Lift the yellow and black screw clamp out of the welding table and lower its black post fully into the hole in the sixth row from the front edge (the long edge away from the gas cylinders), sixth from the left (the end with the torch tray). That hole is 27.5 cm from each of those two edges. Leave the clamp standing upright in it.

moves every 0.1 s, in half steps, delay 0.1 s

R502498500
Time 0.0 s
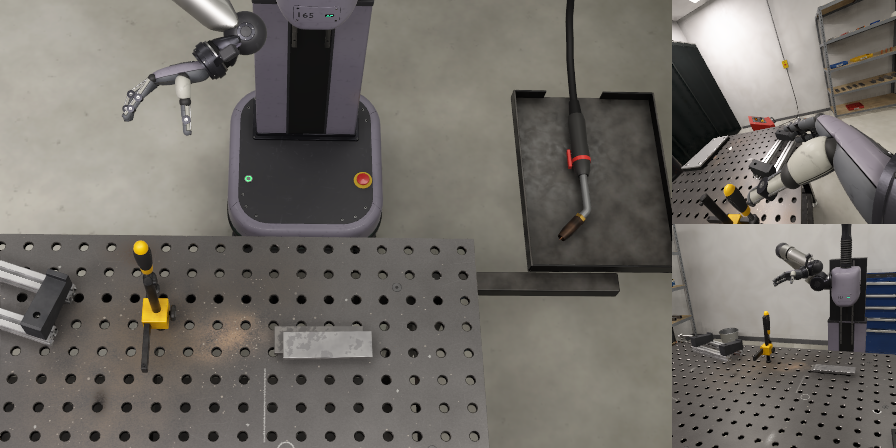C565 R452856455476537410403497524081t513490603i518589604m503590605r489590602e429822530

R502504500
R502518500e500518500
R502536500e500536500
R502552500e500550498
R502558500e500552496
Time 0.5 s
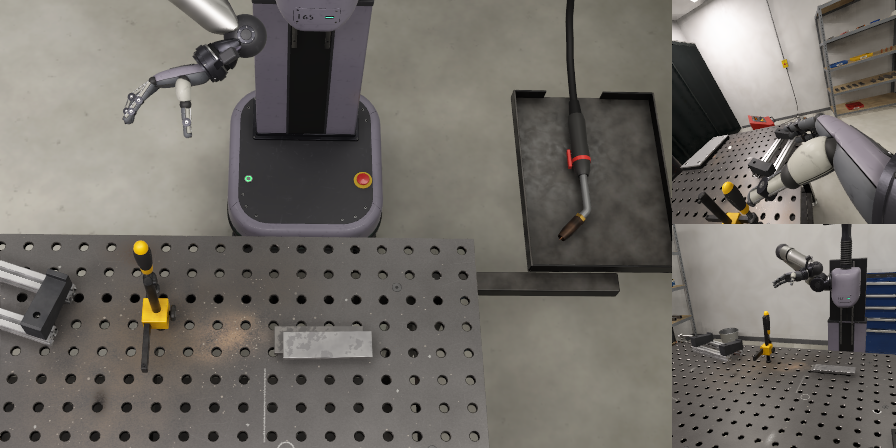C565 R452859455476537410403497524081t513490603i518589604m503590605r489590602e429825530

R504556500e500550496
R504550500e500550500
R502544500e500550504
R502532500e498548506
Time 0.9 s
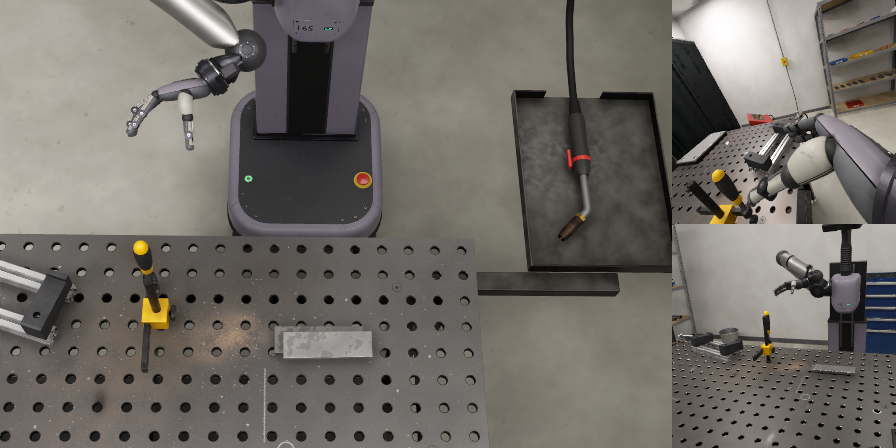C565 R452870455476537410403497524081t513490603i518589604m503590605r489590602e430834529

Re498530506
hold
hold
hold
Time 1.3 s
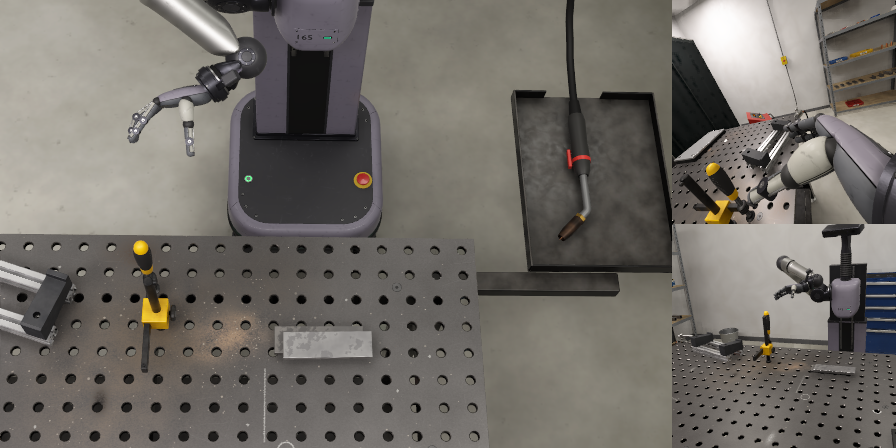C565 R452874454476537410403497524081t513490603i518589604m503590605r489590602e429840530

hold
Rt501500500i500501500
Rt520513502i501508497m500504499r500501500
Rt544538495i502516491m500514497r499508497
Rt548562479i504529480m500529489r498517492
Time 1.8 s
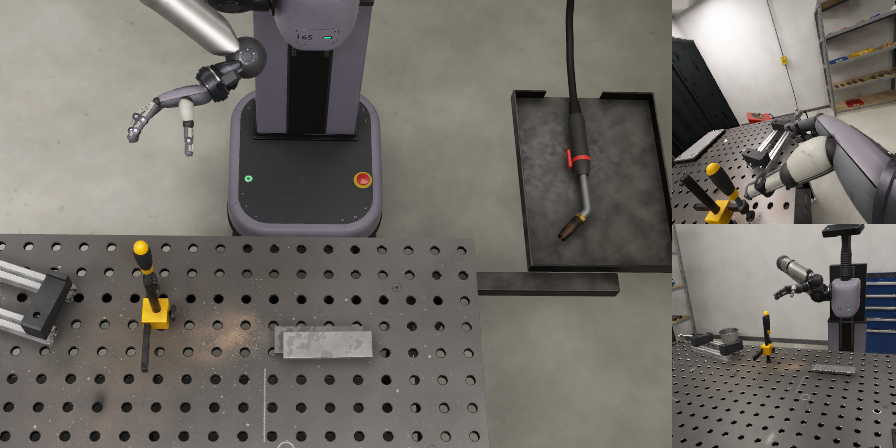C565 R452874455476537410403497524081t525496605i518592603m503592605r489591602e429840530

Rt524574463i504526479m500528487r496526484
Rt495562464i503516486m500520488
Rt484537477m500509492
Rt489516489i500500499m501506494r499506494
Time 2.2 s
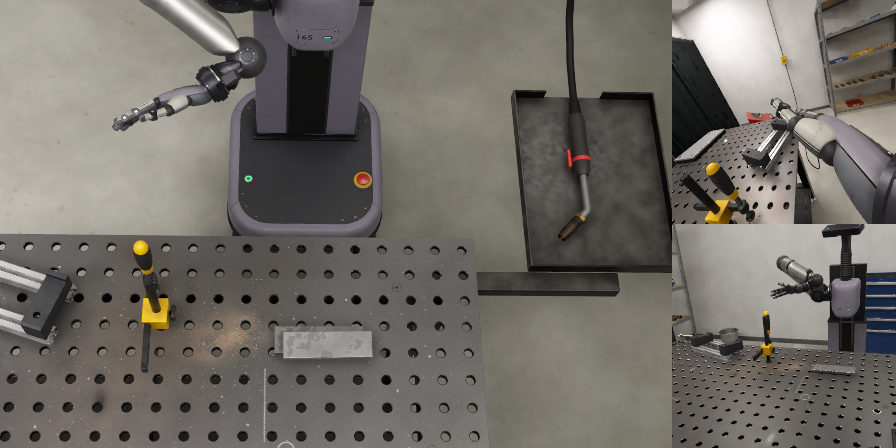C565 R452874455476537410403497524033t560576568i522619584m503624591r486617587e429840530

Rt493506497i499490508m501499500r500502497
Rt498500501i498471513m500481510r501490506
Rt501497504i498457506m500458511r502468513
Rt503496503i498462496m500455504r503456506
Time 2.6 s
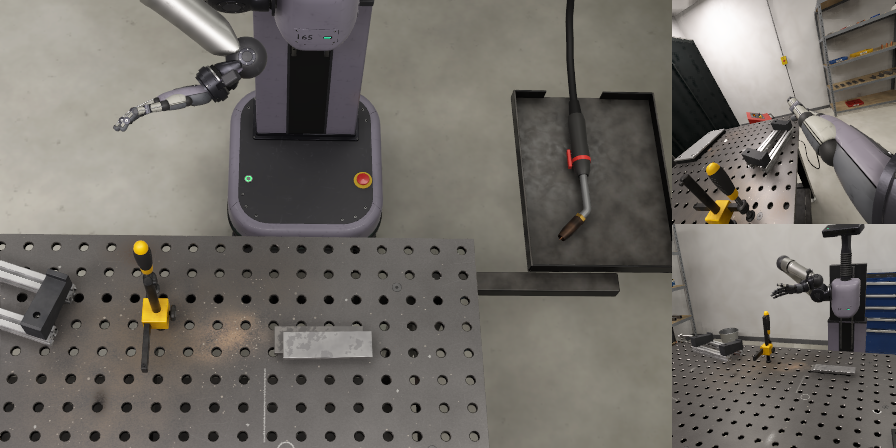C565 R452874455476537410403497524009t551585564i521598595m504614596r486613589e429840530

Rt503497502m500467495r502461497
Rt502498501i500492496r501479495
Rm500494496r501492497
Rr500497498
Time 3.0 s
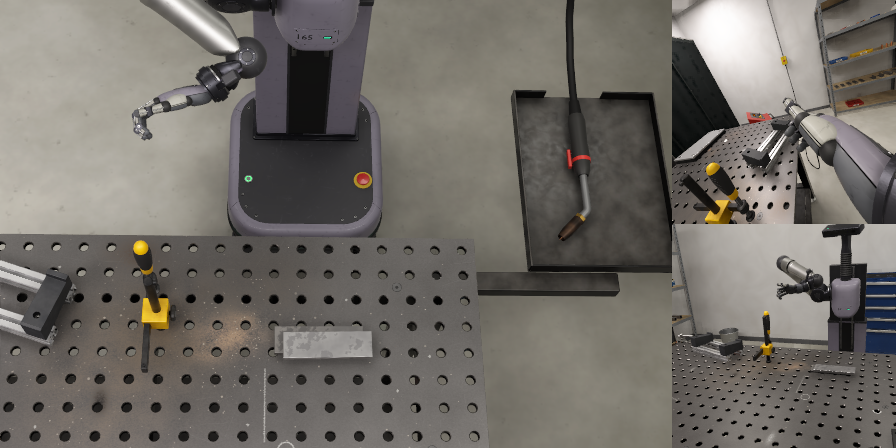C565 R452874455476537410403497524000t554581566i520568589m504572594r488568591e429840530

R502500496498498502500i499489494m500487493r501487492
R499498482496496506500
R497496460491490509500i499490493m500488493r501489493
R495492429485484513500i500498498m500497498r500497498
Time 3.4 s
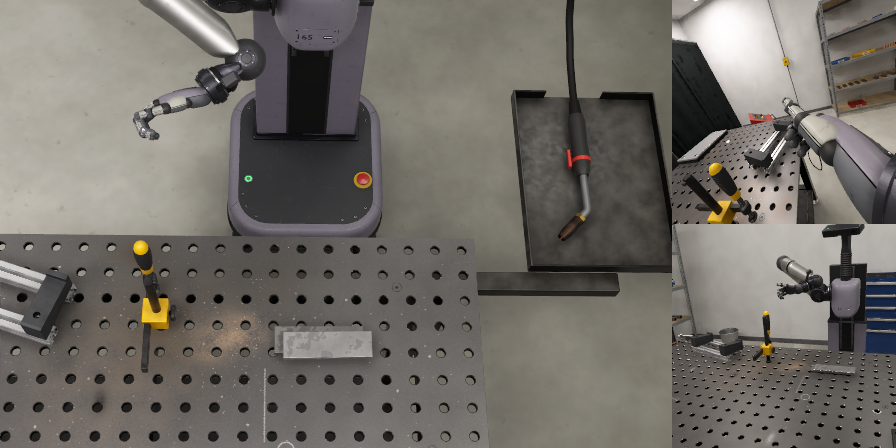C565 R452873453477535409403496523000t554581567i519558583m504560587r490556583e429840530

R493490405479478512500t499500500i500497498m500497498r500497498
R493488389477474512500t500499500
R489486383475470510500
R489486381477468506500
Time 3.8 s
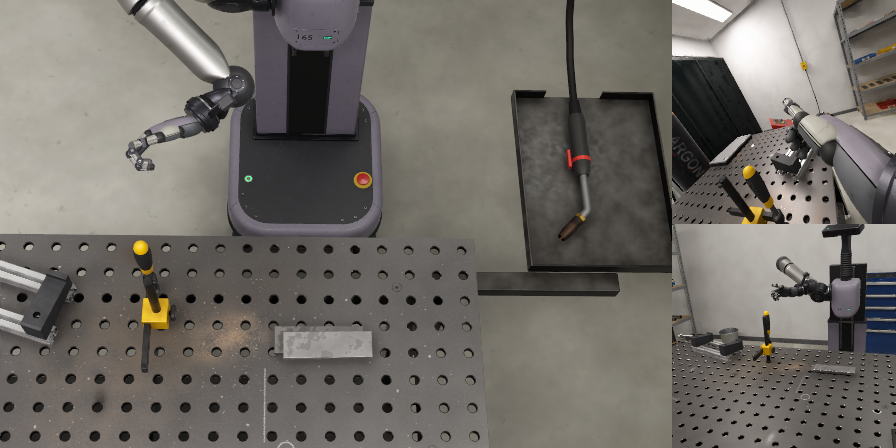C565 R451871436487523403401491511000t554581566i519554581m504556585r490552581e431841525

R489486379478468500500
R489486379480466494500
R489486381481466490500
R489486387483466487500
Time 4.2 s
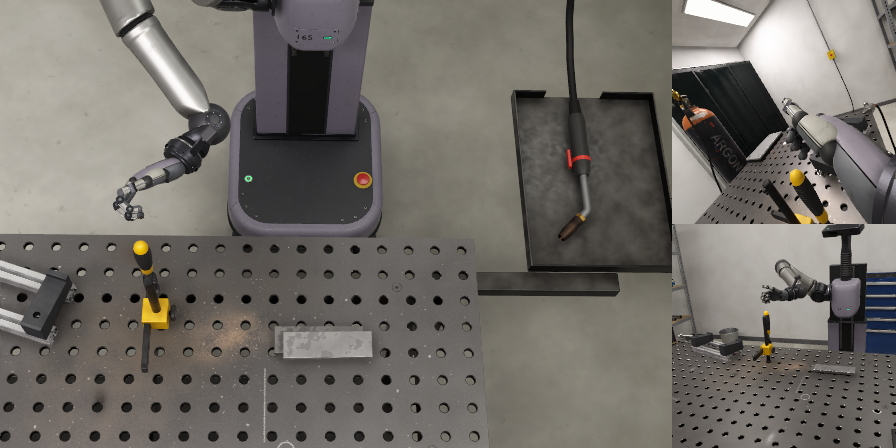C565 R449869414507510401401491493000t554580567i519554580m504556585r490552580e431845518

R488488401487468485500
R492488423491474487500
R494492449495482490500
R500494474496490494500
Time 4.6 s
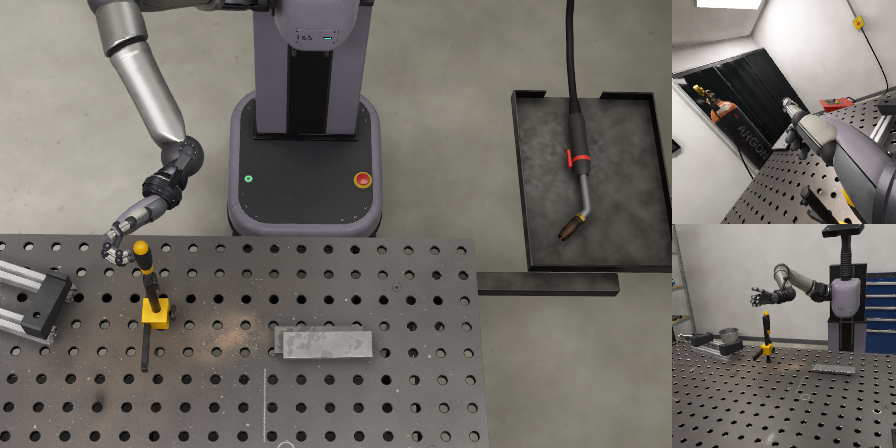C565 R448867397524501403403498476000t554580567i519554580m504556585r490552580e432850511

hold
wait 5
R504496502
hold
hold
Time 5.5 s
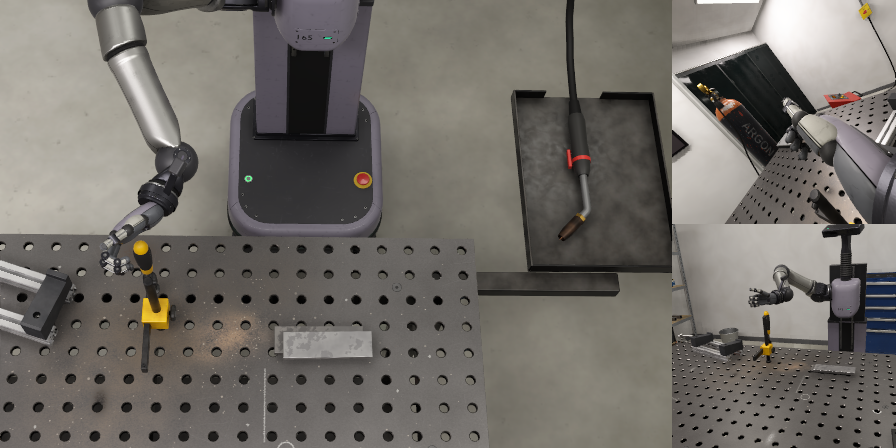C565 R448866395527500404404500473000t554580567i519554580m504556585r490552580e432851509

hold
R513502487
R524506472
R533516464
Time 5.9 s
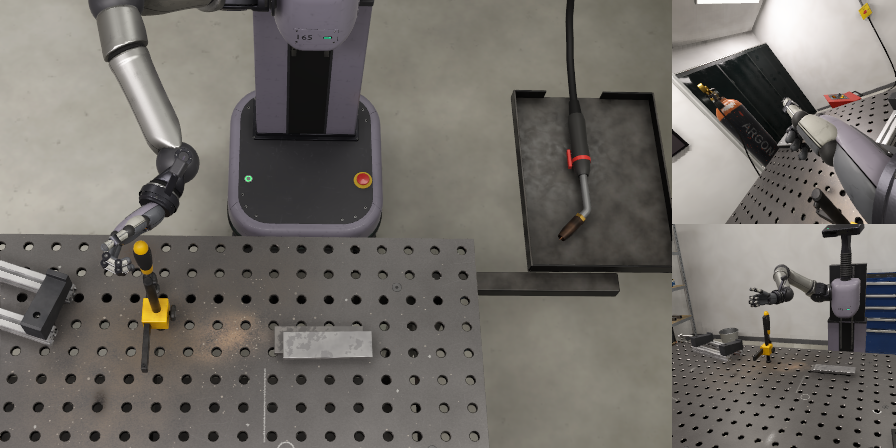C565 R449866394527500404404500473000t554580567i519554580m504556585r490552580e433851509

R533522466
R526532478
R517542487i500499499m500499499r500499499
R511556493t499501500m500498498
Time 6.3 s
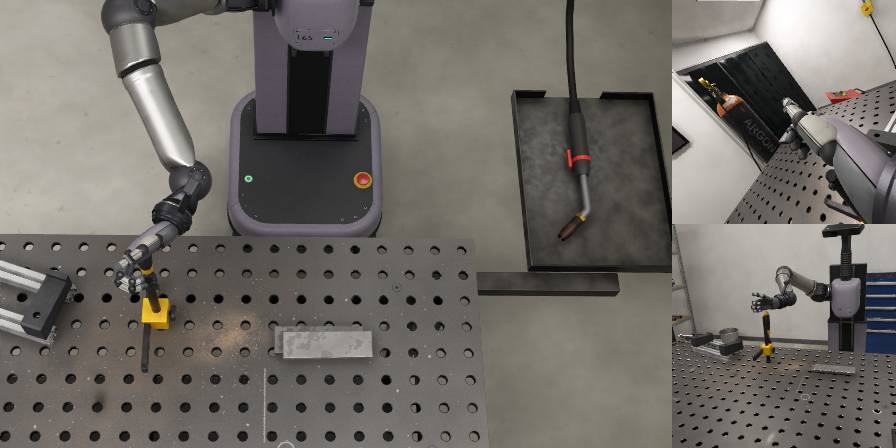C565 R454871388527500404404500473000t554580567i519554580m504556585r490552580e438852502

R506566496i500498498r500498498
R506564496t497502500i500498498m500497498r500498498
R506554496t496502500i500497497m500497497r500497497
R508536497t496502500i500497497m500496496r500497497
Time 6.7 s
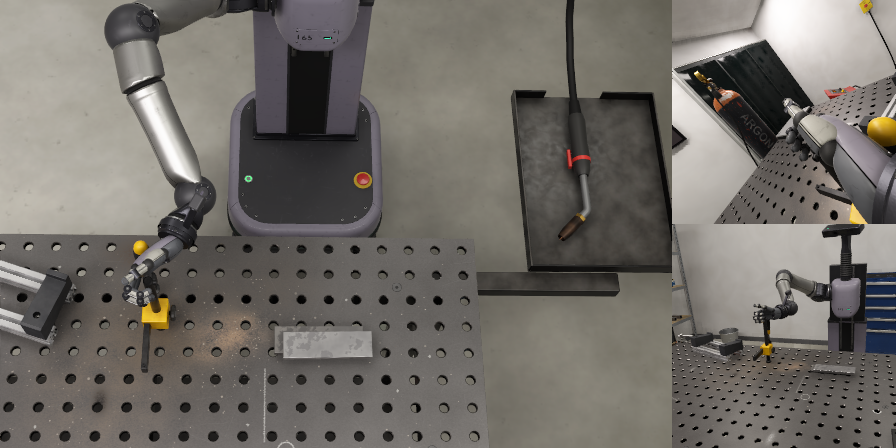C565 R455883387527500404404500473000t552581567i519552578m504553582r490550578e439857498

R508522499i500496496m500496495r500497496
R506510500t497501499i500497496m500497496r500497496
Rt504498500i500500499m500500499r500499498
Ri500501500
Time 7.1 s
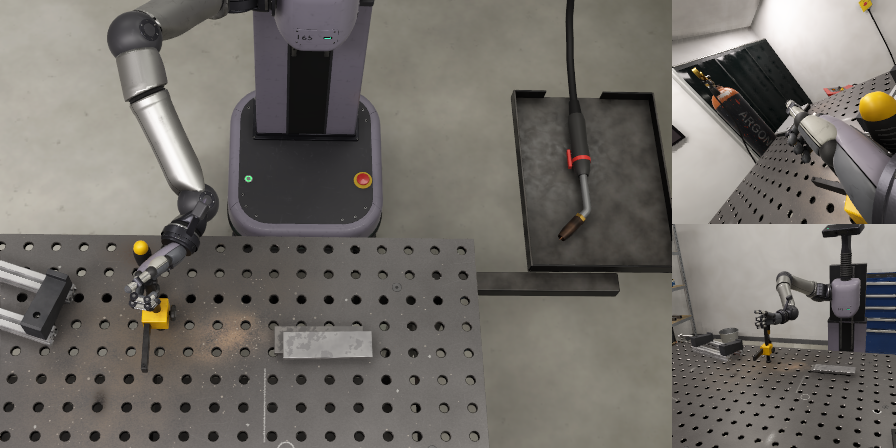C565 R456887386527500404404500473000t549583566i519548573m504549577r490546573e440859496

Ri500497493m501496492r500497492
Ri500496491m501495490r500496491
Ri500495491m500495490r500495490
Ri500495491m500495489r500495490
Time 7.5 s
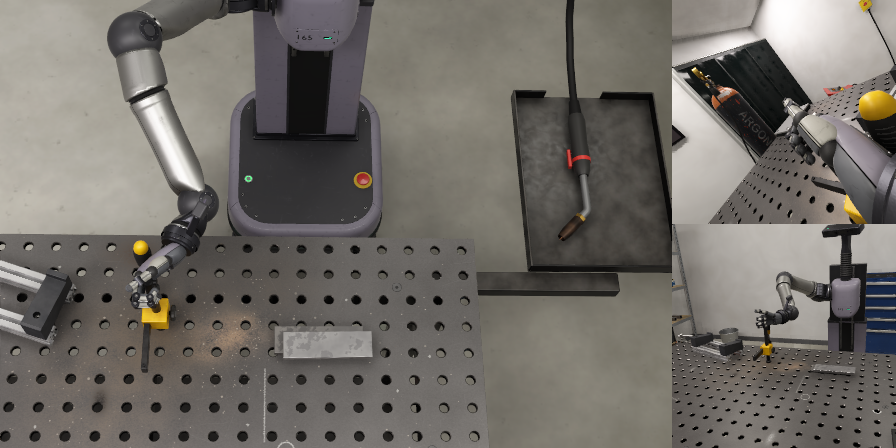C565 R456887386527500404404500473000t553581567i519545566m505545569r490543565e440859496

Ri500497494m500497494r500497494
Ri500500499m500500499r500500499
Rt499501500i500500499m500500499r500500499
Rt497501500i500500498m500500498
Rt496502500m500500497r500500498
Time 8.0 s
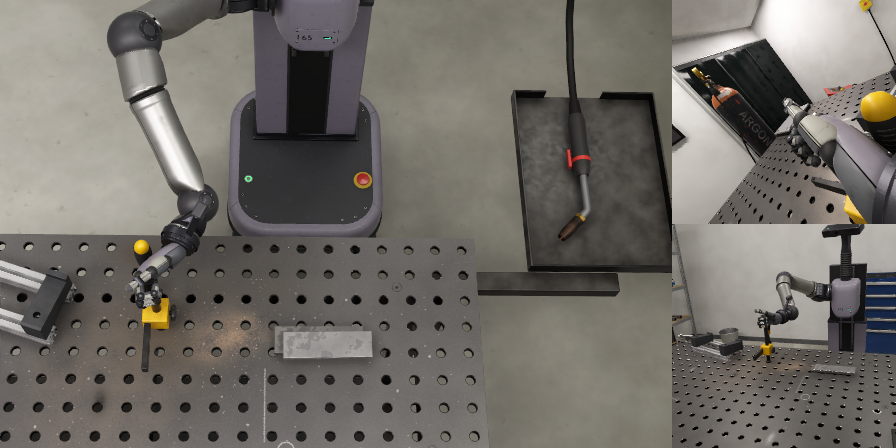C565 R456887386527500404404500473000t553581567i519542560m504542561r490539558e440859496

Ri500500497m500500497r500500497
Rt496501499r500500498
R502498500t498501499i500500497m500500497r500500498
R500498498t497501499i500500499m500500499
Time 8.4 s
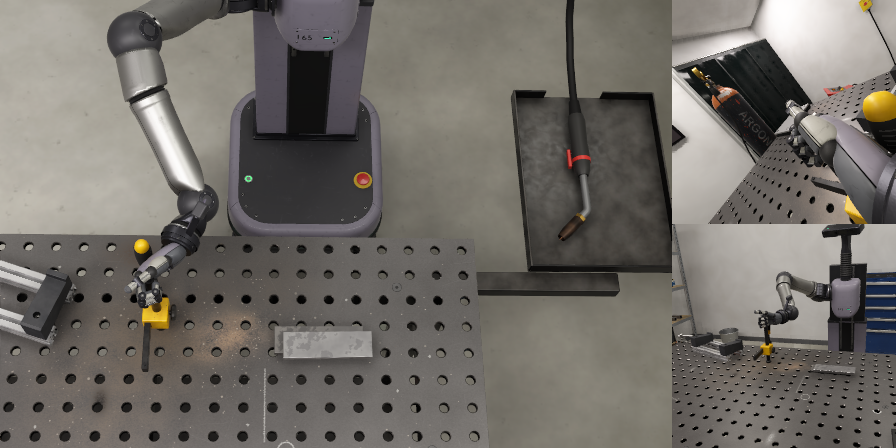C565 R456887386527500404404500473000t548583566i519542557m504542558r490539556e440859496

R498498496i500500498m500500498
R498496496t498501500r500500499
Ri500500497m500500497r500500498
R500498498m500500497
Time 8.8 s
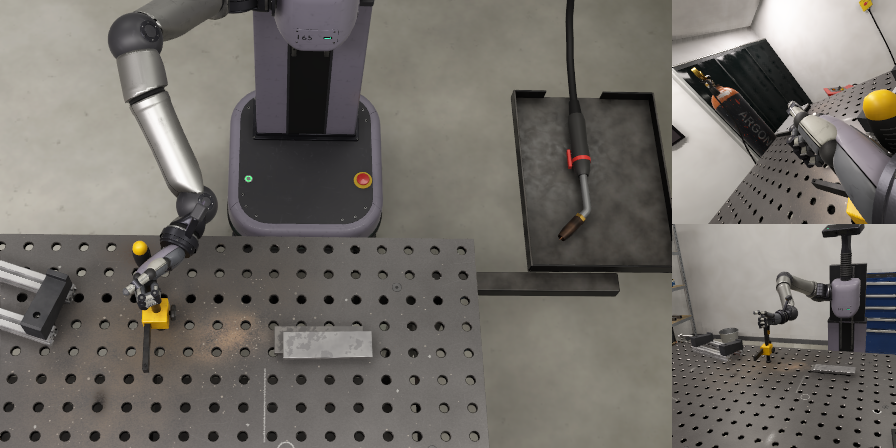C565 R455887385527500404404500473000t546584565i519541556m504542556r490539555e440860496

Rm500500497r500500497
Ri501500497m500500497
R502498500m500501497r500500497
R500498500m500501497
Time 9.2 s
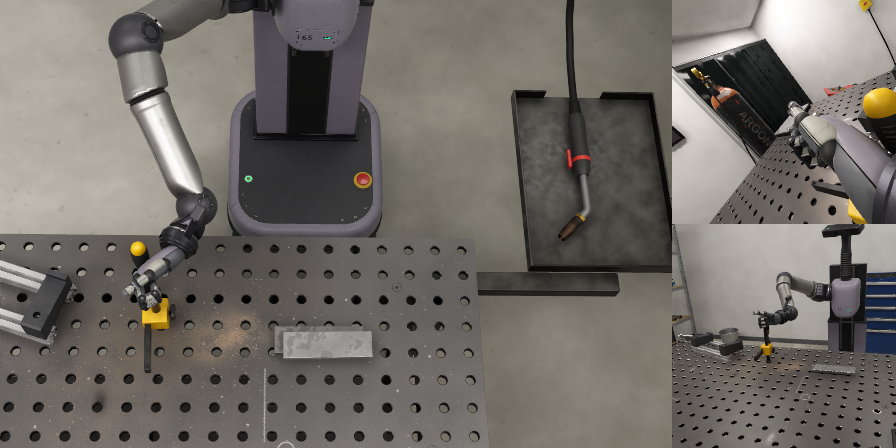C565 R455887385527500404404500473000t546584566i519541555m504541554r490539552e441860496

hold
Ri500500497
Rr500501498
R502498500i500501496m500501496r500501497
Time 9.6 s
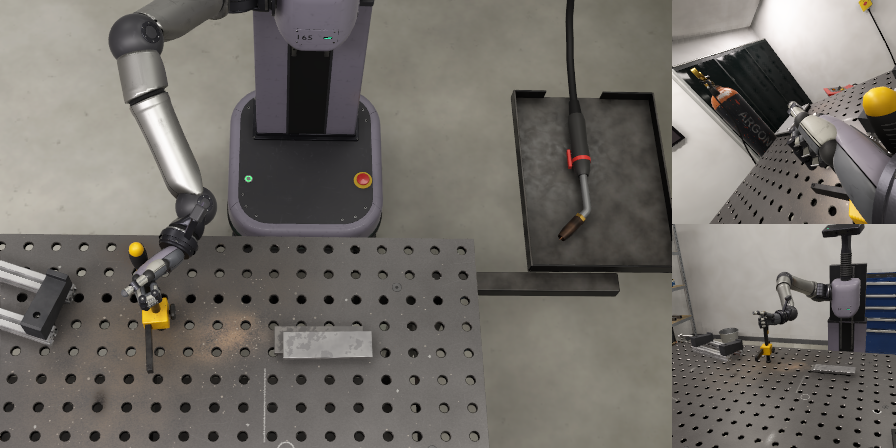C565 R455887385527500404404500473000t546584566i519540554m504540553r490538551e441860496

Ri500501496
Rm500501496r500501497
Ri500501496m500501496r500501497
hold
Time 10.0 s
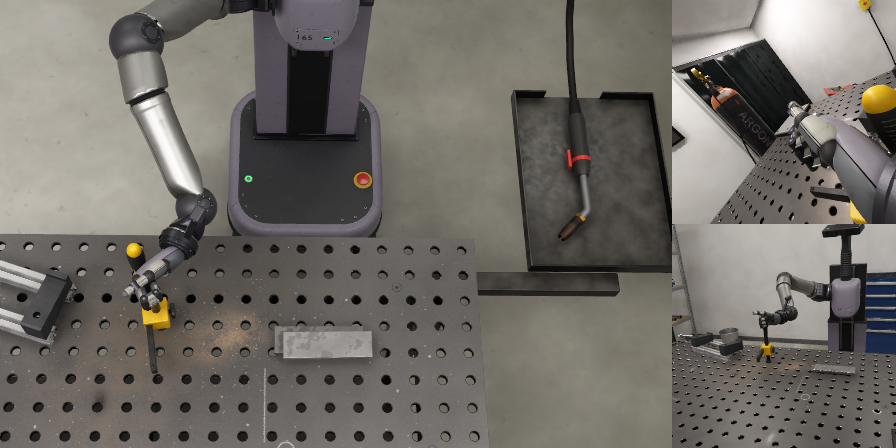C565 R455887385527500404404500473000t546584566i519540553m504539552r490538549e441860496

Ri500501496m500501496r500501497
hold
R502496502i500501496m500501496
R502494502r500501497
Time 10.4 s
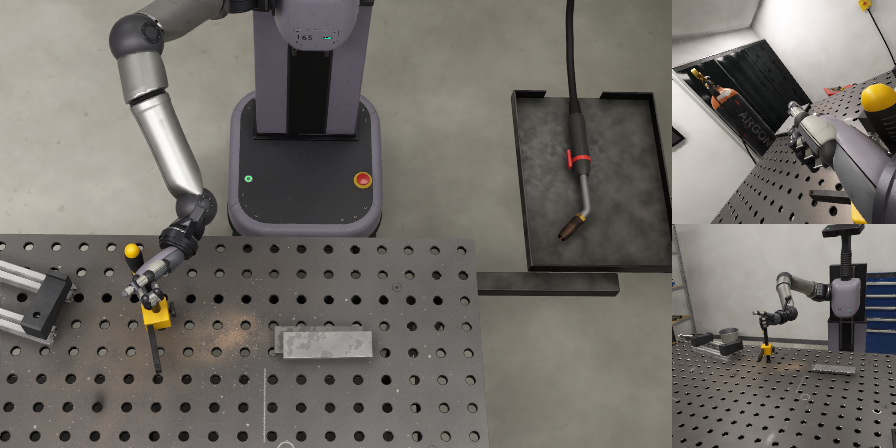C565 R455887385527499404404500473000t546584566i519539551m504538550r490537547e441860495

R502492502m500502496
R502488504i500501496m500502496
R502482504m500502496r500501497
R502476504m500502496
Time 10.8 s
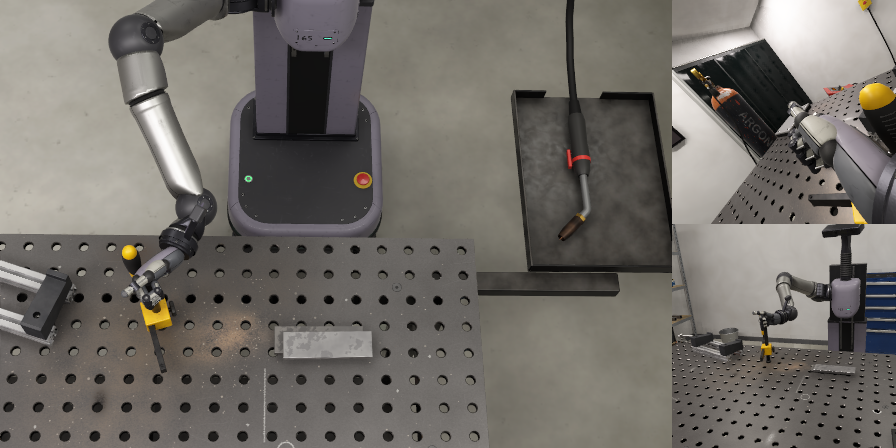C565 R455886384527499404404501473000t546584566i519538550m504537549r490536546e441860496

R504466504m500502496
R506462504r499501497
R506456504
R504452504
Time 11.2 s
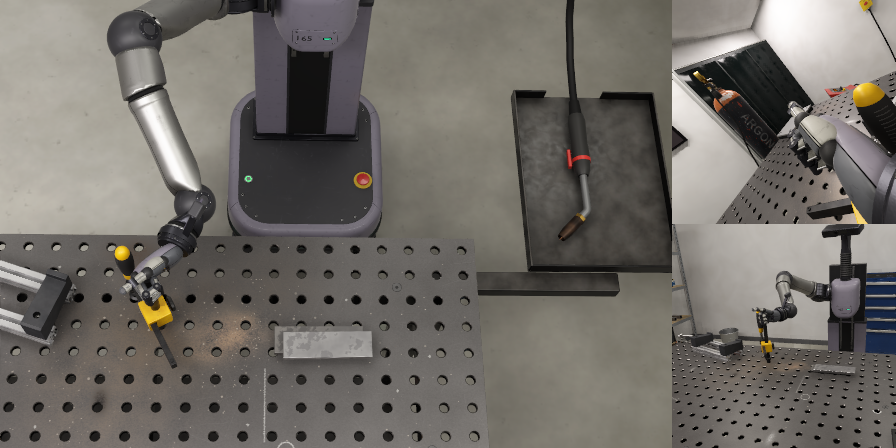C565 R455882384527498404404500473000t546584566i519537549m504536547r489535544e440858497

R504440504r500502497
R504438504506500502500
R504444504r500502497
R502458504
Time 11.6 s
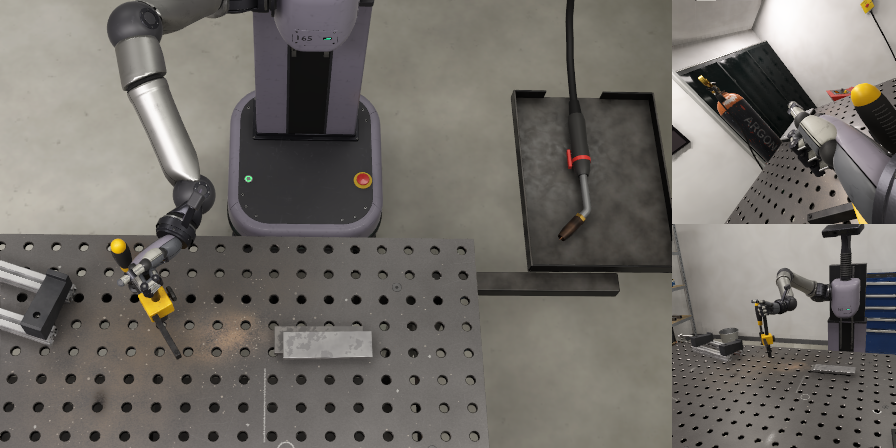C565 R455873384527499404404500473000t546584566i519537548m504536546r489535543e441855499

R502474504
Rr500502497
hold
hold
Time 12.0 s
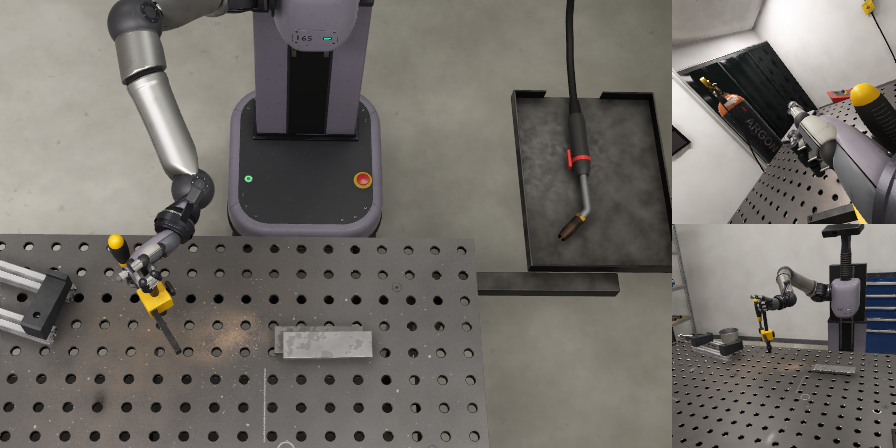C565 R455870384527499404404500473000t546584566i519536548m504535546r489535541e441853500

hold
hold
R502492506
R501492508506500502500
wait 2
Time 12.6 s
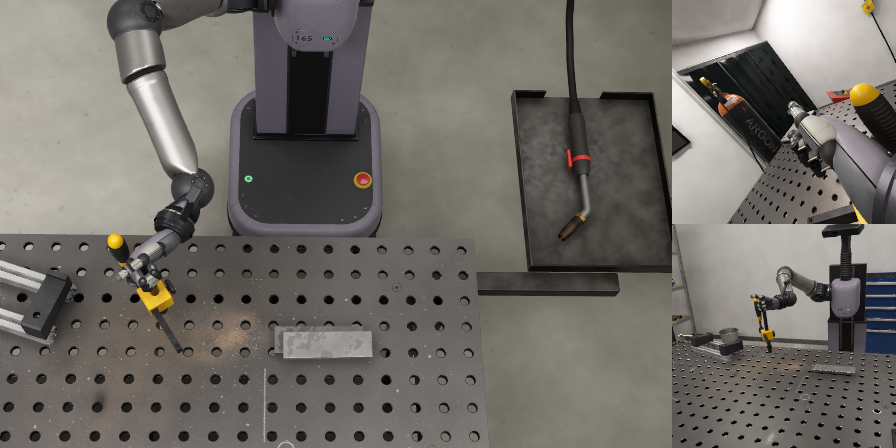C565 R455870385527500404404500473000t546584566i519536548m504535546r489535541e441853500

R504494504
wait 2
R524494502502496504500
R546494498499490508500
R581496492497480512500
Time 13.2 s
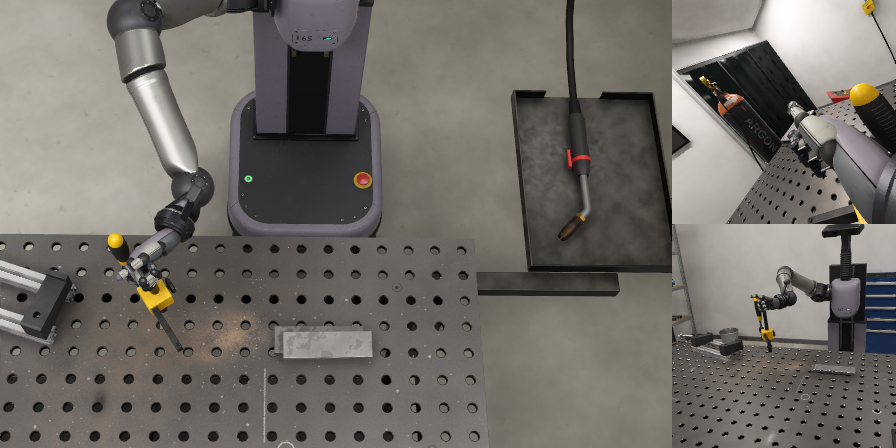C565 R455870385528500404404500472000t546584566i519536548m504535546r489535541e441852500

R605496488495474514500
R621498487495470516500
R629498486493468515500
R631498486493466515500
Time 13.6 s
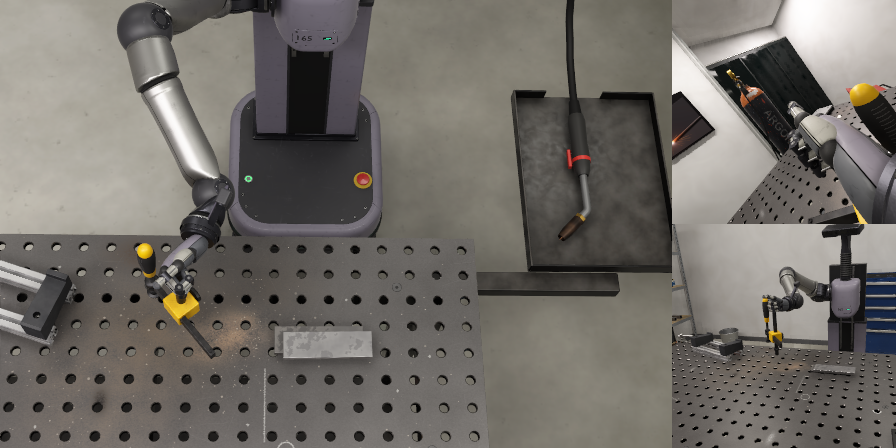C565 R472870382541498409409492459000t546584566i519536548m504535546r489535541e446853496

R631496486493466515500
R631498486493466517500r500502498
R629498486493466517500
R630498484493466517500
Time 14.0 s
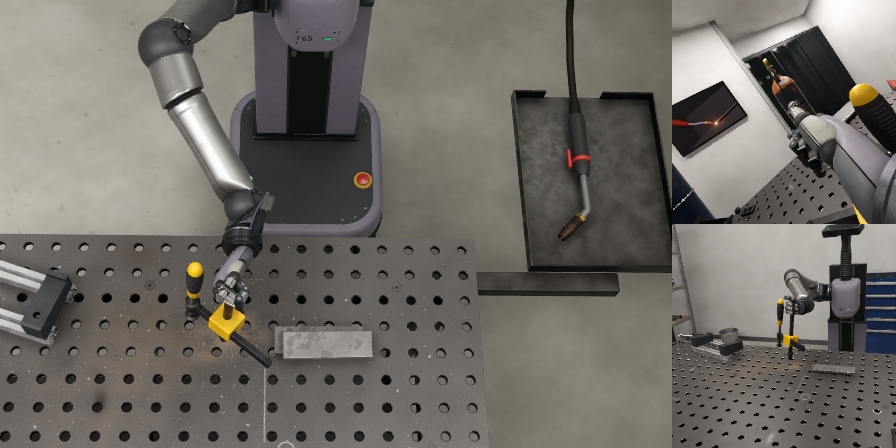C565 R496871379559497419420483442000t546584566i519537548m504535546r490534541e455856490

R630500484493466517500r500502498
R629506486493470517500
R627514486493472515500
R623524487493476513500
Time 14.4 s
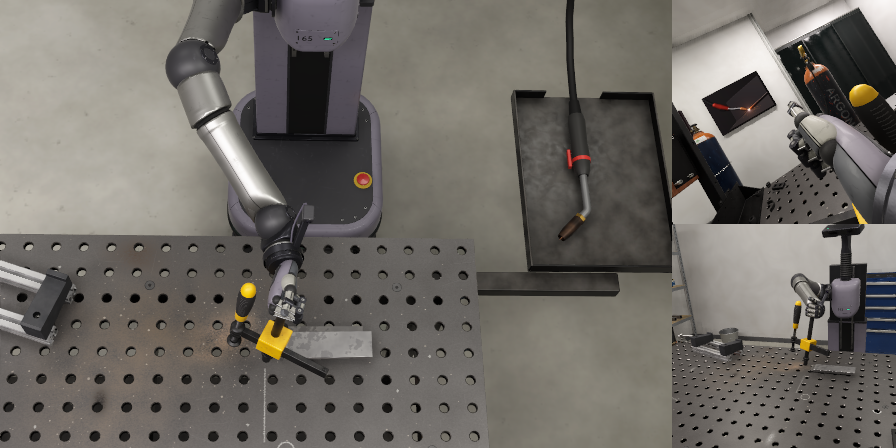C565 R519872376574499433435473429000t546584566i519537548m504535546r490534540e466862484

R613530489495482512500
R591530491495488510500
R565524495497492508500
R534512501
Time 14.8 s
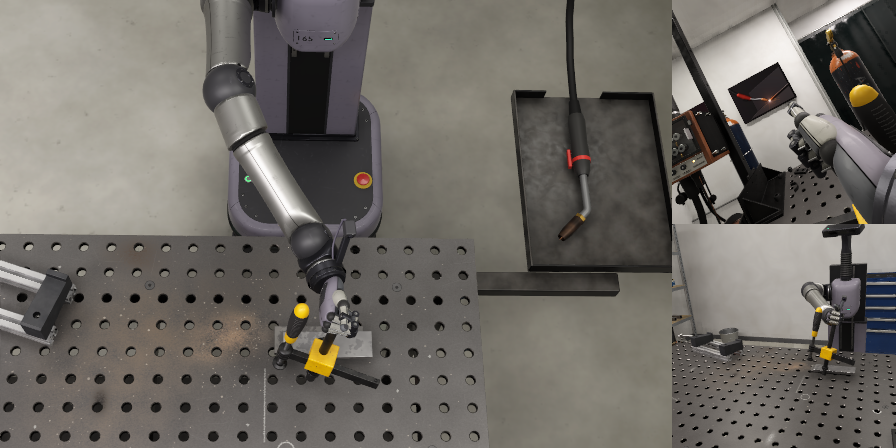C565 R540878374582500443446468422000t546584566i519537548m504535546r490534540e481873480

hold
hold
R498494504497500508500
hold
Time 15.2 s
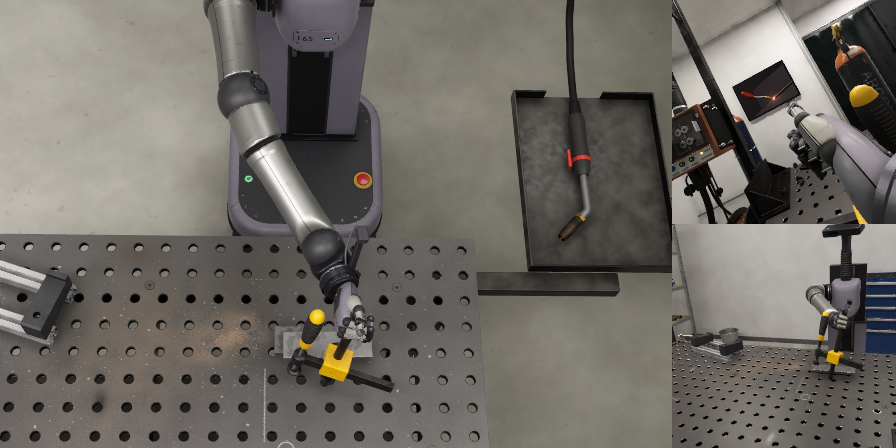C565 R544880373583500444447467422000t546584566i519537548m504535546r490534540e485877480

R500494502497500508500
R502492504
hold
R507498509
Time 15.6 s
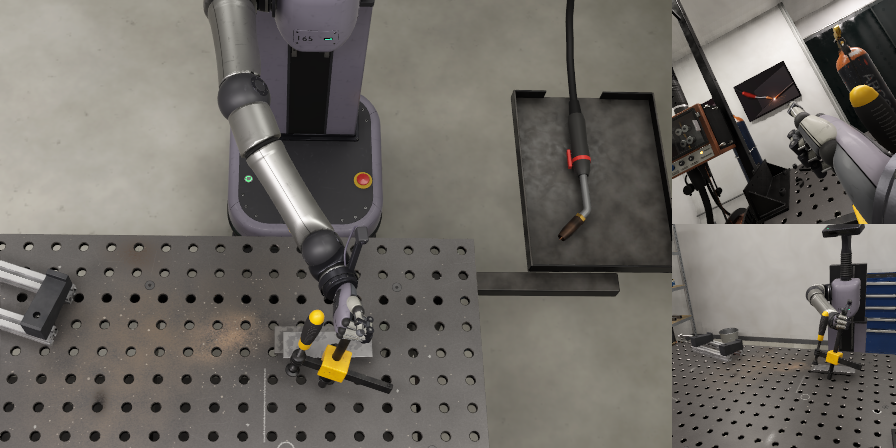C565 R544880373583501444448465422000t546584566i519537548m504535546r490534540e485877480

R511502511
R513506513500500506500
R511506513
R509502513
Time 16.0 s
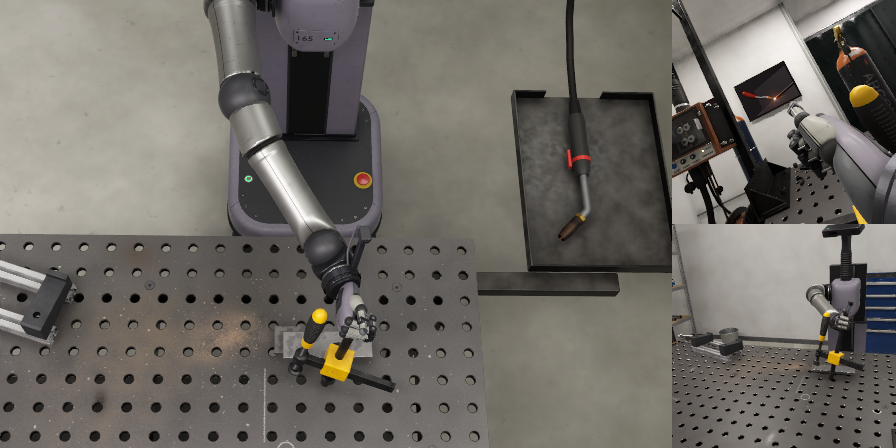C565 R545882374583501444448465422000t546584566i519537548m504535546r490534540e486877480

R509500513
R511498513
R511498513
R511498513
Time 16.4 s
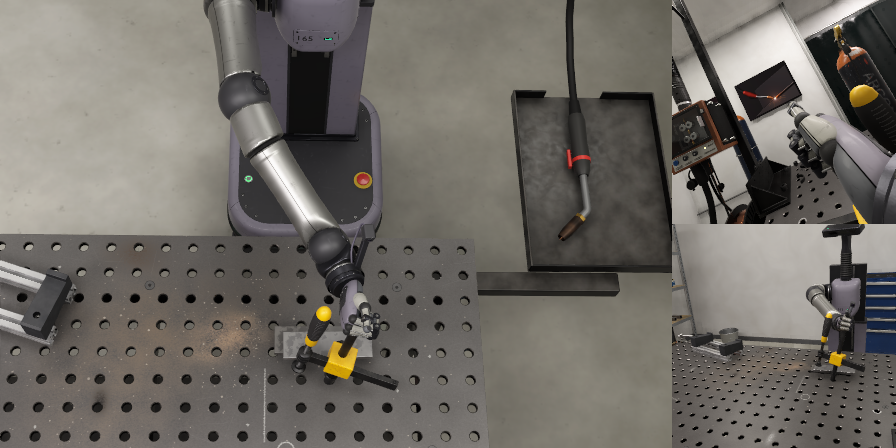C565 R547883376583501444448465422000t546584566i519537548m504535546r490534540e486877480

R511498513500500506500
hold
hold
hold
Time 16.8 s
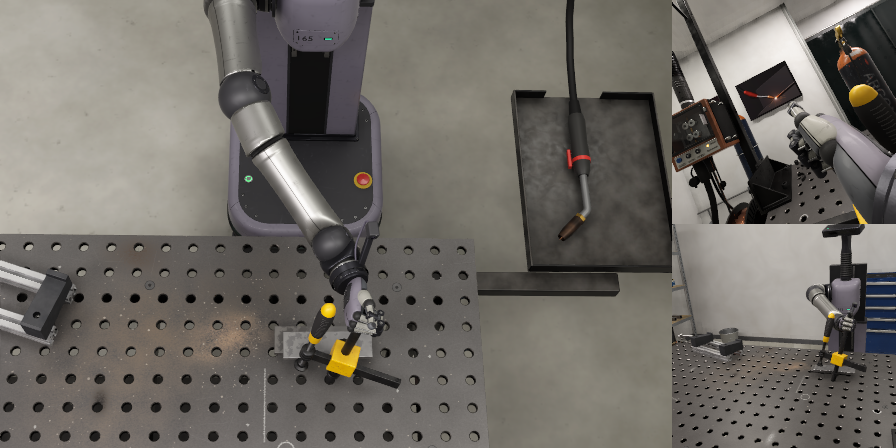C565 R549884377583501444448464422000t546584566i519537548m504535546r490534540e486876480

R490490495506500498500
R479484484513500491500
R464482473519502483500
R460482467522502480500
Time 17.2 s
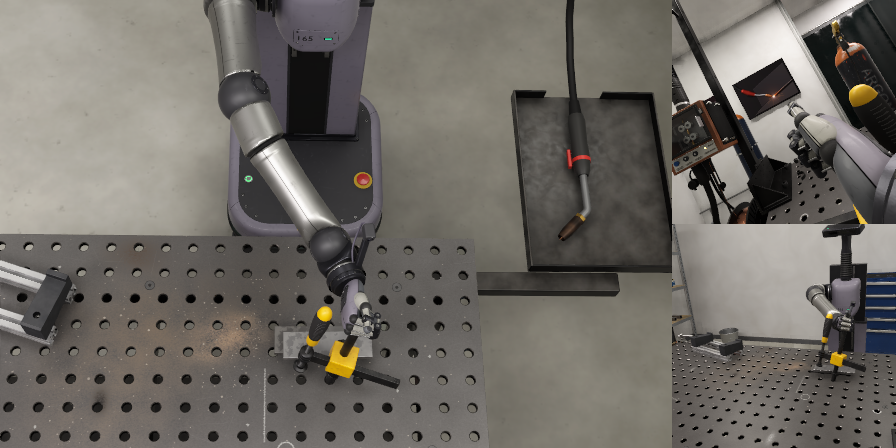C565 R547883375583500445447470421000t546584566i519537548m504535546r490534540e485876480

R459484465522500480500
R460486467522500480500
R468490473517500483500
R475496482513502489500
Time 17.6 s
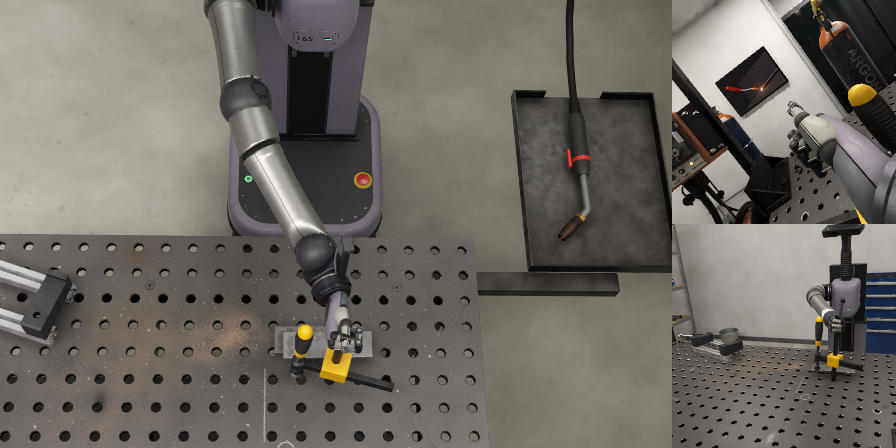C565 R539881368583495444444488418000t546584566i519537548m504535546r490534540e486880480

R487506491508502497500
R494512498
R498516502
R500514504502500502500
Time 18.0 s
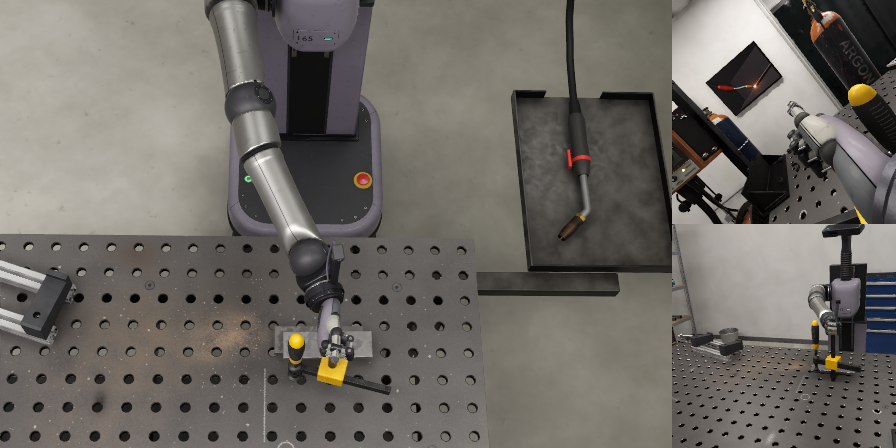C565 R537883366582493444443494418000t546584566i519536548m504535546r490534540e488883480

R500510504
R500506504
R500500504502502500500
hold
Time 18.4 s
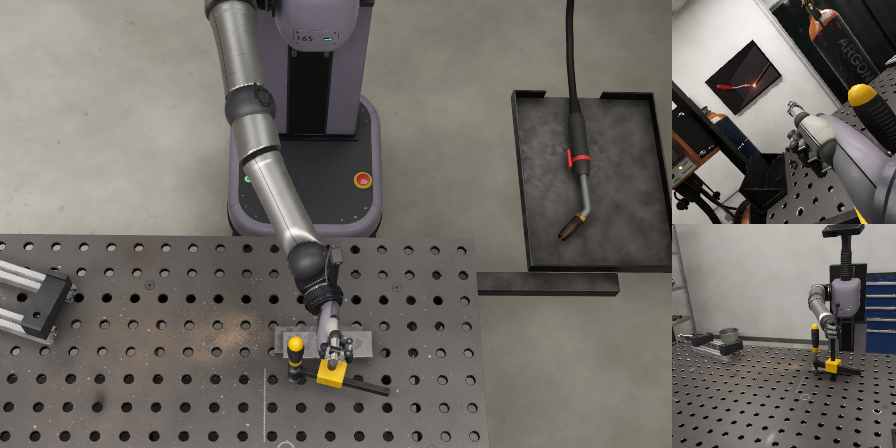C565 R536885366582493444443494418000t546584566i519536548m504535546r490534540e488885479

R502496504504500502500
R502496502
hold
hold
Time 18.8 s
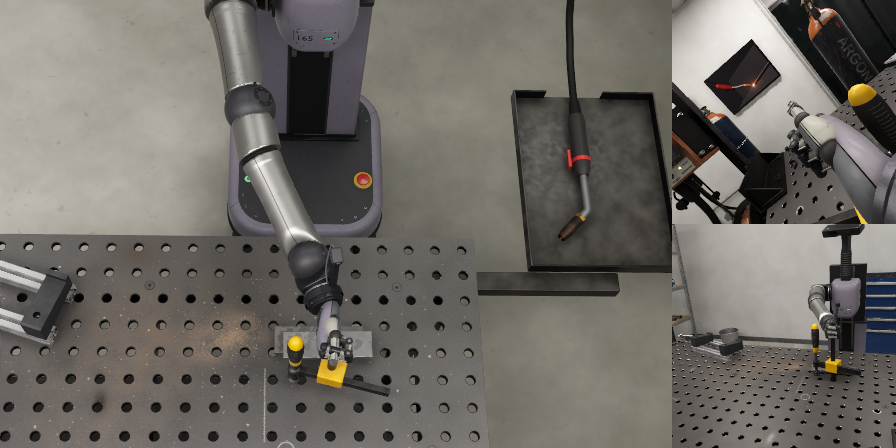C565 R537886366582493444443495418000t546584566i519536548m504535546r490534540e488885479

hold
R502498504500500498500i500502497m500503496r500502498
Rt502499500i500502502m500502503r500501504
Rt506497501i500505512m500505516r500504516
Rt508496501i500509517m500511524r500507524
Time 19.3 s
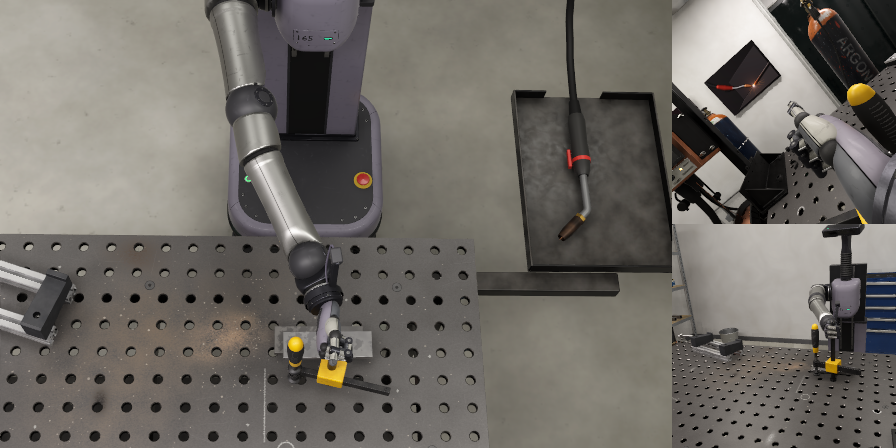C565 R536885366582492444443495418000t546584566i519536548m504535545r490534540e488885479

Ri500508515m500511520r500509521
Ri500506510m500507511r500507513
Ri500504505m500504504r500505505
Ri500502501r500502502
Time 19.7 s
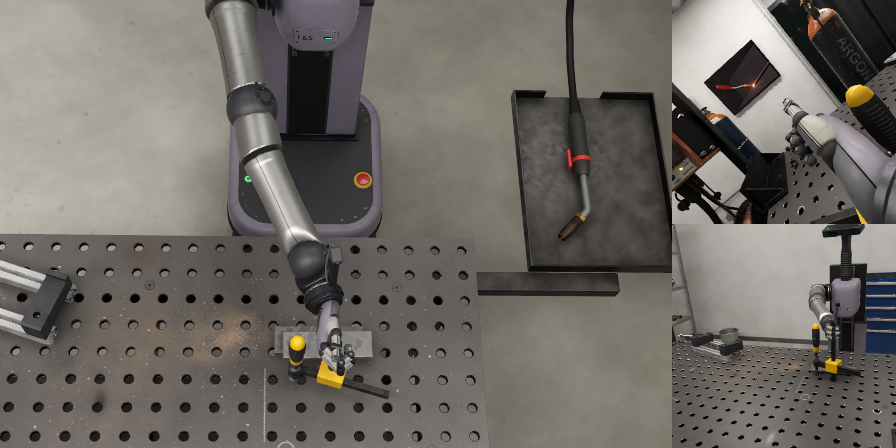C565 R537885366582493444443495418000t553580567i519544567m504545570r490542566e489885480

R500498502i500504506m500503506r500504507
R498496504i501515518m501517519r499515519
R495490508i501521519m500518518r499520519
R493478512m500516511r499517512
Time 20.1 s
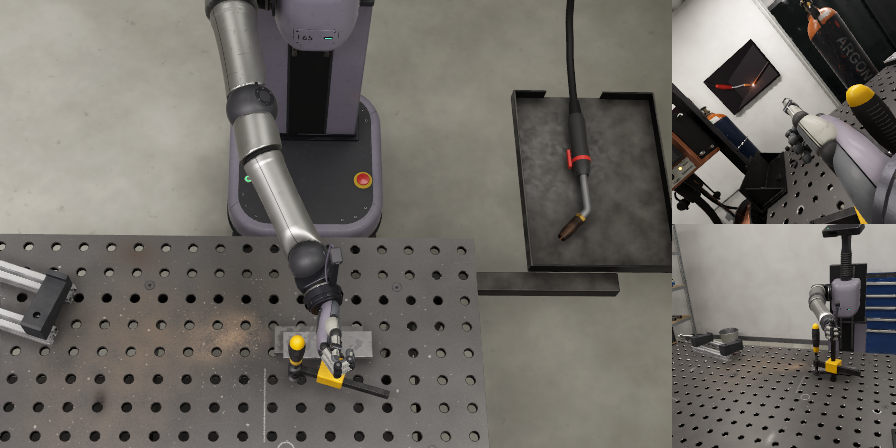C565 R536885366582493444443496418000t554580567i519550576m504551580r490548576e488885479

R491462515i500509503m499511505r500510504
R491436515
R491414517m500504502
R492400523502500504500
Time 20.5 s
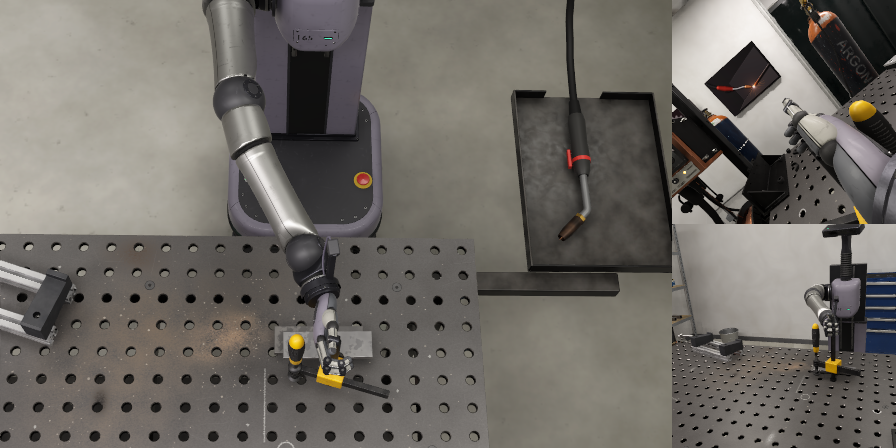C565 R535880368582493444443496418000t554580567i519567588m504569593r489565589e483878479

R491398537503500508500
R483420561511500517500
R476450582516502525500
R471476594520502528500
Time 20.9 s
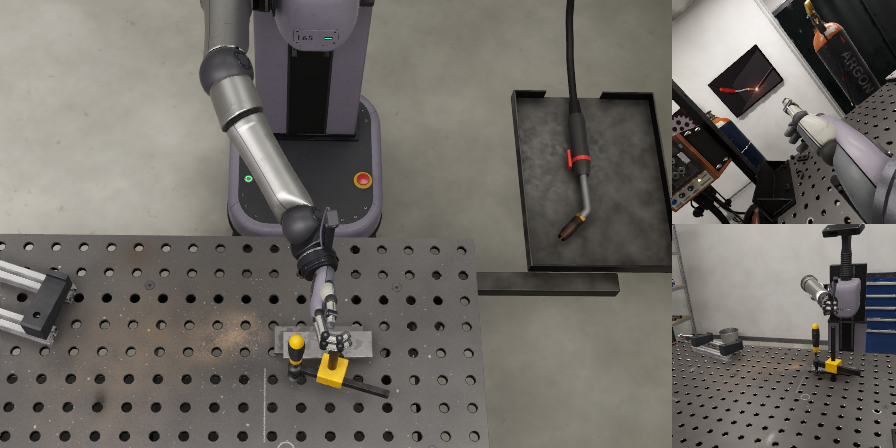C565 R533863374583498444444495418000t554580567i519567588m504570593r489566589e477860484

R471492590520502528500
R476498572516502523500
R484500551513502517500
R494500530507500511500
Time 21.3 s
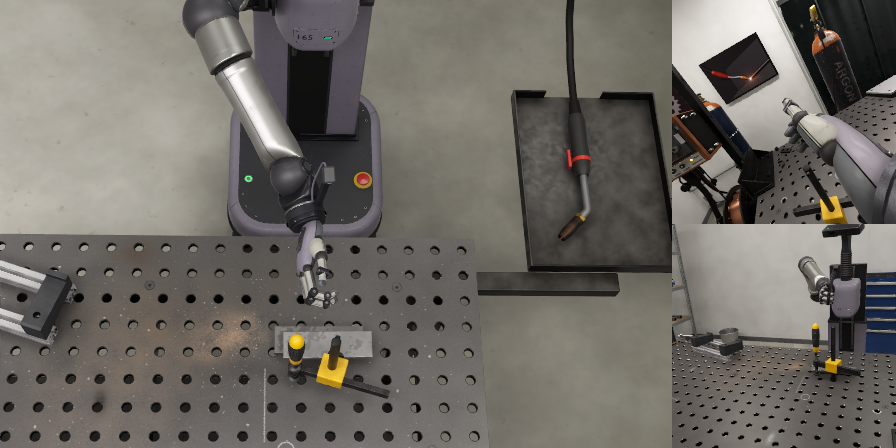C565 R528861389581517443443495418000t554580567i519567588m504570593r489566589e472840497

hold
hold
hold
hold
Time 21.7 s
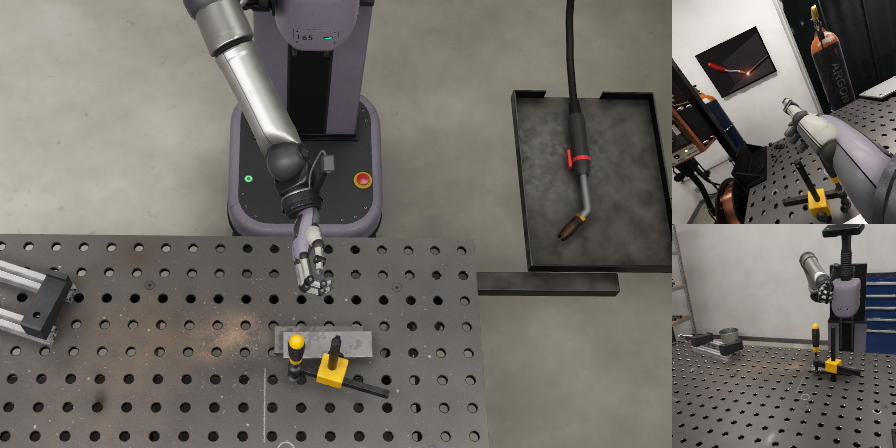C565 R527861393580522444443495418000t554580567i519567588m504570593r489566589e473836501

R502498502
hold
R502500500
hold
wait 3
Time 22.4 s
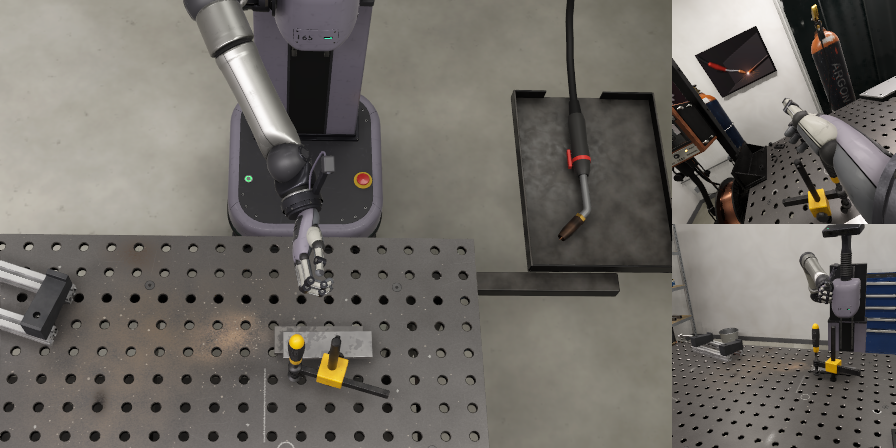C565 R527862393580522444443495418000t554580567i519567588m504570593r489566589e473836501

hold
hold
hold
hold
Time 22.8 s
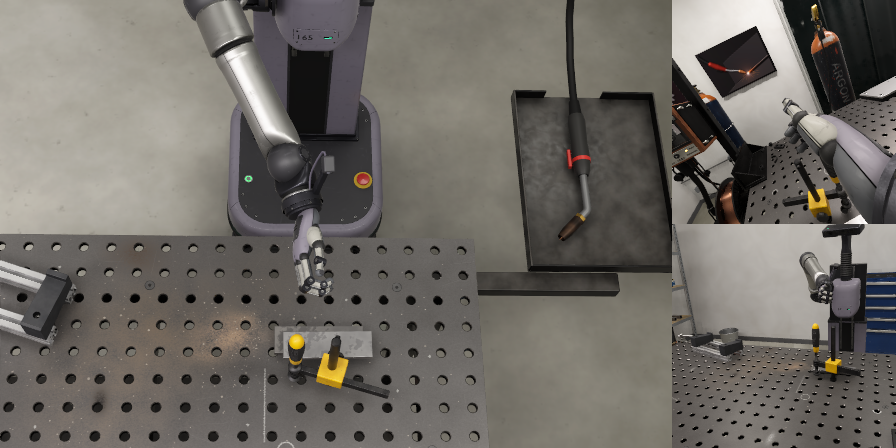C565 R527862393580522444443495418000t554580567i519567588m504570593r489566589e473836501

hold
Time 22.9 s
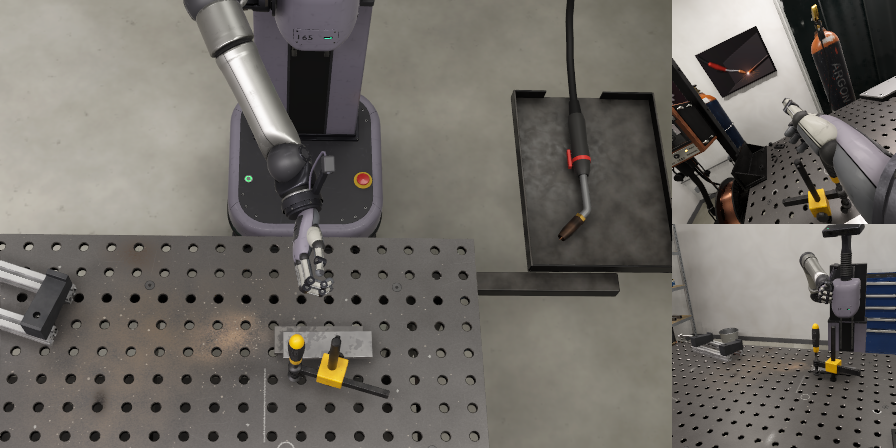C565 R527862393580522444443495418000t554580567i519567588m504570593r489566589e473836501

hold
hold
hold
hold
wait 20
done
